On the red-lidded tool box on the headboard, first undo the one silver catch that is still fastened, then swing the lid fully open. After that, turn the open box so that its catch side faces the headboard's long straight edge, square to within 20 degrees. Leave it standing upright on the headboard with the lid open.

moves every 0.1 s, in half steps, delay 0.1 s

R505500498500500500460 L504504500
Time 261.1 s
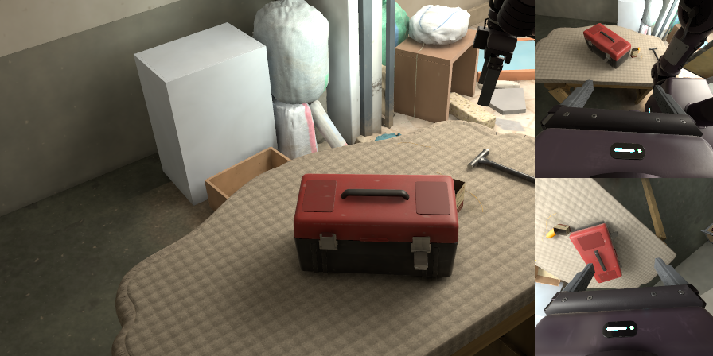C537 R590665523478597488473483405110e670641492 L650662438463559572588497548110e724674350

R489498495505494498460
R466498493516486494460
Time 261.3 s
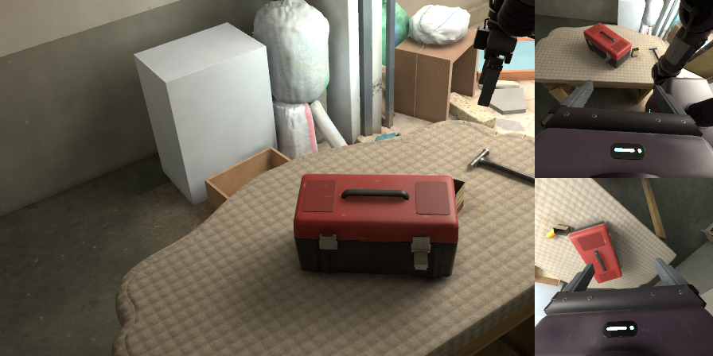C537 R589664523479597489475484405106e668641492 L650662438463559572588497548110e724674350

R445498490522482490460 L505500498
R435498488525480489460
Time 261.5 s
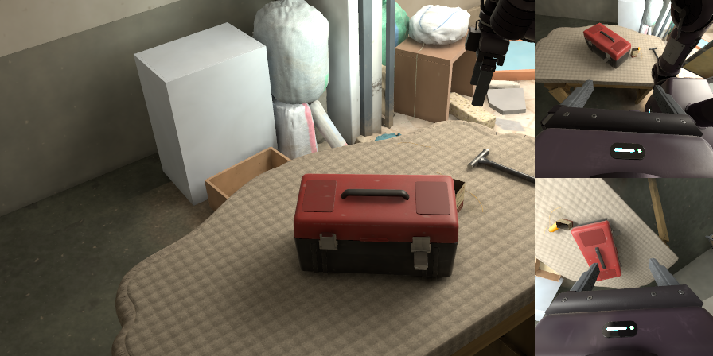C537 R583664522483598496481493402077e662642490 L650662438463559572588497548110e724674350

R429502487526478490460
R425506490526476492460
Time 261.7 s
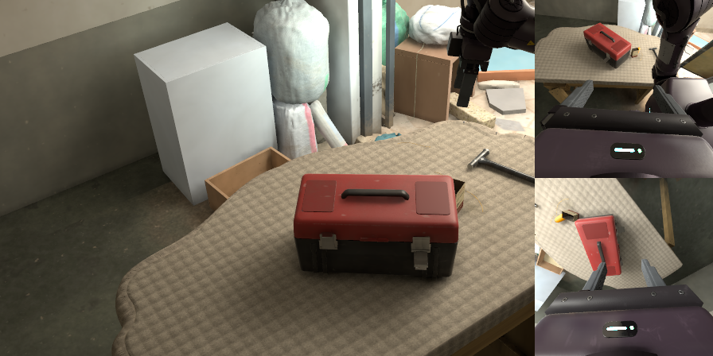C537 R574664521488599505489504401048e654645488 L650662438463559572588497548110e724674350

R419512494525476494460
R412518495526476496466e392552519
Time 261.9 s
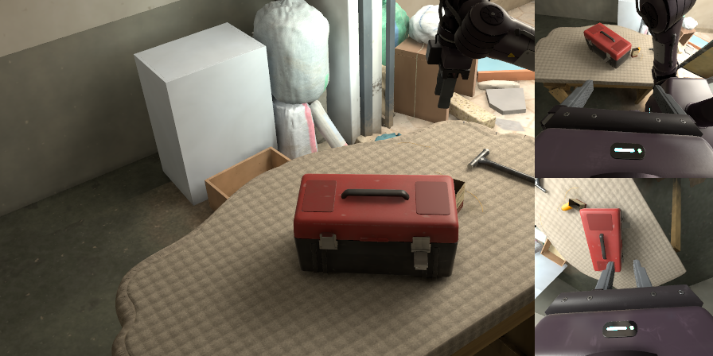C537 R564665520490599513499513401019e645649488 L650662438463559572588497548110e724674350

R407524493525476498500e396556525
R405530492523476504500
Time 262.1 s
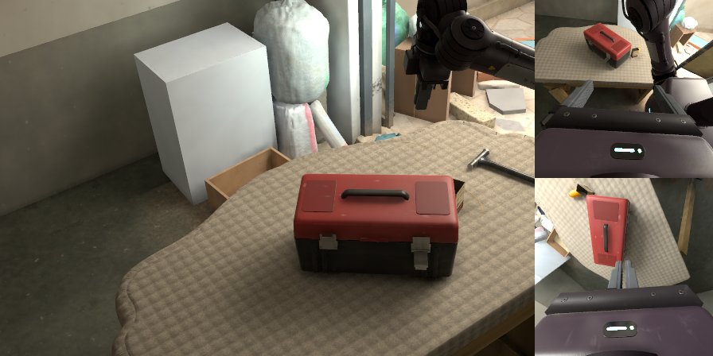C537 R554667520490597522508523403000e637653489 L650662438463559572588497548110e724674350

R404534494521476507500
R405538496517476510500
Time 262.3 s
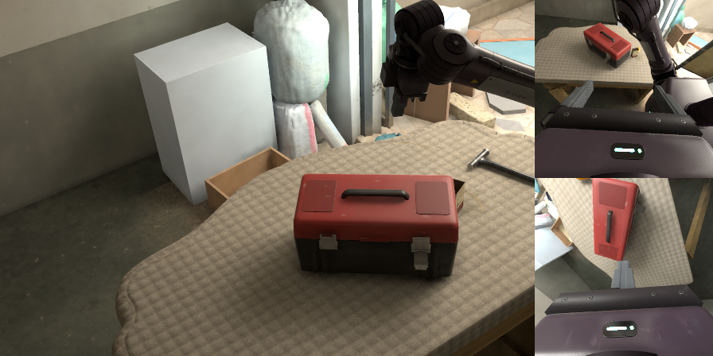C537 R542671519487595529516531406000e630658491 L650662438463559572588497548110e724674350

R408542500516476514500e416574539
R411544501512476517500e436562539 L506502501
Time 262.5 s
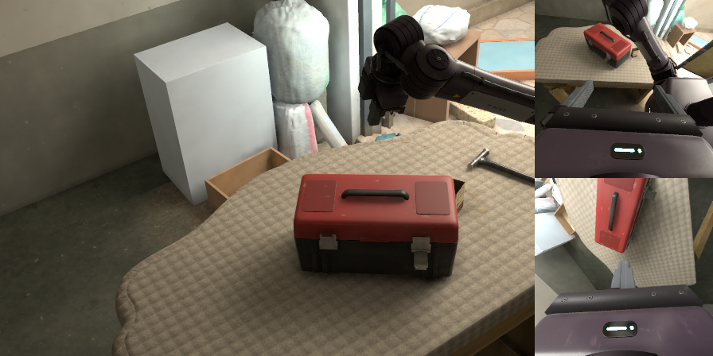C537 R530675519481592533523537410000e623663493 L650662438463559572588497548110e724675350

R414544500505476522500e451546539
R416544501499474526500e461538542
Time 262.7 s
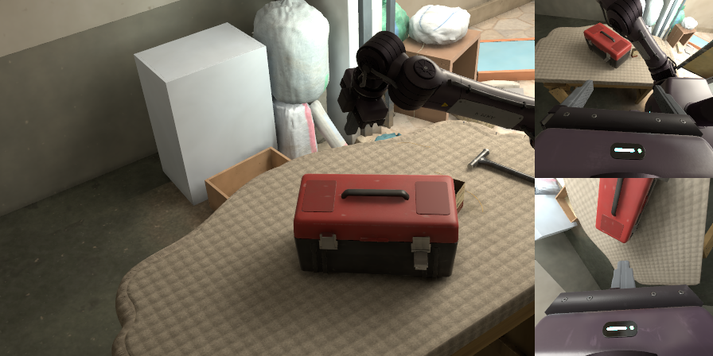C537 R519680520472590534529542414000e621665496 L650662438463559572588497548110e724675350

R423544500496472529500e471524544
R433544498491472529500e474520547
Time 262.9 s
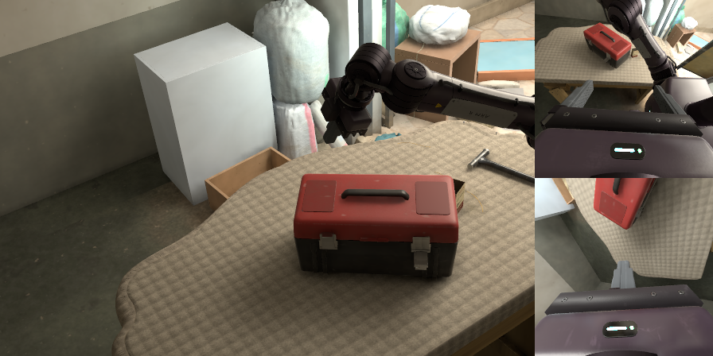C537 R509684520460587530533544416000e621664499 L650662438463559572588497548110e724675350

R445546490487470525500e470528550
R454550486484468521500e462540549
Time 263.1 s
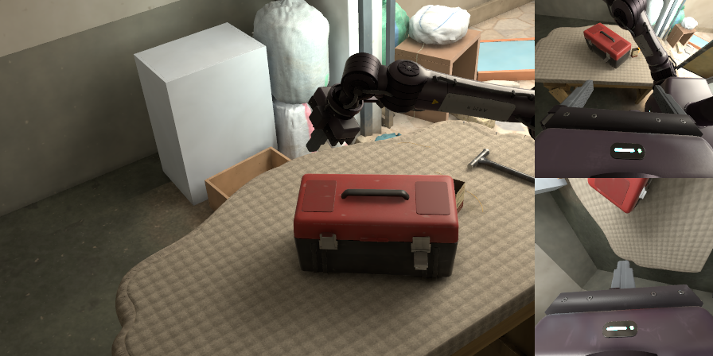C537 R501689520450584522538543418000e622663504 L650662438463559572588497548110e724675350

R463562479486466516500e457550542
R474572471490466513500e454554534
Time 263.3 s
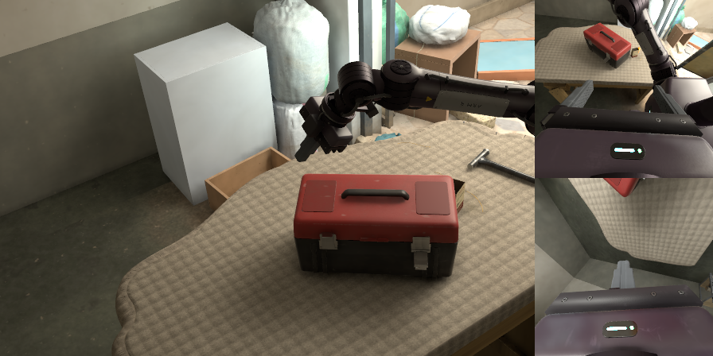C537 R496695519444582511545542421000e621663507 L650662438463559572588497548110e724675350

R487584466495464506500
R502594466502462501500
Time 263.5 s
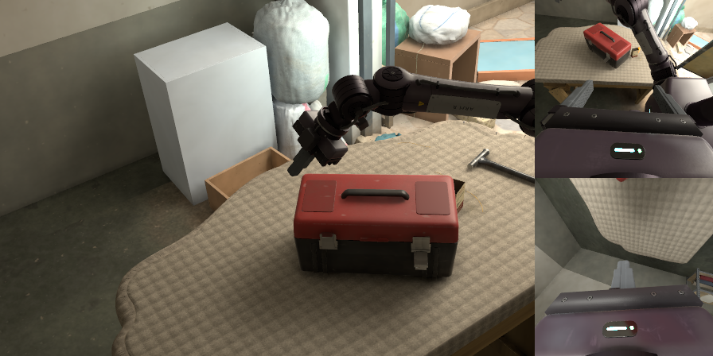C537 R493704516441581502554541427000e619665508 L650662438463559572588497548110e724675350

R517600473508464497500e453564503
R529602485514466493500e453568492
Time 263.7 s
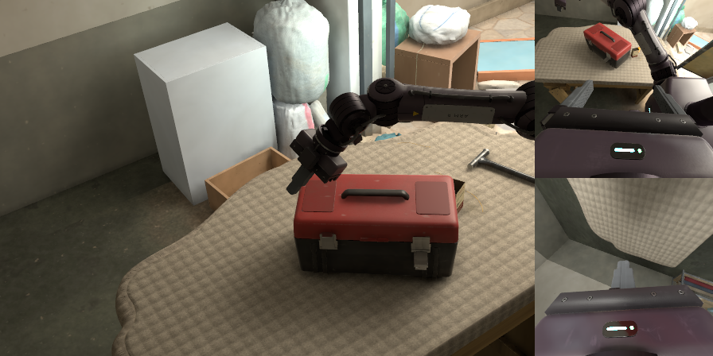C537 R493714514442581496563543436000e618667507 L650662438463559572588497548110e724675350

R539602496519468491500e459560488
R544594509522472490500
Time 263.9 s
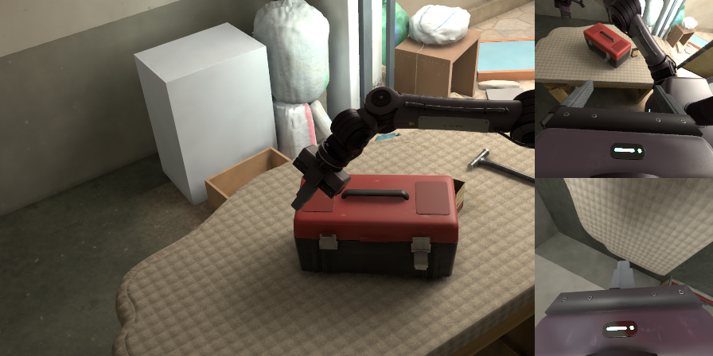C537 R496725514445583496572545447000e616669502 L650662438463559572588497548110e724675350

R547582522526474492500
R553570533528476491500
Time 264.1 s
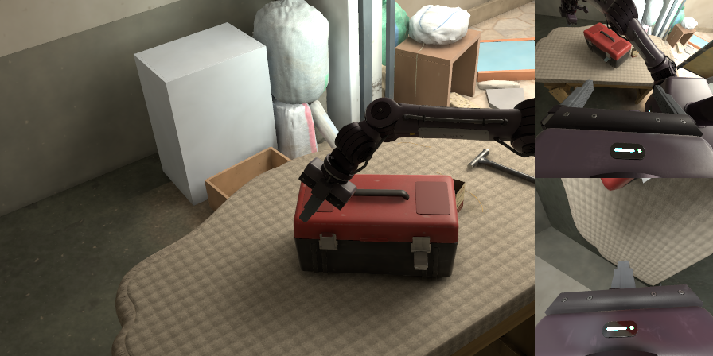C537 R500734517447585498578547458000e616670497 L650662438463559572588497548110e724675350

R555552543528478491500
R556534550529480494500
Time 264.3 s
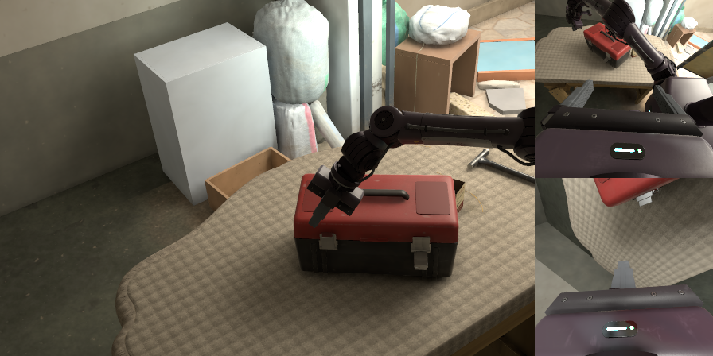C537 R505739522450587503582549470000e617671493 L650662438463559572588497548110e724675350

R556522552530482496500
R553514548528482495500
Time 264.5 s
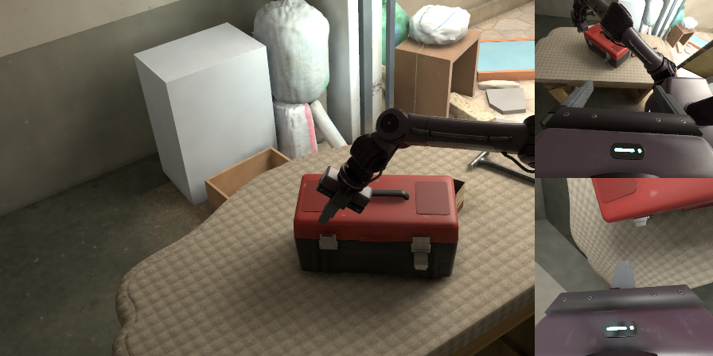C537 R510742528451586510584550482000e618672487 L650662438463559572588497548110e724675350

R539508535520488496500
R519502515510496498500
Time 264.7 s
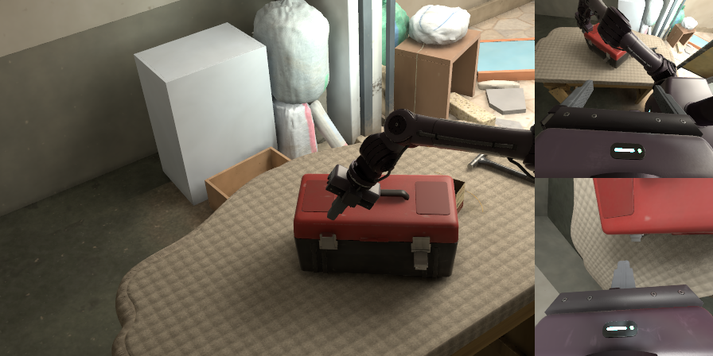C537 R514742532451586514586550491000e619673484 L650662438463559572588497548110e724675350

hold
hold
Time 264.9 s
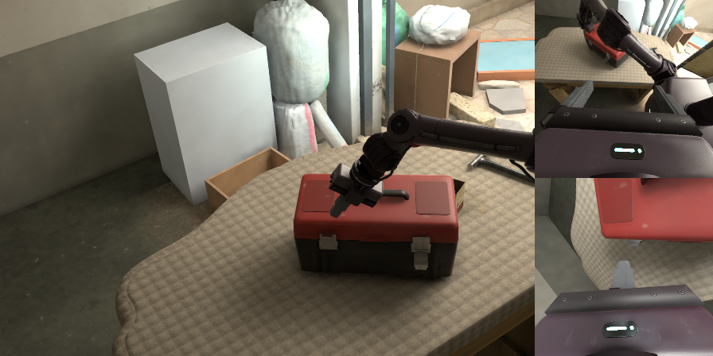C537 R515742532451586515586550491000e619673483 L650662438463559572588497548110e724675350

hold
hold
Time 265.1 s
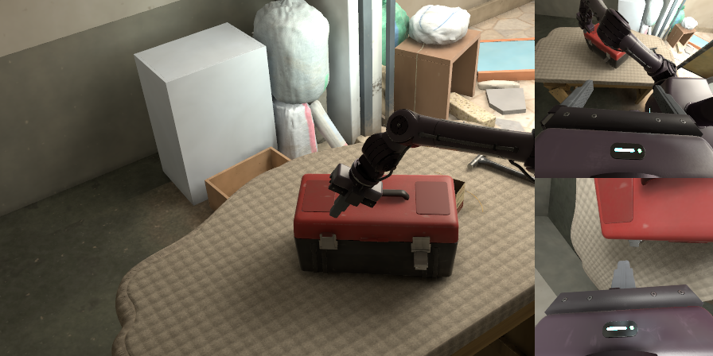C537 R514743533452586515586550491000e619673484 L650662438463559572588497548110e724675350

R508500497
R511500496
R512502497
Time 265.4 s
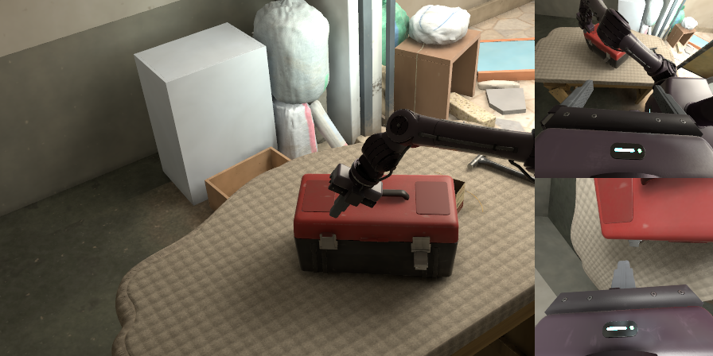C537 R515742532452586515586550491000e619673483 L650662438463559572588497548110e724675350

hold
hold
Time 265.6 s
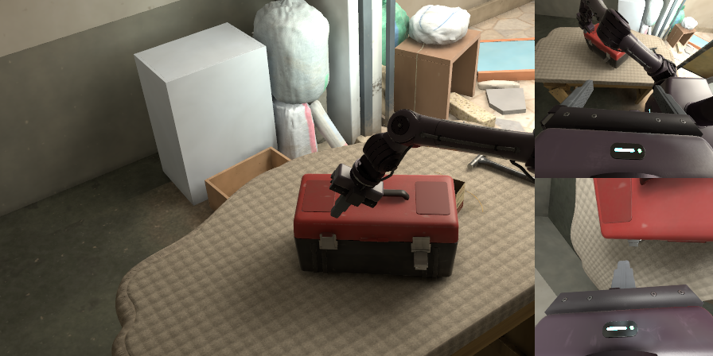C537 R515743532451586515586550491000e619673483 L650662438463559572588497548110e724675350

hold
R497522503
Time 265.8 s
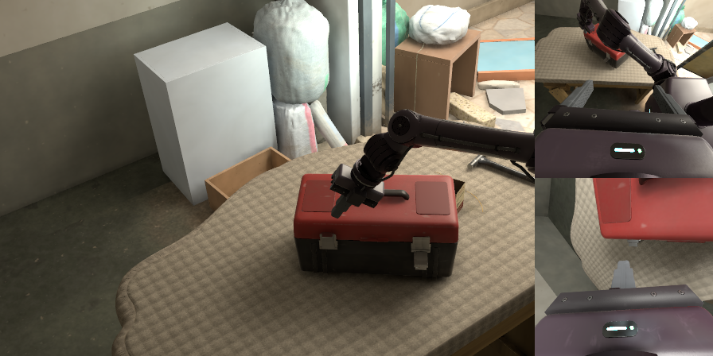C537 R515743532451586515586550491000e619673483 L650662438463559572588497548110e724675350

R488544508
R482562511e453548549
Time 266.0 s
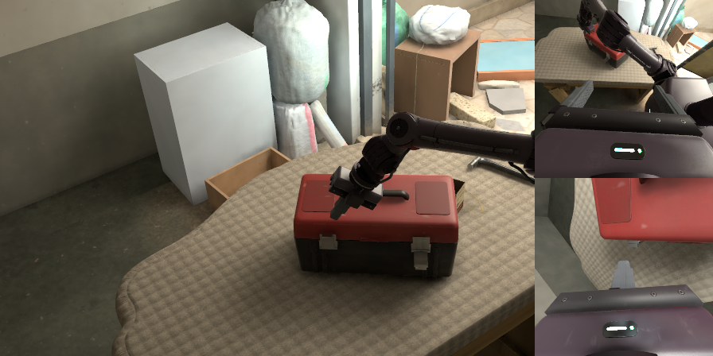C537 R514747533452586515586550491000e617675484 L650662438463559572588497548110e724675350

R481566513500498500500
R486558511
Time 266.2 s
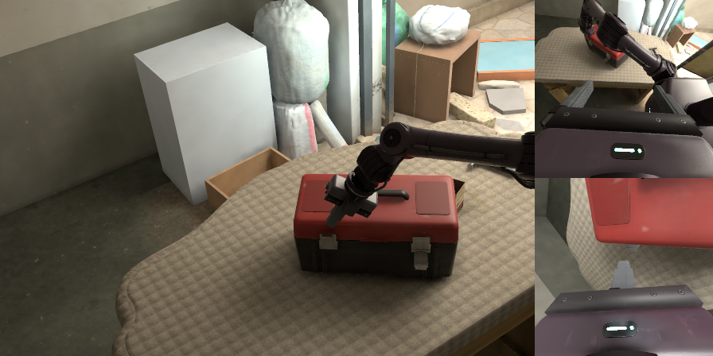C537 R511754535452586515586550492000e614678487 L650662438463559572588497548110e724675350

R492546507
R499534502
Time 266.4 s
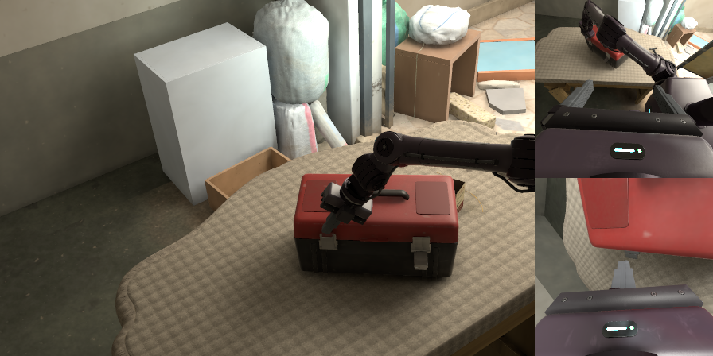C537 R509760536452586515586550492000e612682488 L650662438463559572588497548110e724675350

R504526500500500500500
R507522499
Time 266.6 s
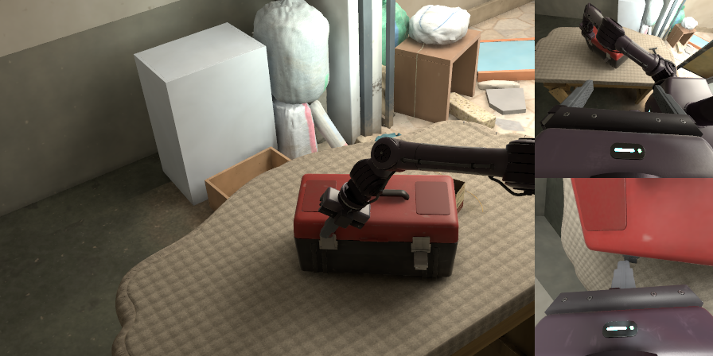C537 R508763536452586515586550492000e611683489 L650662438463559572588497548110e724675350

R506518496
R505518489505500498500
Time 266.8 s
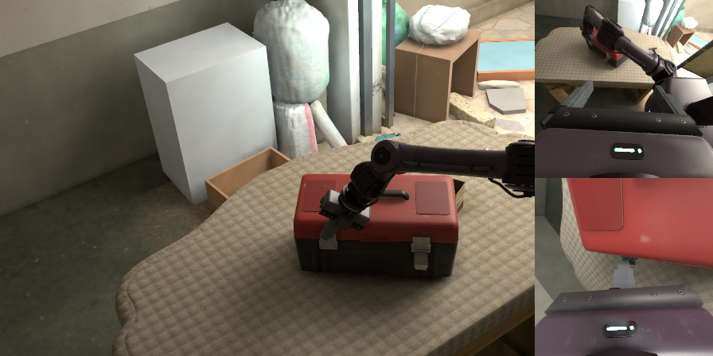C537 R508763536451586515586550492000e610684489 L651662438463559572588497548110e724675350

R503518479512500497500
R503522470516498494500
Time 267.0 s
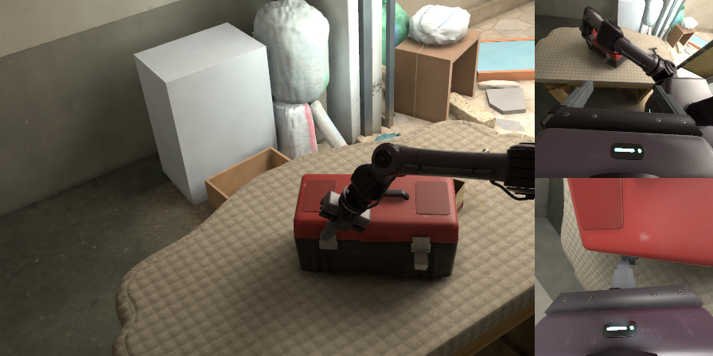C537 R508764535452585519586550494000e611686486 L651662438463559572588497548110e724675350

R503524470518500495500
R504526477517500497500
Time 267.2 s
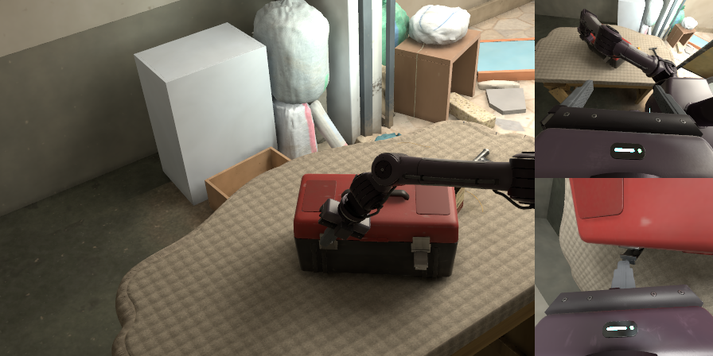C537 R508766531453585524587549497000e611688481 L650662437463559572588497548110e724675350

R505526480517500497500
R505524485519500498500
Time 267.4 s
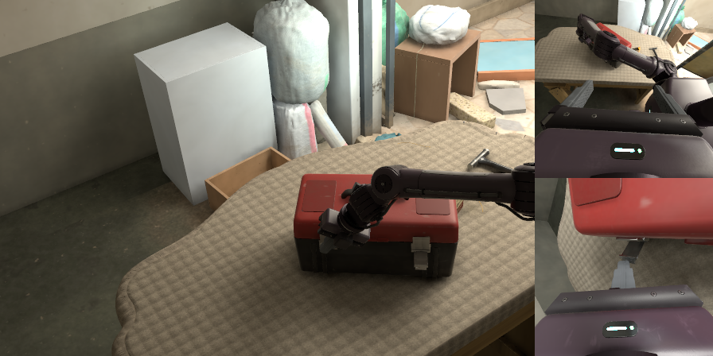C537 R507769529454584529588548501000e612691478 L650662437463559572588497548110e724675350

R506526487519500498500
R505528489517500497500
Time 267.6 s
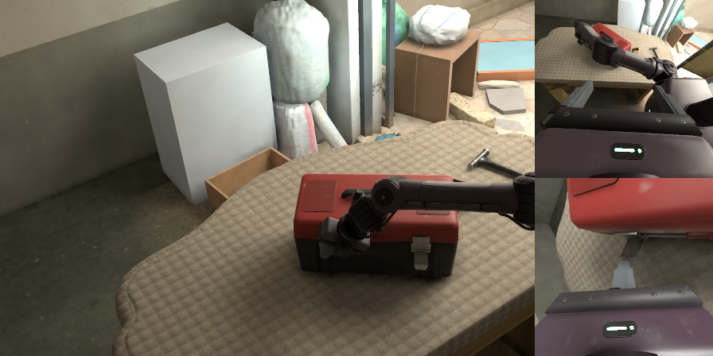C537 R507771527455582535588547504000e612695475 L650662438463559572588497548110e724674350

R506530492517500497500
R507528494516500499500
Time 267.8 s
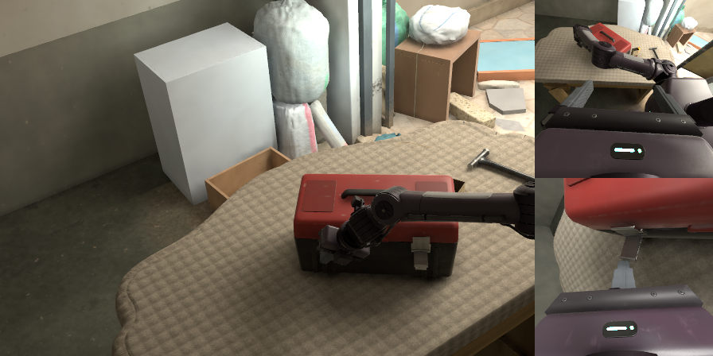C537 R507774526456580541589546507000e612698472 L650662438463559572588497548110e724675350

R506526496514500498500
R508516497510500498500
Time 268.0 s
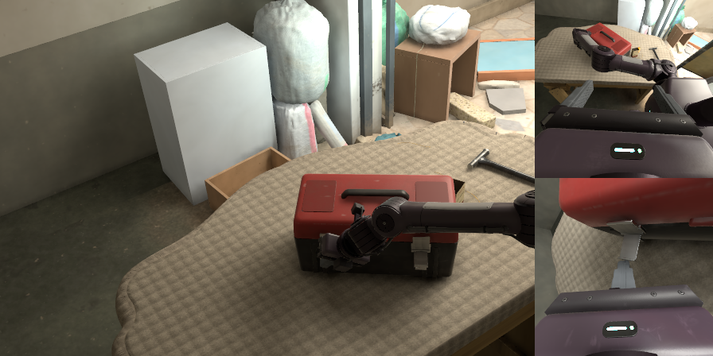C537 R507777526457578545589545509000e612702471 L650662438463559572588497548110e724675350

R508506497
hold
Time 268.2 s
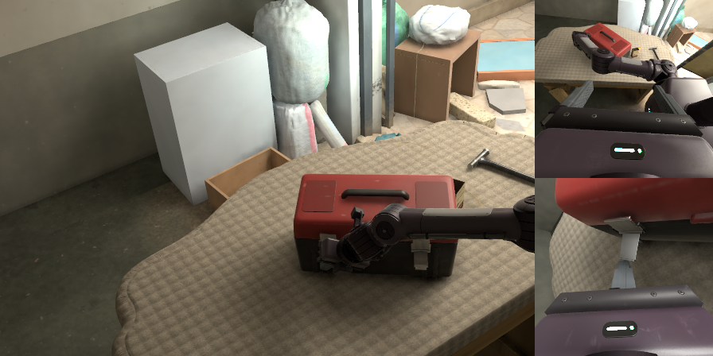C537 R507778526457577546589544510000e613703470 L650662438463559572588497548110e724675350

hold
R511492485495502496500
R517484477493504490500
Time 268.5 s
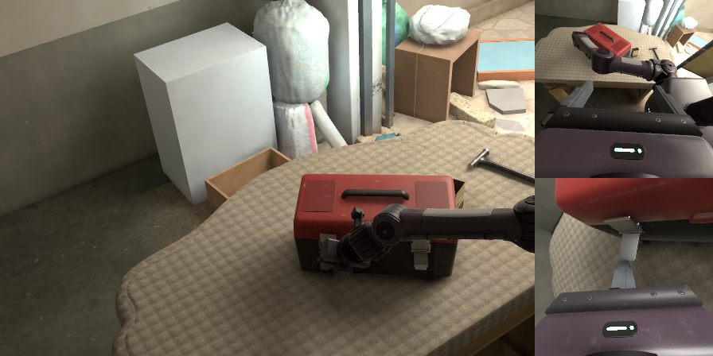C537 R507778526457578546589544509000e613702471 L650662438463559572588497548110e724675350

R534480487488506483500
R550482501484508477540
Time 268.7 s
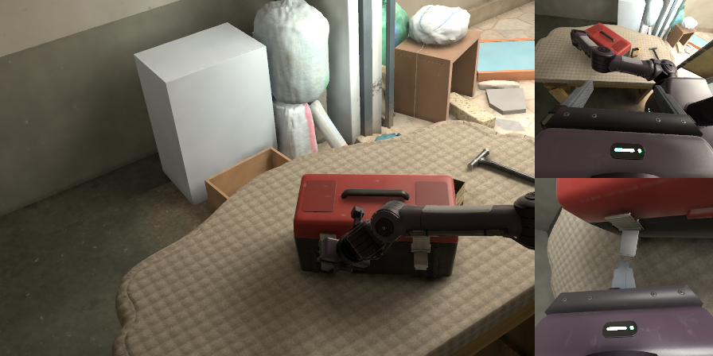C537 R509776523462581544591540506000e613698472 L650662438463559572588497548110e724675350

R557478506481508474540
R556474502481508474540
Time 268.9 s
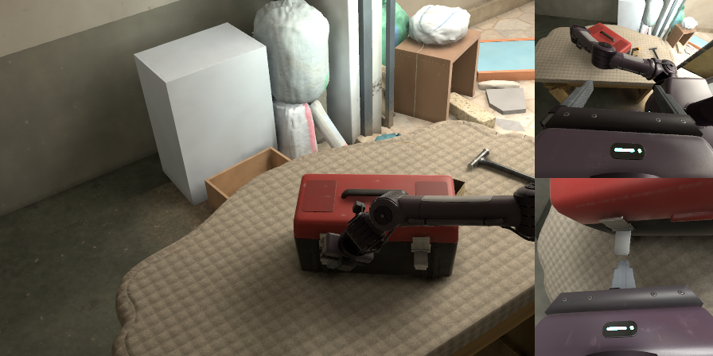C537 R514773524470587540595532501000e612693476 L650662438463559572588497548110e724675350

R562470504481510474540e476468581
R568470509482510472540
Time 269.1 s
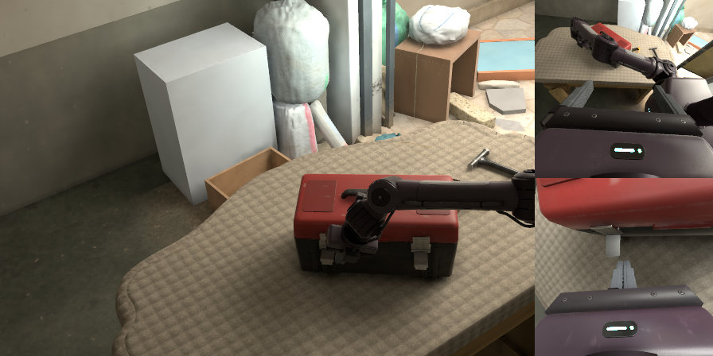C537 R519770525480592535597523495015e612687481 L650662438463559572588497548110e724675350

R572472520485508475540
R574476530487506481540
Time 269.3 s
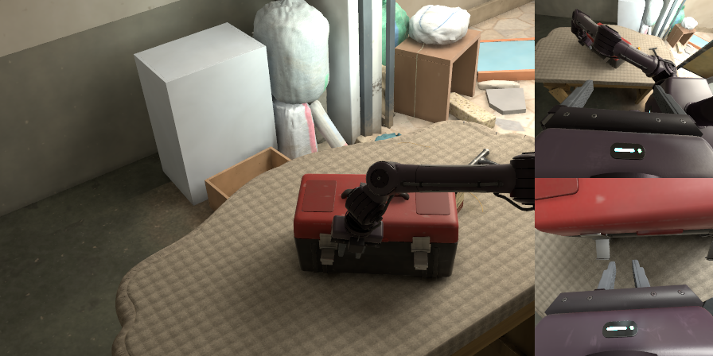C537 R526766526490595529599513490044e612682485 L650662438463559572588497548110e724675350

R568486529489506482540
R557494524490504484535
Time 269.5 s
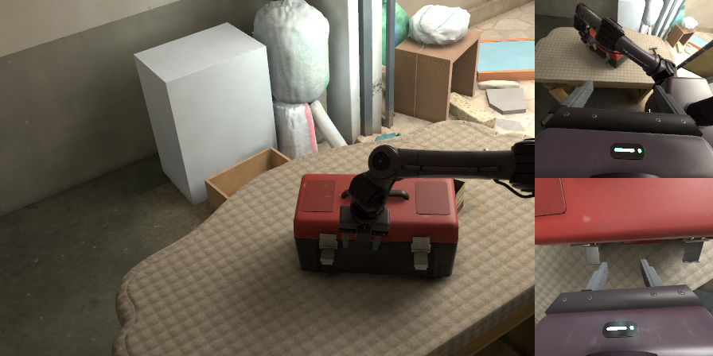C537 R533764530497597524599506488072e613679488 L650662438463559572588497548110e724675350

R535500514493502490500
hold
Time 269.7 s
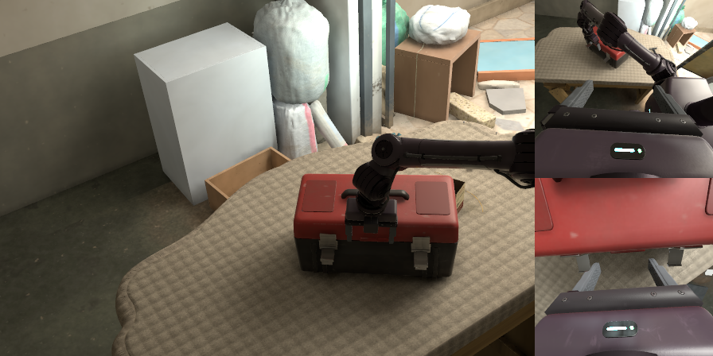C537 R538763532502598521599501486100e613677490 L650662438463559572588497548110e724675350

hold
R509502495501500498500
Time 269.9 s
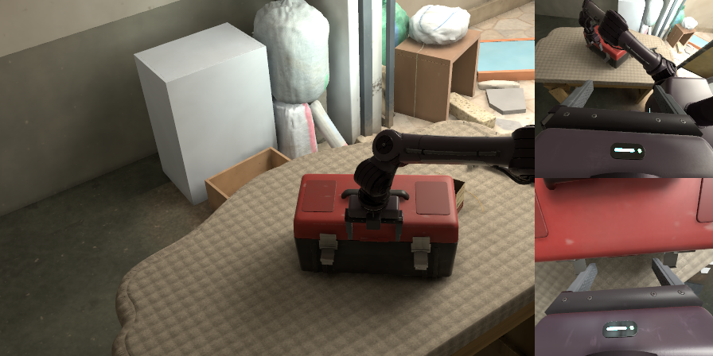C537 R538763533503598520599500486100e613677490 L650662438463559572588497548110e724675350

hold
hold
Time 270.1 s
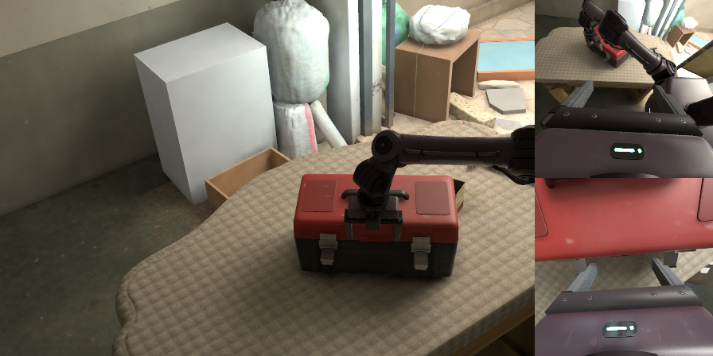C537 R538763532503598521599500485100e613677491 L650662438463559572588497548110e724675350

hold
hold
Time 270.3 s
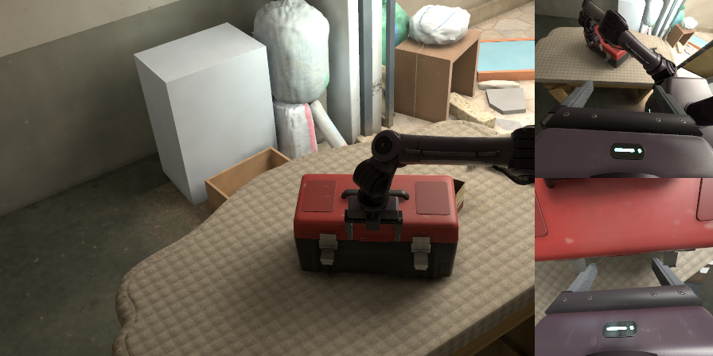C537 R538763532503598521599500485100e613677491 L650662438463559572588497548110e724675350

R507504499
hold
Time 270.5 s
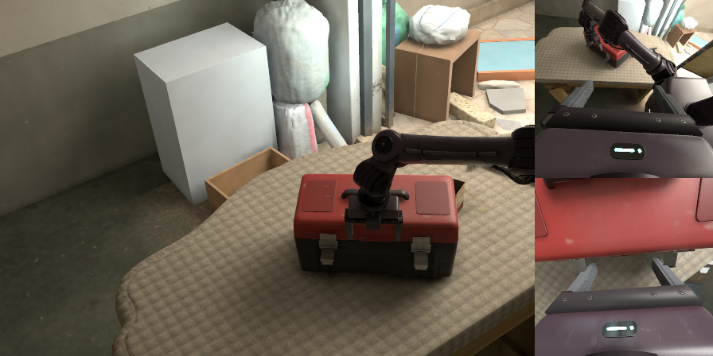C537 R538763533503598521599500485100e613677491 L650662438463559572588497548110e724675350

R507502499
R507502499
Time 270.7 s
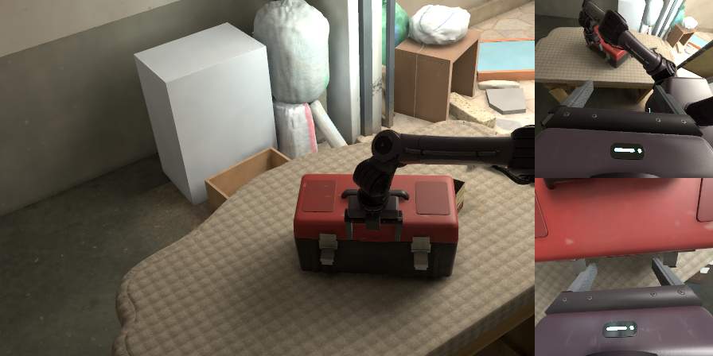C537 R538763533503598521599500485100e613678491 L650662438463559572588497548110e724675350

hold
hold
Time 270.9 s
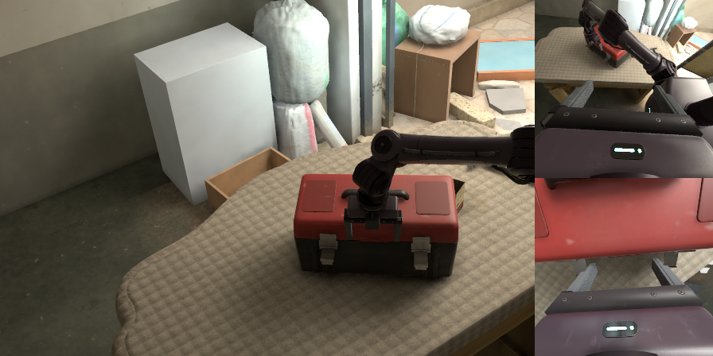C537 R538763533503598521599500485100e613678491 L650662438463559572588497548110e724675350

R509520500500500500492
R510538502
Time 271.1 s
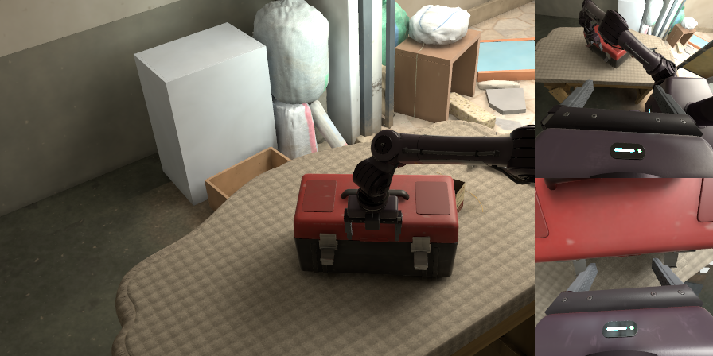C537 R538764533503598520599500485100e613678491 L650662438463559572588497548110e724675350

R509540504
R509530504
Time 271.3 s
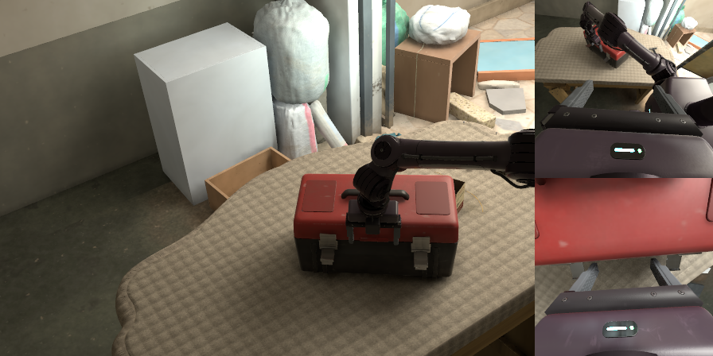C537 R538769534503598520599500485092e611681491 L650662438463559572588497548110e724675350

R508518501
hold
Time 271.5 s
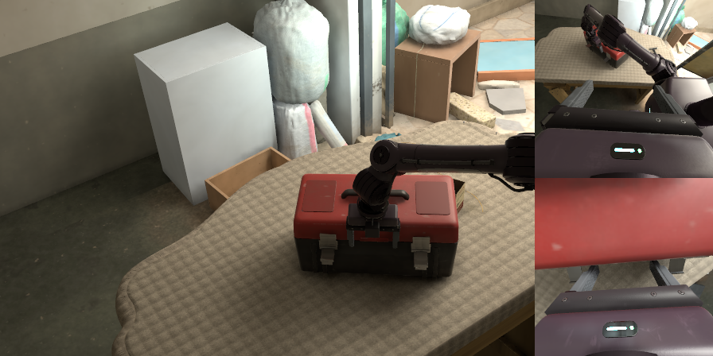C537 R538771534503598520599500485092e611682490 L650662438463559572588497548110e724675350

hold
R510500498500500500460
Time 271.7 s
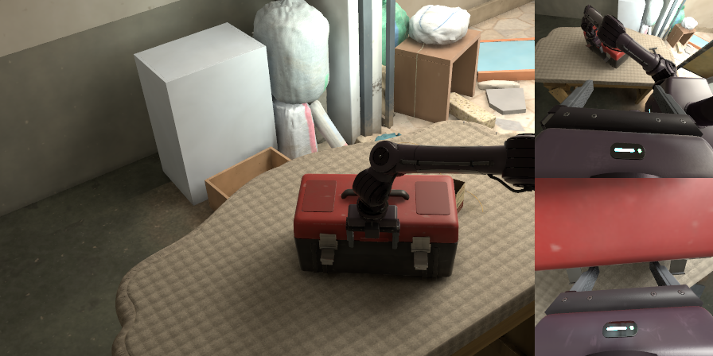C537 R538771534503598520599500485092e611682490 L650662438463559572588497548110e724675350

R510502498500500500460
R508502497500500500460
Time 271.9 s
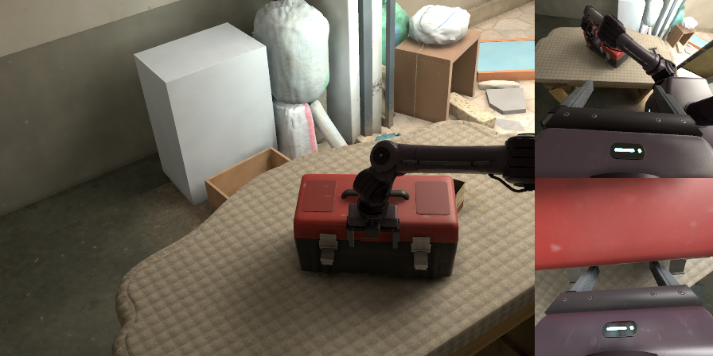C537 R538770534503598520599500485087e611681490 L650662438463559572588497548110e724675350

R508502497500498500460
R508502497500498500460
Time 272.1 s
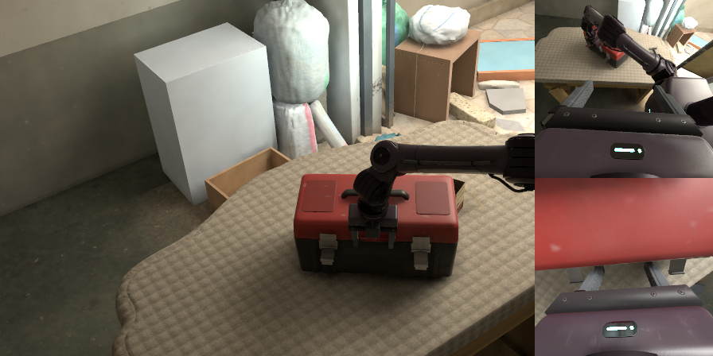C537 R538770534503598520599500485070e611681490 L650662438463559572588497548110e724675350

R507502499500498500490
R507502499500498500490
R507502499500498500490
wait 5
R507486499503498499500
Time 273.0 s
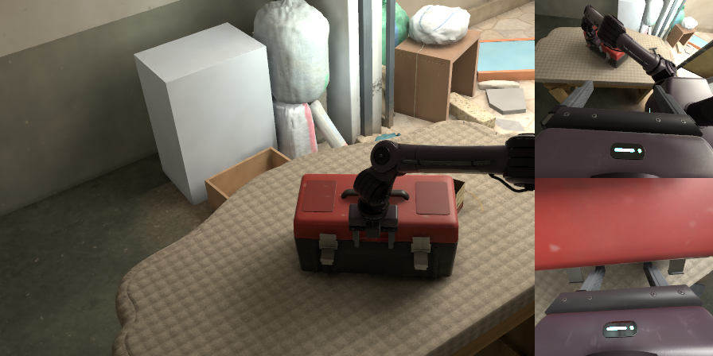C537 R538770534503598520599500485070e611681490 L650662438463559572588497548110e724675350

R506464501504498500500
R507440508507498499500
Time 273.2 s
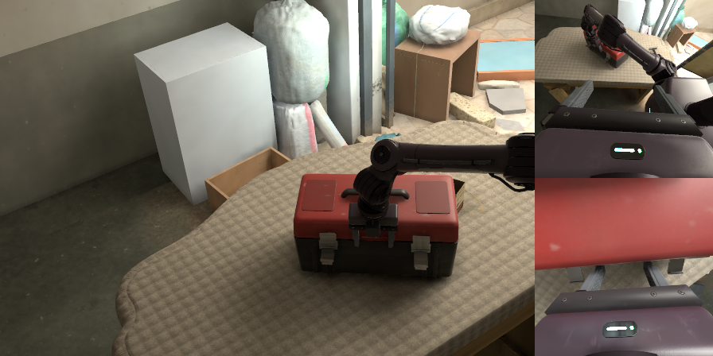C537 R538767534504598521599500485070e612680490 L650662438463559572588497548110e724675350

R509424513509498500500
R511414525510500498500
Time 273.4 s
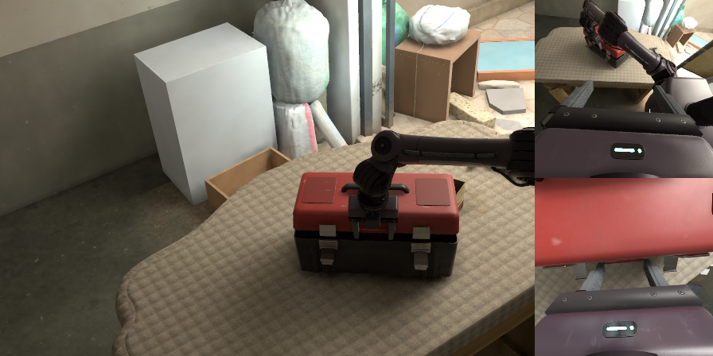C537 R538759536504597523599500486070e613677491 L650662438463559572588497548110e724675350

R512416532510500498500
R514418542512500499500
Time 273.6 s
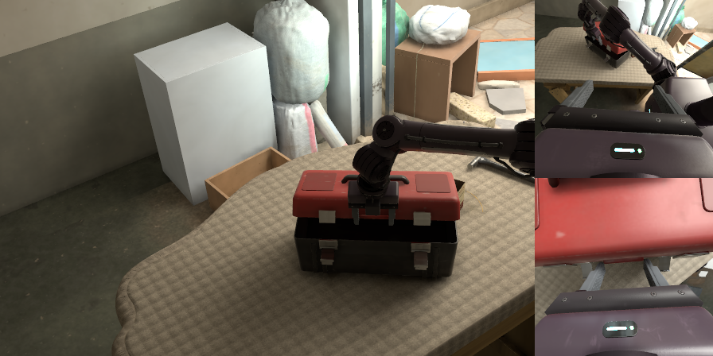C537 R539750539504596526599499485070e615673493 L650662438463559572588497548110e724675350

R515424549512500499500
R515428558512500499500
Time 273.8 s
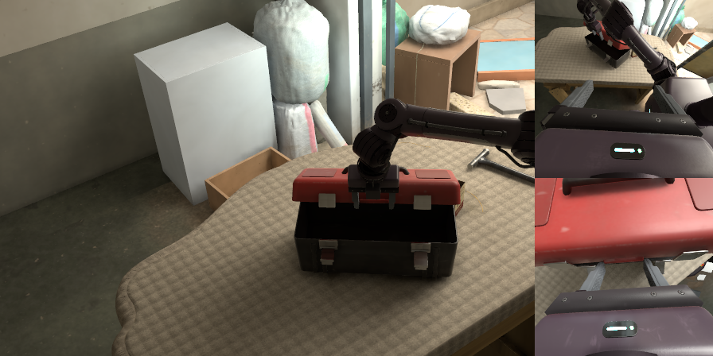C537 R540741544505595529599499486070e616670496 L650662438463559572588497548110e724675350

R517434565512502499500e494498566
R519442570512502499500
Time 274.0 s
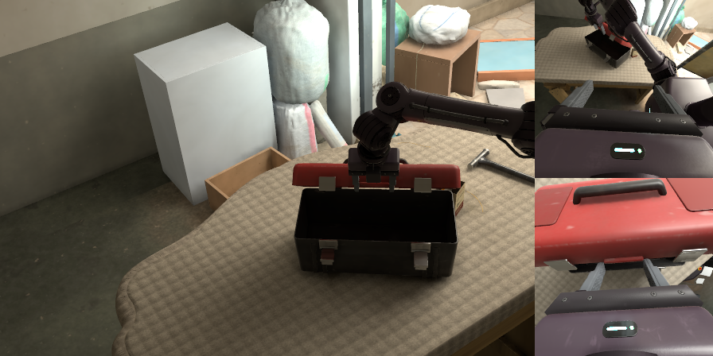C537 R541733550505594533599500486070e618668500 L650662438463559572588497548110e724675350

R518450576510500498500
R520458582510500498500
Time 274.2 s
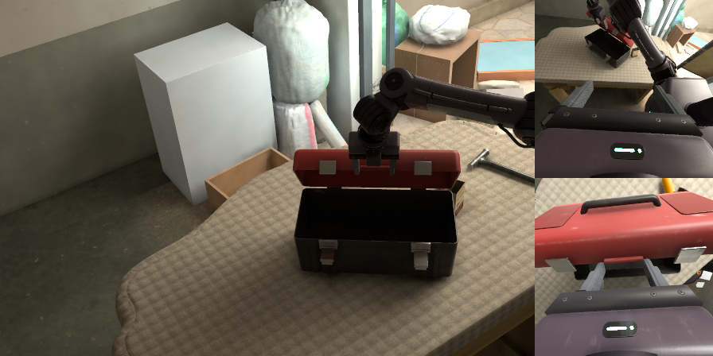C537 R542727558506593536599500485070e619666504 L650662438463559572588497548110e724675350

R521466584510500498500
R521476589512500499500
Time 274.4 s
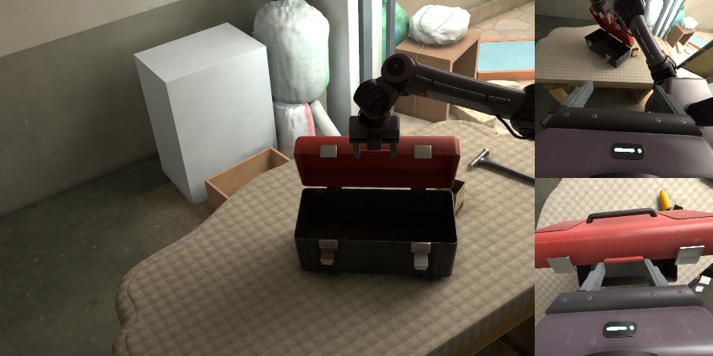C537 R543722567506592538599500486070e619666509 L650662438463559572588497548110e724675350

R521484589512500499500
R522494587510500498500
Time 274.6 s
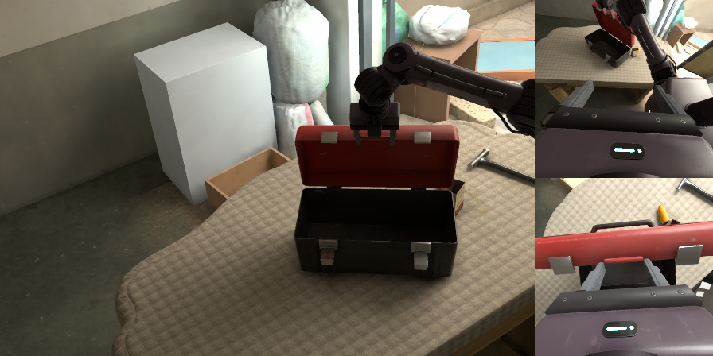C537 R545719577507590542599500485070e618667514 L650662438463559572588497548110e724675350

R521502584509500500500
R520510573507500499500
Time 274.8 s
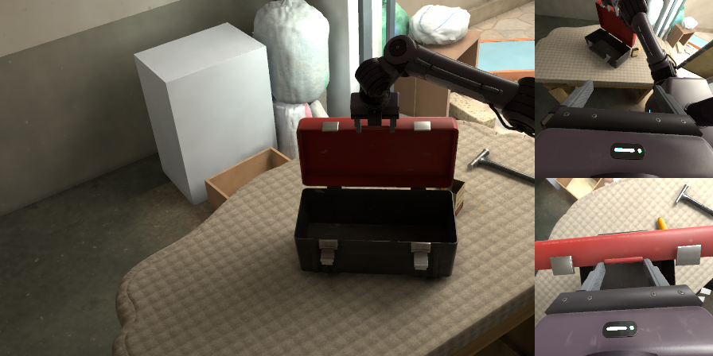C537 R546718587507589545599500485070e618669518 L650662438463559572588497548110e724675350

R518514561507500499500
R517516550
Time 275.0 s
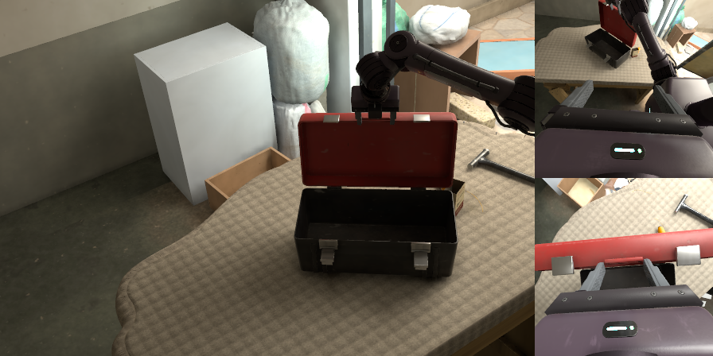C537 R547718594507588546599500485070e617670522 L650662438463559572588497548110e724675350

R514516537505500498500
R511514518
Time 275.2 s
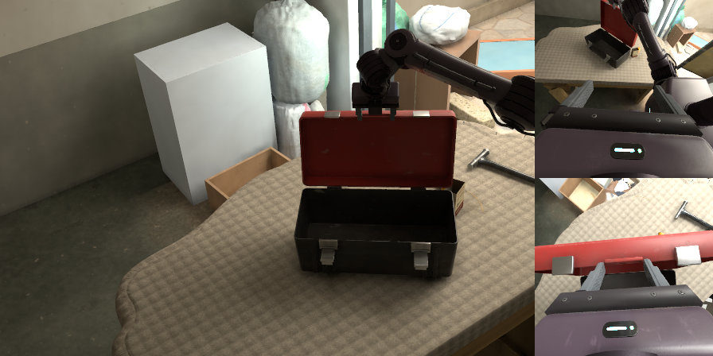C537 R548719598507588548599500485070e617672525 L650662438463559572588497548110e724675350

R510512502503500499500
hold
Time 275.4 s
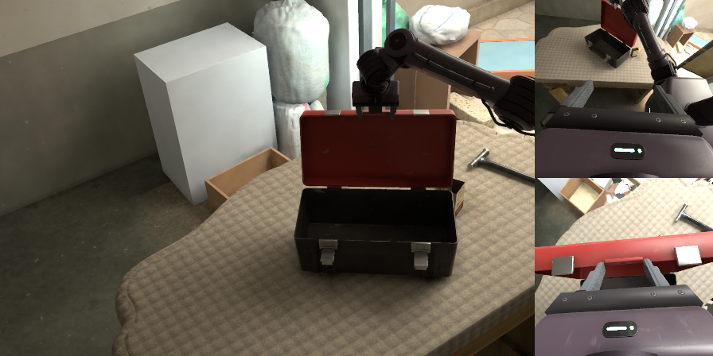C537 R548719600508587548599500485070e617672525 L650662438463559572588497548110e724675350

hold
R508510493500500500514
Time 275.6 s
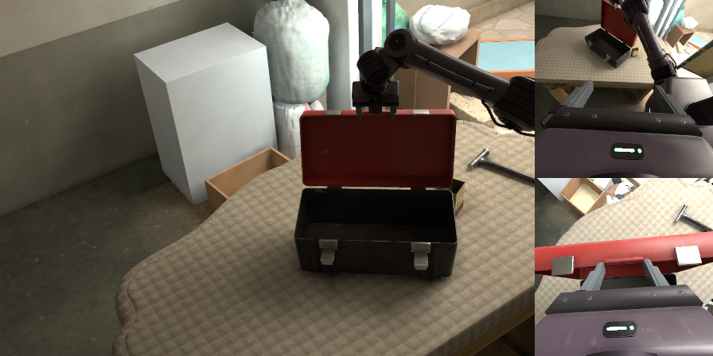C537 R548719599508587548599500485070e616672524 L650662438463559572588497548110e724675350

hold
R509510495
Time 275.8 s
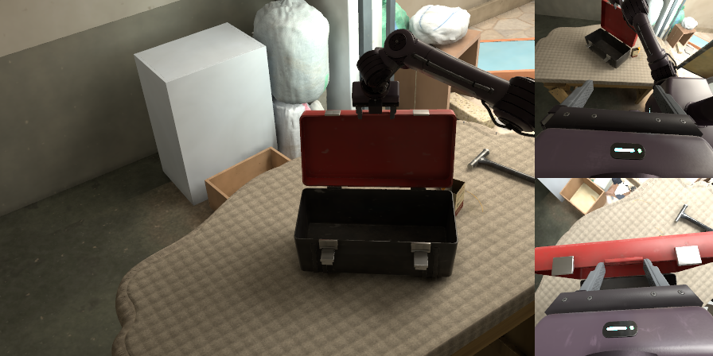C537 R548719599508587548599500485070e616672524 L650662438463559572588497548110e724675350

hold
hold
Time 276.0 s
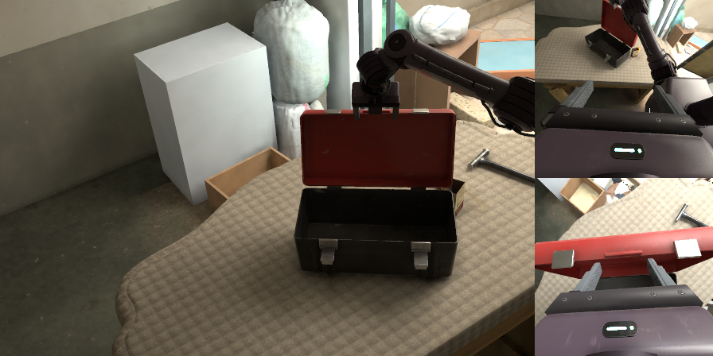C537 R548720599508587548599500485084e616672524 L650662438463559572588497548110e724675350

R511504494
R515502491501498498468
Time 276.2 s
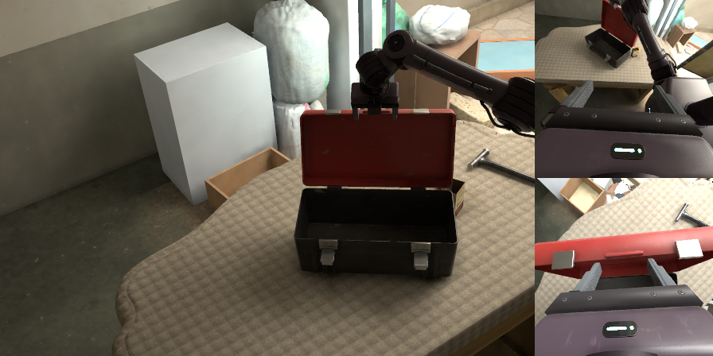C537 R548720599508587548599500485084e616672524 L650662438463559572588497548110e724675350

R524500480496496498500
R535504467489494495500
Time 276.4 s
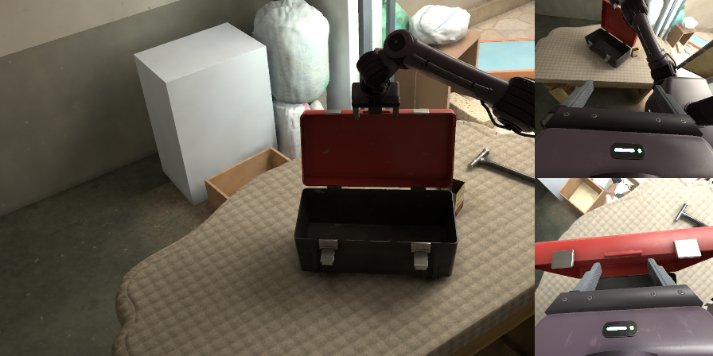C537 R549720598507588547599499486084e617671523 L650662438463559572588497548110e724675350

R550528448482492492500
R564554437475490488500
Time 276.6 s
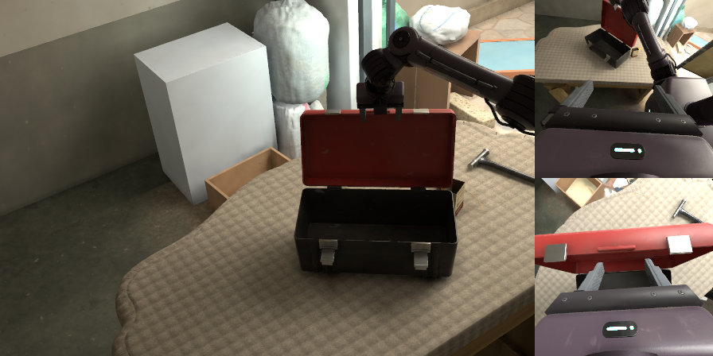C537 R553721593508591541599496489059e618668519 L650662438463559572588497548110e724675350

R568568432471488487500
R568570432469488486500e498500499
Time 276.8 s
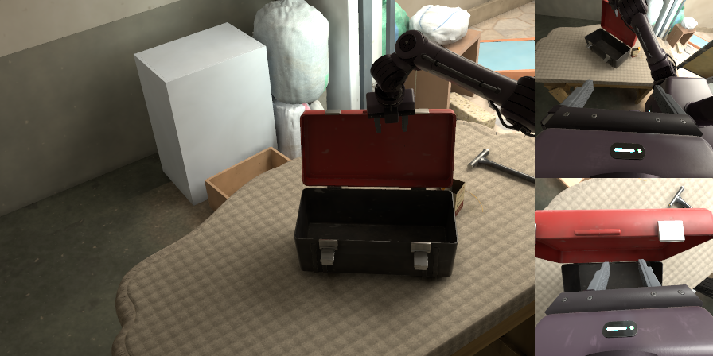C537 R560728586511594531599491494052e618667514 L650662438463559572588497548110e724675350

R567568434466490487500e507492510
R567566434466494493500e509490513
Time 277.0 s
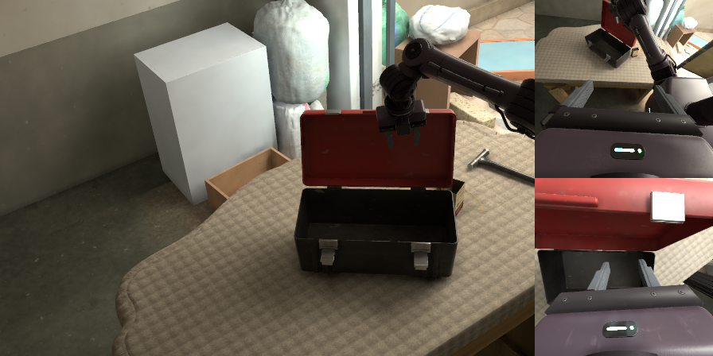C537 R566735578514597520599486499052e619665511 L650662438463559572588497548110e724675350

R568564437471502502500
R566564438481508509500
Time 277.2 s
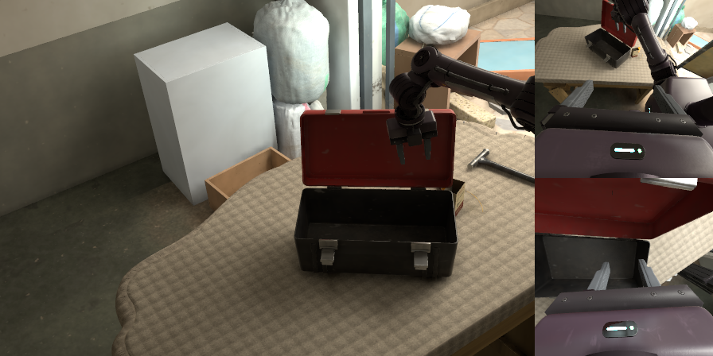C537 R573742572513599509599487500052e621663508 L650662438463559572588497548110e724675350

R561566444499512513500
R558568450516516514500
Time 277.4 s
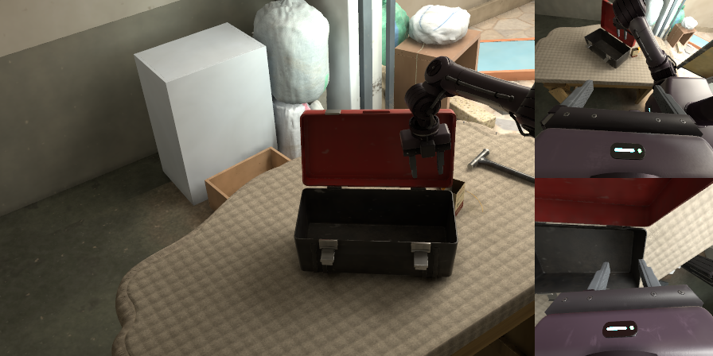C537 R579749566508599507600492496052e620665497 L650662438463559571588497548110e724675350

R557564451524514511500e494550392
R555560457525510507500e502552404
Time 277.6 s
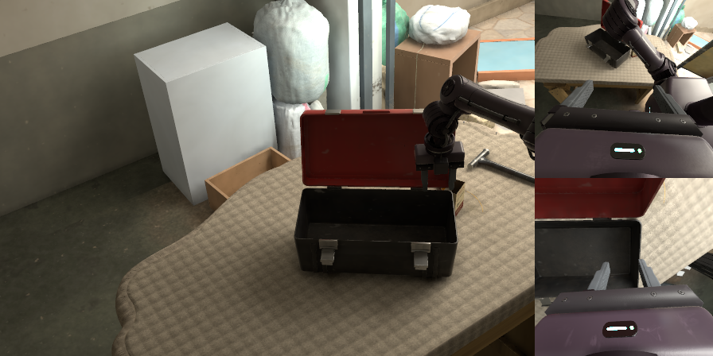C537 R584757560504599515599497490052e621670483 L650662438463559572588497548110e724675350

R550552468520508505500
R540542479513506501500
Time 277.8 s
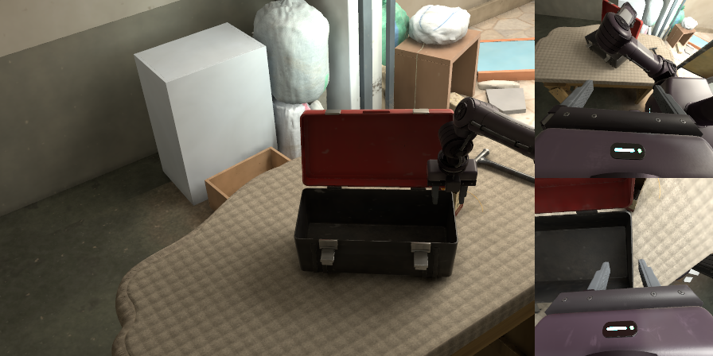C537 R589763556503597523599500487052e623675473 L650662437463559572588497548110e724674350

R523524488
R510508498
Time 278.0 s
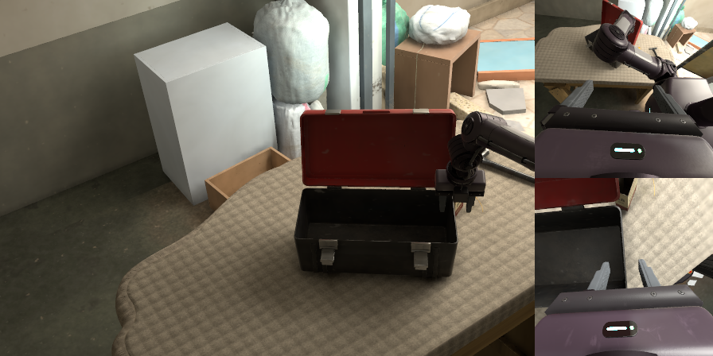C537 R592766555503597525599500486052e623677470 L650662438463559572588497548110e724674350

R504500500500500500500
hold
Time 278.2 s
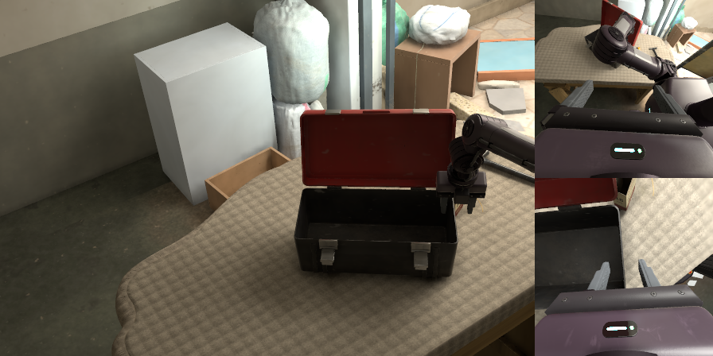C537 R592766555503597525599500486052e623677470 L650662438463559572588497548110e724674350

R505502498502500501484
R505518502
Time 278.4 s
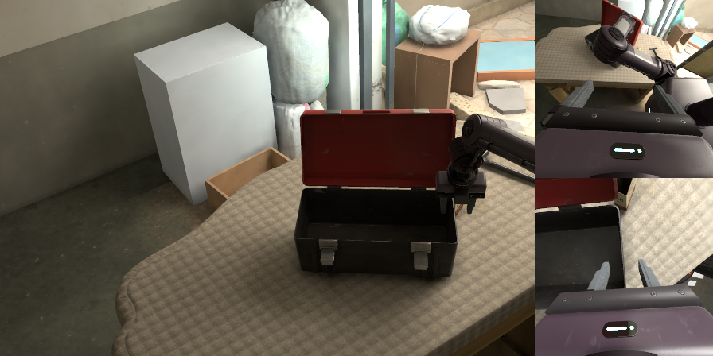C537 R592766555503597526599500486052e624677469 L650662438463559572588497548110e724675350

R505536509
R505546513
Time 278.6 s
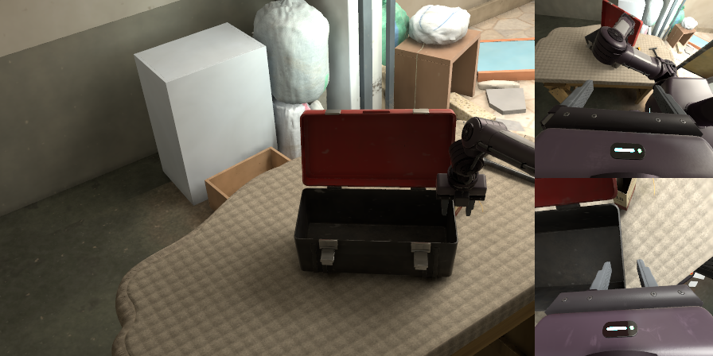C537 R592770555503597526599501486036e622679470 L650662438463559572588497548110e724675350

R503546512
R503540508
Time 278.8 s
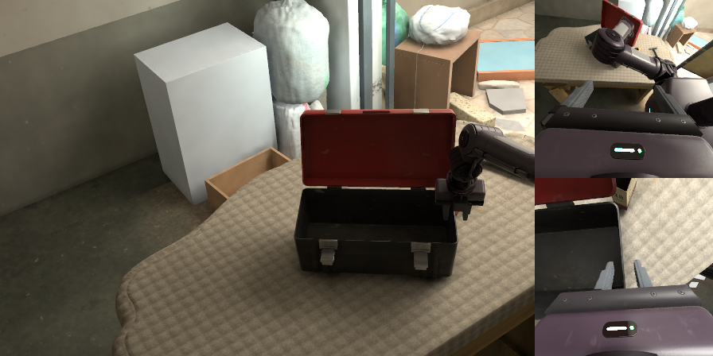C537 R592775557503597526599500486036e619682472 L650662438463559572588497548110e724674350

R505530502
R506516501
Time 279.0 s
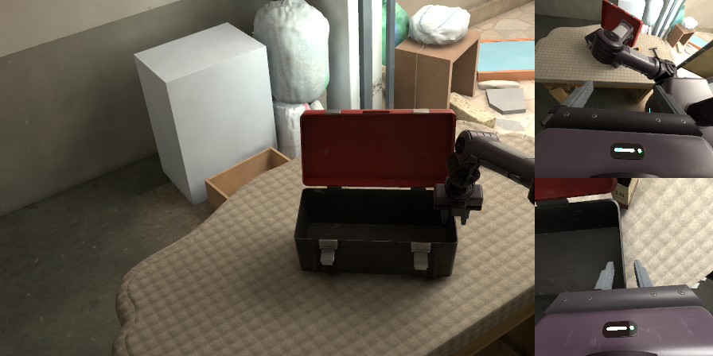C537 R592779557503597526599500486036e618684472 L650662438463559572588497548110e724675350

hold
hold
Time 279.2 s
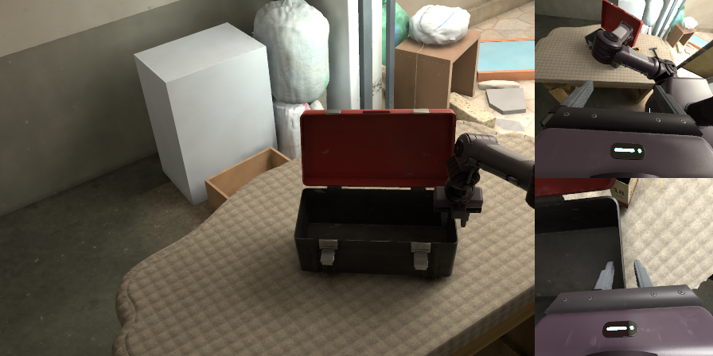C537 R592779557503597526599501486036e617684473 L650662438463559572588497548110e724675350

R504498500501498498464
hold
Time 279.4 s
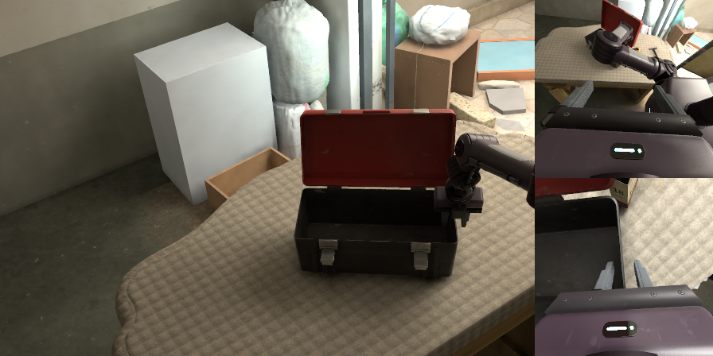C537 R592779557504596526599500486036e617684473 L650662438463559572588497548110e724675350

R504500500500500500500
hold
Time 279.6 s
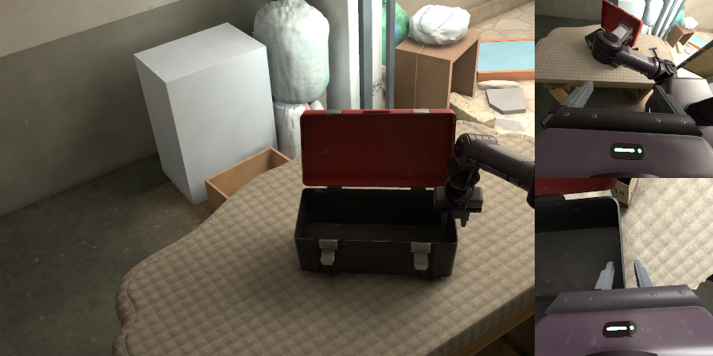C537 R592779557504596526599500486036e617684473 L650662438463559572588497548110e724675350

R505500498
hold
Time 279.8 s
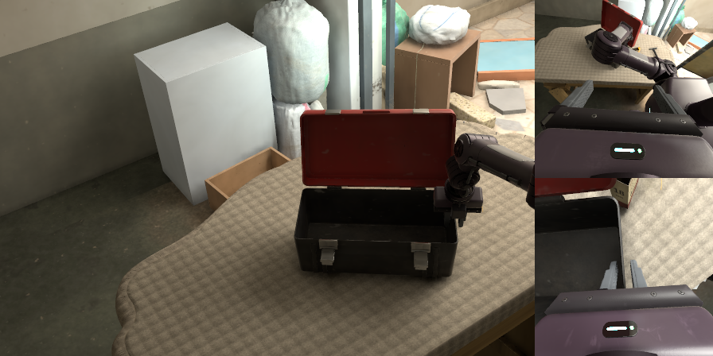C537 R592779557504597526599500486009e617684473 L650662438463559572588497548110e724675350

hold
hold
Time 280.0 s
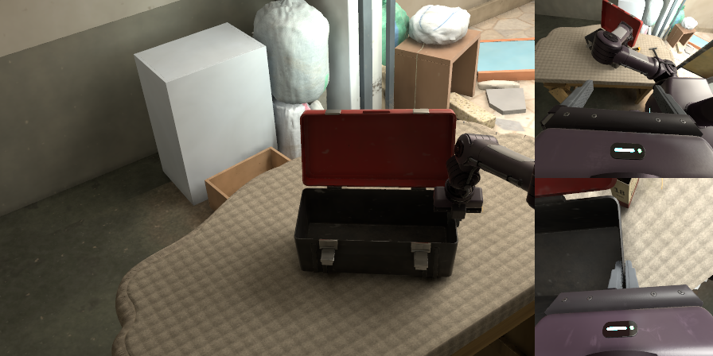C537 R591779557501596526599502486004e618684472 L650662438463559572588497548110e724675350

hold
hold
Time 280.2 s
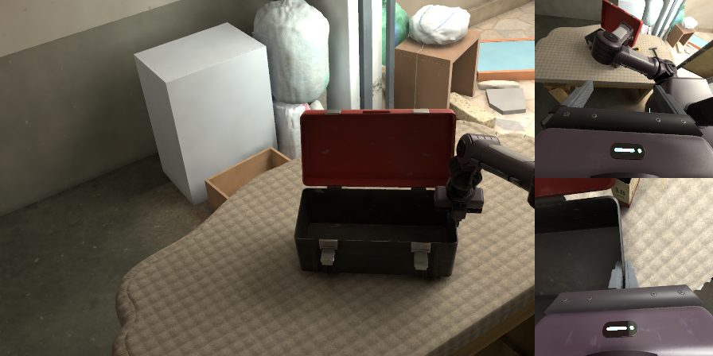C537 R591779557501596526599503486004e618684472 L650662438463559572588497548110e724675350

R491500500
R474500504e478504534
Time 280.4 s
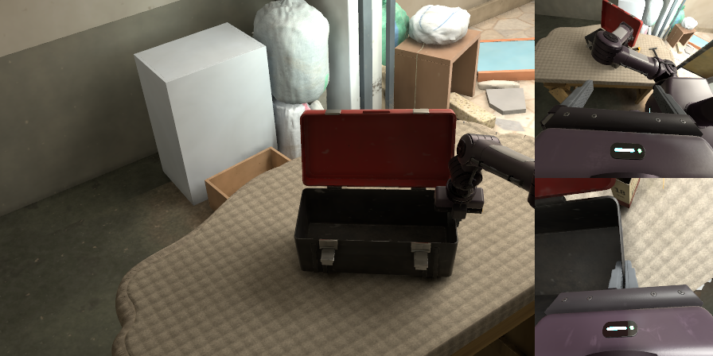C537 R591779557501596526599503486004e618684472 L650662438463559572588497548110e724675350

R448500507
R431500512
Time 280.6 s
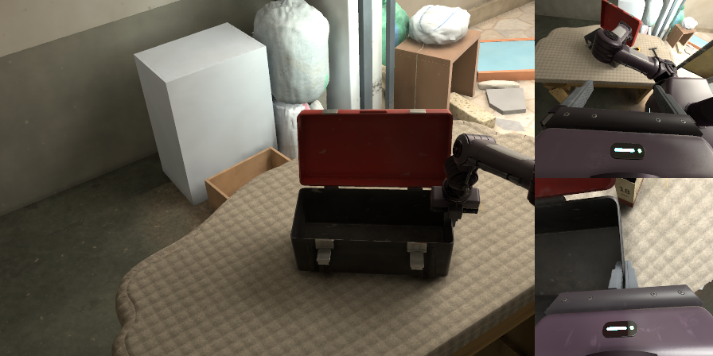C537 R586779558501596526599503485004e616684475 L651662438463559572588497548110e724674350

R421500519499496493500
R423500529499492493500
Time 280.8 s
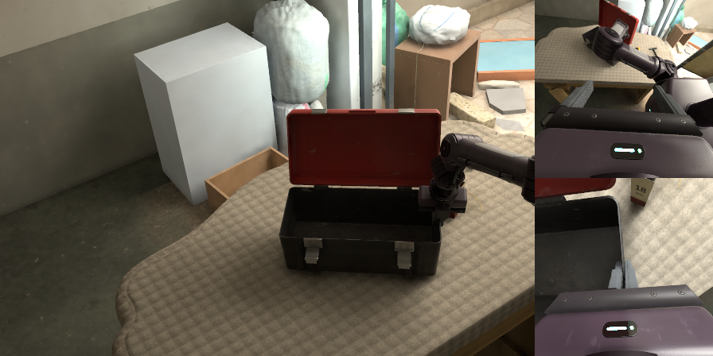C537 R578779560501596526599503485004e614684479 L650662438463559572588497548110e724674350

R439500547499484493500
R458498564500478496500
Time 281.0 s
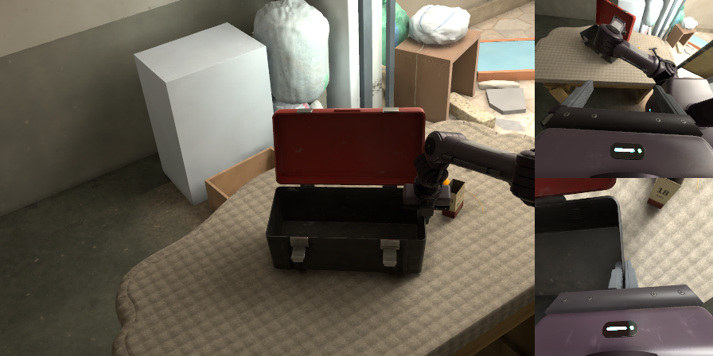C537 R570779565500596526599502490004e611686485 L650662438463559572588497548110e724674350

R479498576500474496500
R496498582501472494500e473524589
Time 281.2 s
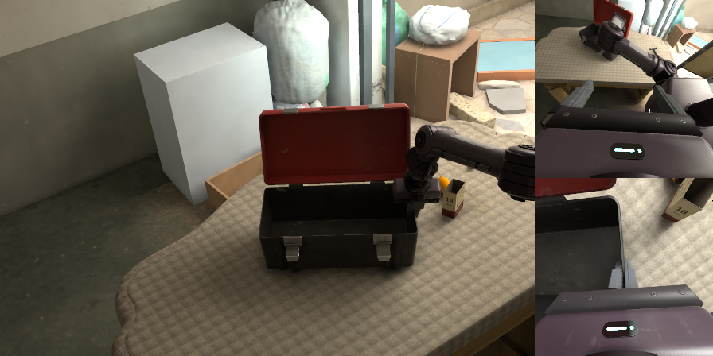C537 R566779574497596526600503499004e608687492 L650662438463559572588497548110e724674350

R507498582501472494500
R512498580501472492500
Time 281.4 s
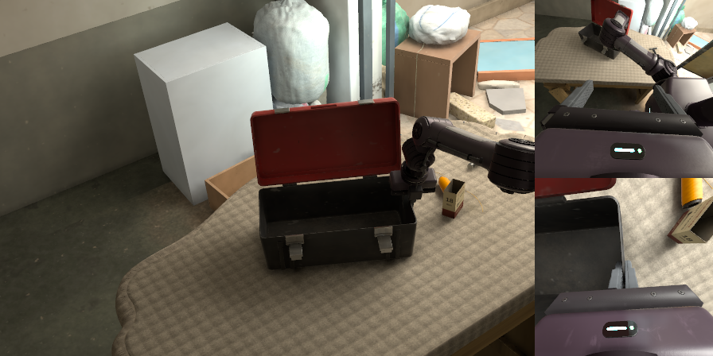C537 R566779583494596526599503510004e606688500 L650662438463559572588497548110e724675350

R511498582501472492500
R509498581501470492500
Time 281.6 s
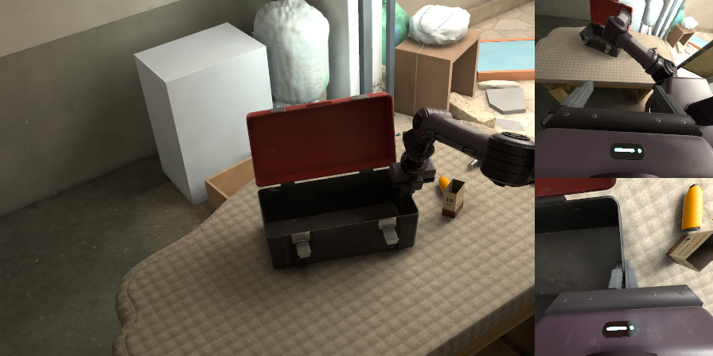C537 R567779592492597525598503519004e605690508 L650662438463559572588497548110e724675350

R503498580503470493500
R499498579503470493500
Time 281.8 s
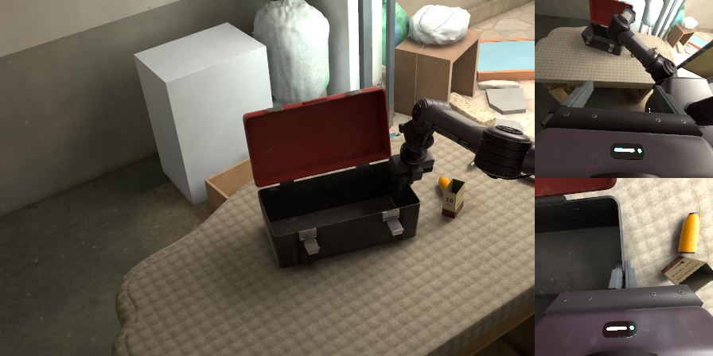C537 R567779601490597524596503529004e605692516 L650662438463559572588497548110e724675350

R495498574503470493500
R493498569502472495500
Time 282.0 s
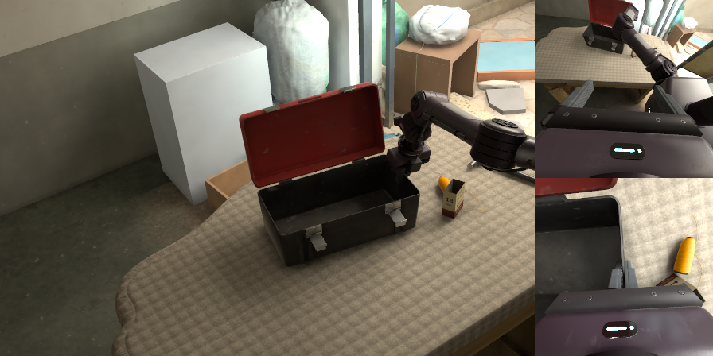C537 R566779610488597523592503539004e606694526 L650662438463559572588497548110e724675350

R492498556502474495500
R493498545503478493500
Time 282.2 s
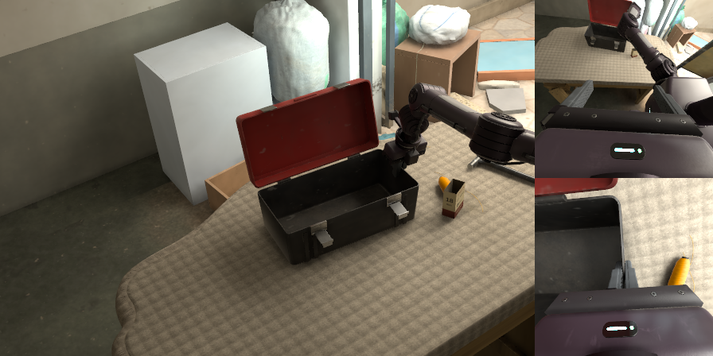C537 R564779617486597522589503546004e609696535 L650662438463559572588497548110e724675350

R494500532503482493500
R496500523502484495500
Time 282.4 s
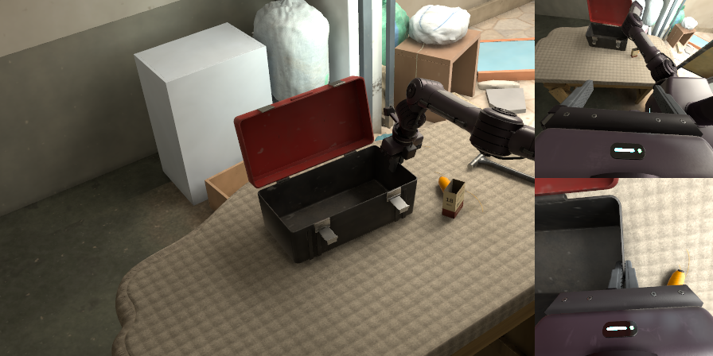C537 R563779622485597521586502551005e611698541 L650662438463559572588497548110e724675350

R502500510
hold
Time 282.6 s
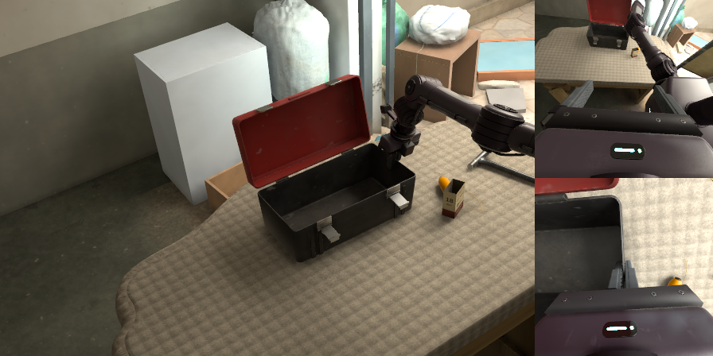C537 R562779625484597520584502554005e613698545 L650662438463559572588497548110e724675350

hold
hold
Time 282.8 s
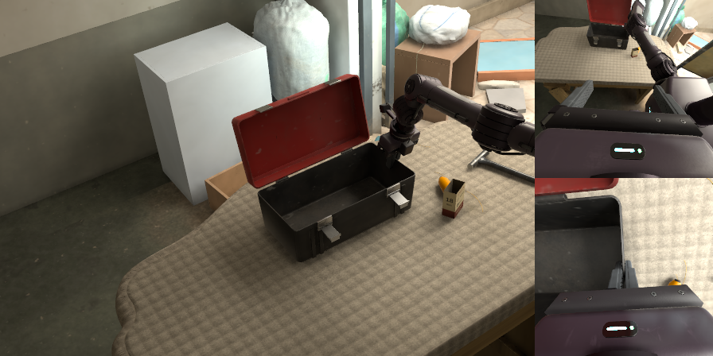C537 R562779625484597520584503554004e613698545 L650662438463559572588497548110e724675350

R508500488504494495529
hold
hold
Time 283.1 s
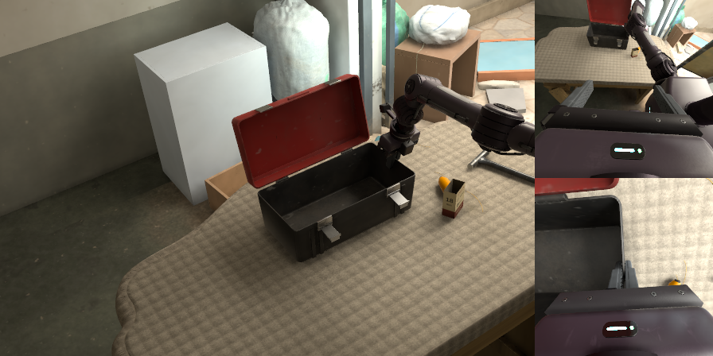C537 R562779625484597520584503554005e613698545 L650662438463559572588497548110e724675350

R509500489
hold
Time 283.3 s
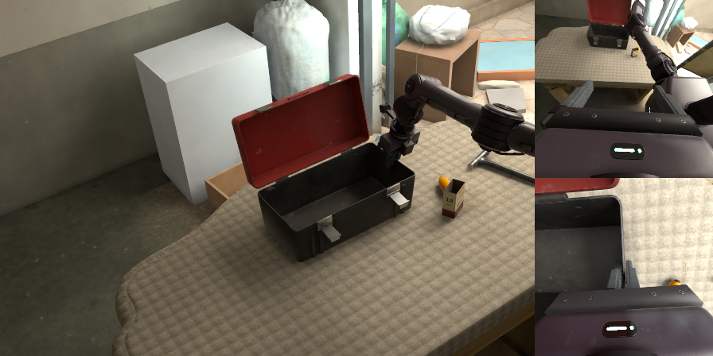C537 R562779624484597521583502555022e612698544 L650662438463559572588497548110e725675350

R510502492502498495500
hold
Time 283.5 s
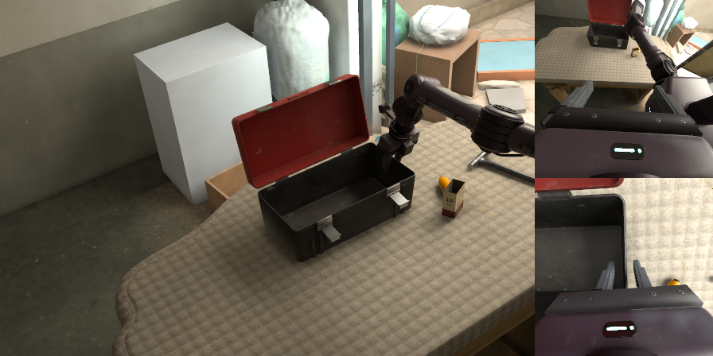C537 R562778624486597522583500556033e612698543 L650662437463559572588497548110e725675350

R511506496
R512492492498500499526
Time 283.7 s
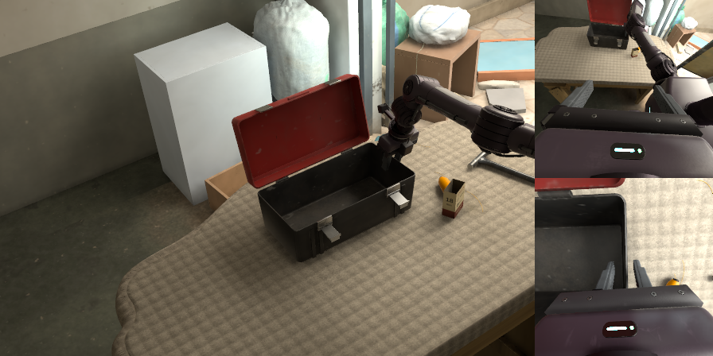C537 R562779624486597522583499556033e612699544 L650662438463559572588497548110e724675350

R514466484e510490511
R516442479
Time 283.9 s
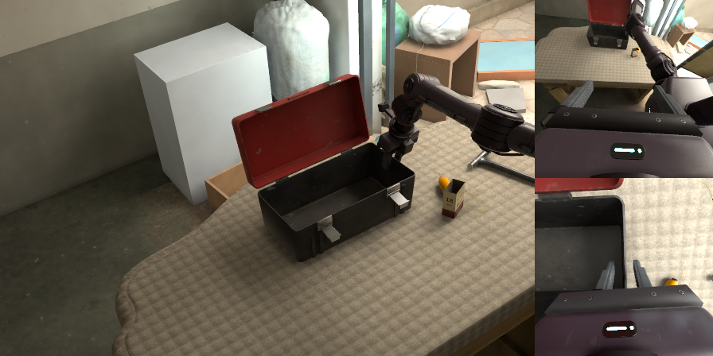C537 R562775624486597521583500555033e612696543 L650662439463559572588497548110e724675350

R518428475
R518426480
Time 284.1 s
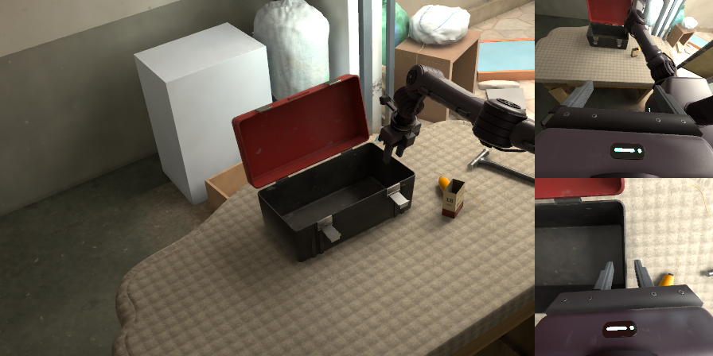C537 R563767622486597521583500556052e612691540 L650662438463559572588497548110e724675350

R515430487
R511438496
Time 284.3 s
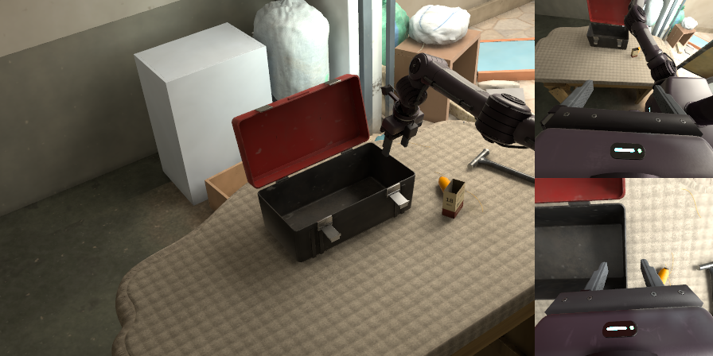C537 R564758620486597522583500556059e614687539 L650662437463559572588497548110e724675350

R509450500e524488535
R507468499e522492530
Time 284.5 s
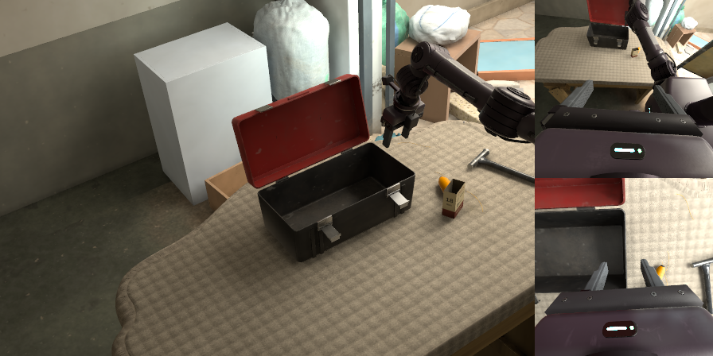C537 R564752621486597521583500556059e616684540 L650662438463559572588497548110e724675350

R506486496e515506529
R508498493
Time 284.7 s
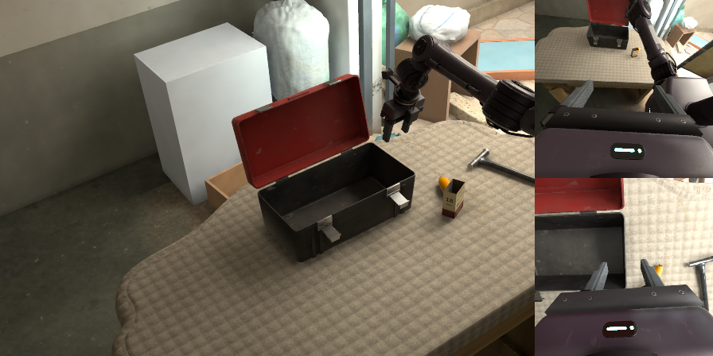C537 R564750621486597521583500555059e617682541 L650662438463559572588497548110e724675350

hold
hold
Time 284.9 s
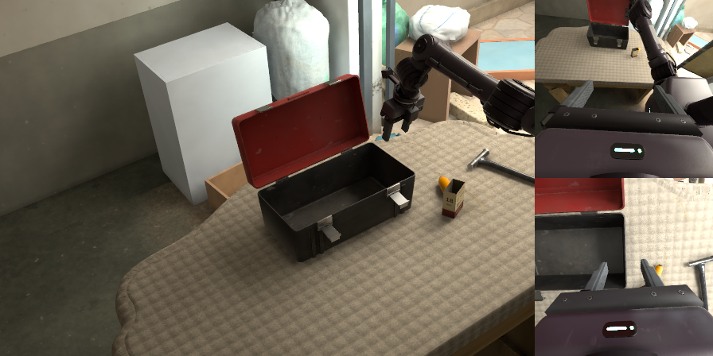C537 R564750621486597521583500556059e617682541 L650662438463559572588497548110e724675350

hold
hold
R510506493
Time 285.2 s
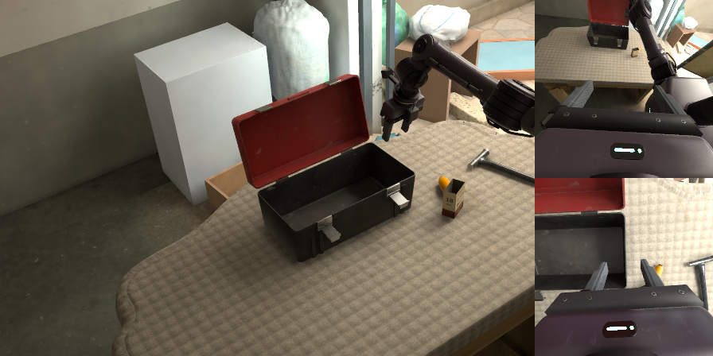C537 R564750621486597521583500556059e617682541 L650662438463559572588497548110e724675350

hold
hold
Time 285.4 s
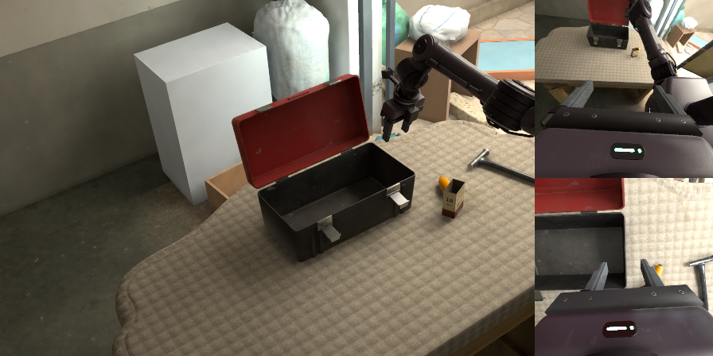C537 R564750621486597521583500555059e617682541 L650662438463559572588497548110e724675350

hold
hold
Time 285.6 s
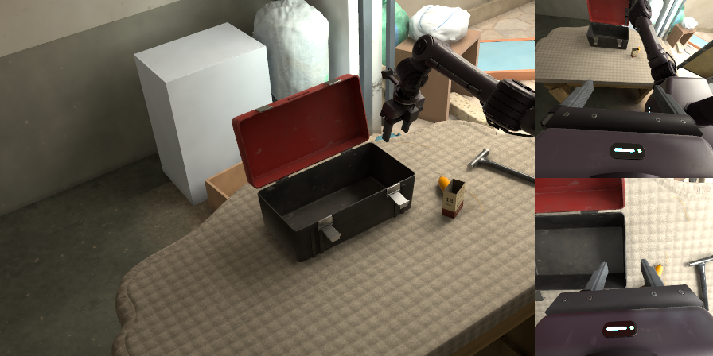C537 R564750621486597521583500555059e617682541 L650662438463559572588497548110e724675350

hold
hold
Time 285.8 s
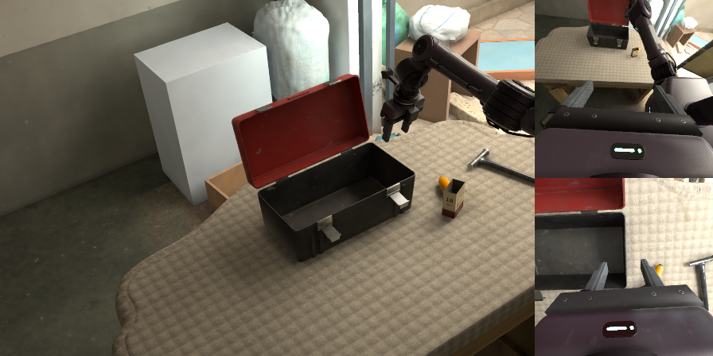C537 R564750621486597521583500556059e617682541 L650662438463559572588497548110e724675350

R509504495
hold
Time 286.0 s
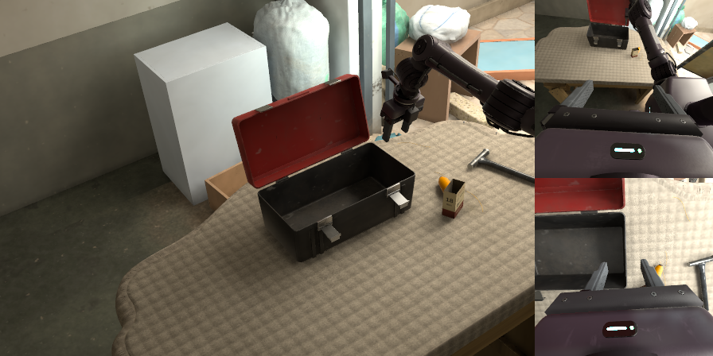C537 R564750621486597521583500556059e617682541 L650662438463559572588497548110e724675350

hold
hold
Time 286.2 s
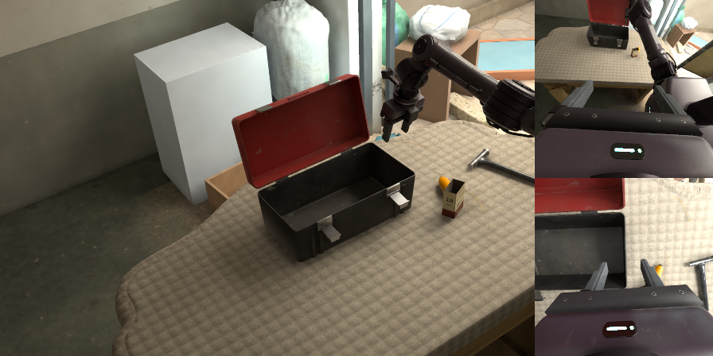C537 R564750621486597521583500556059e617682541 L650662438463559572588497548110e724675350

done
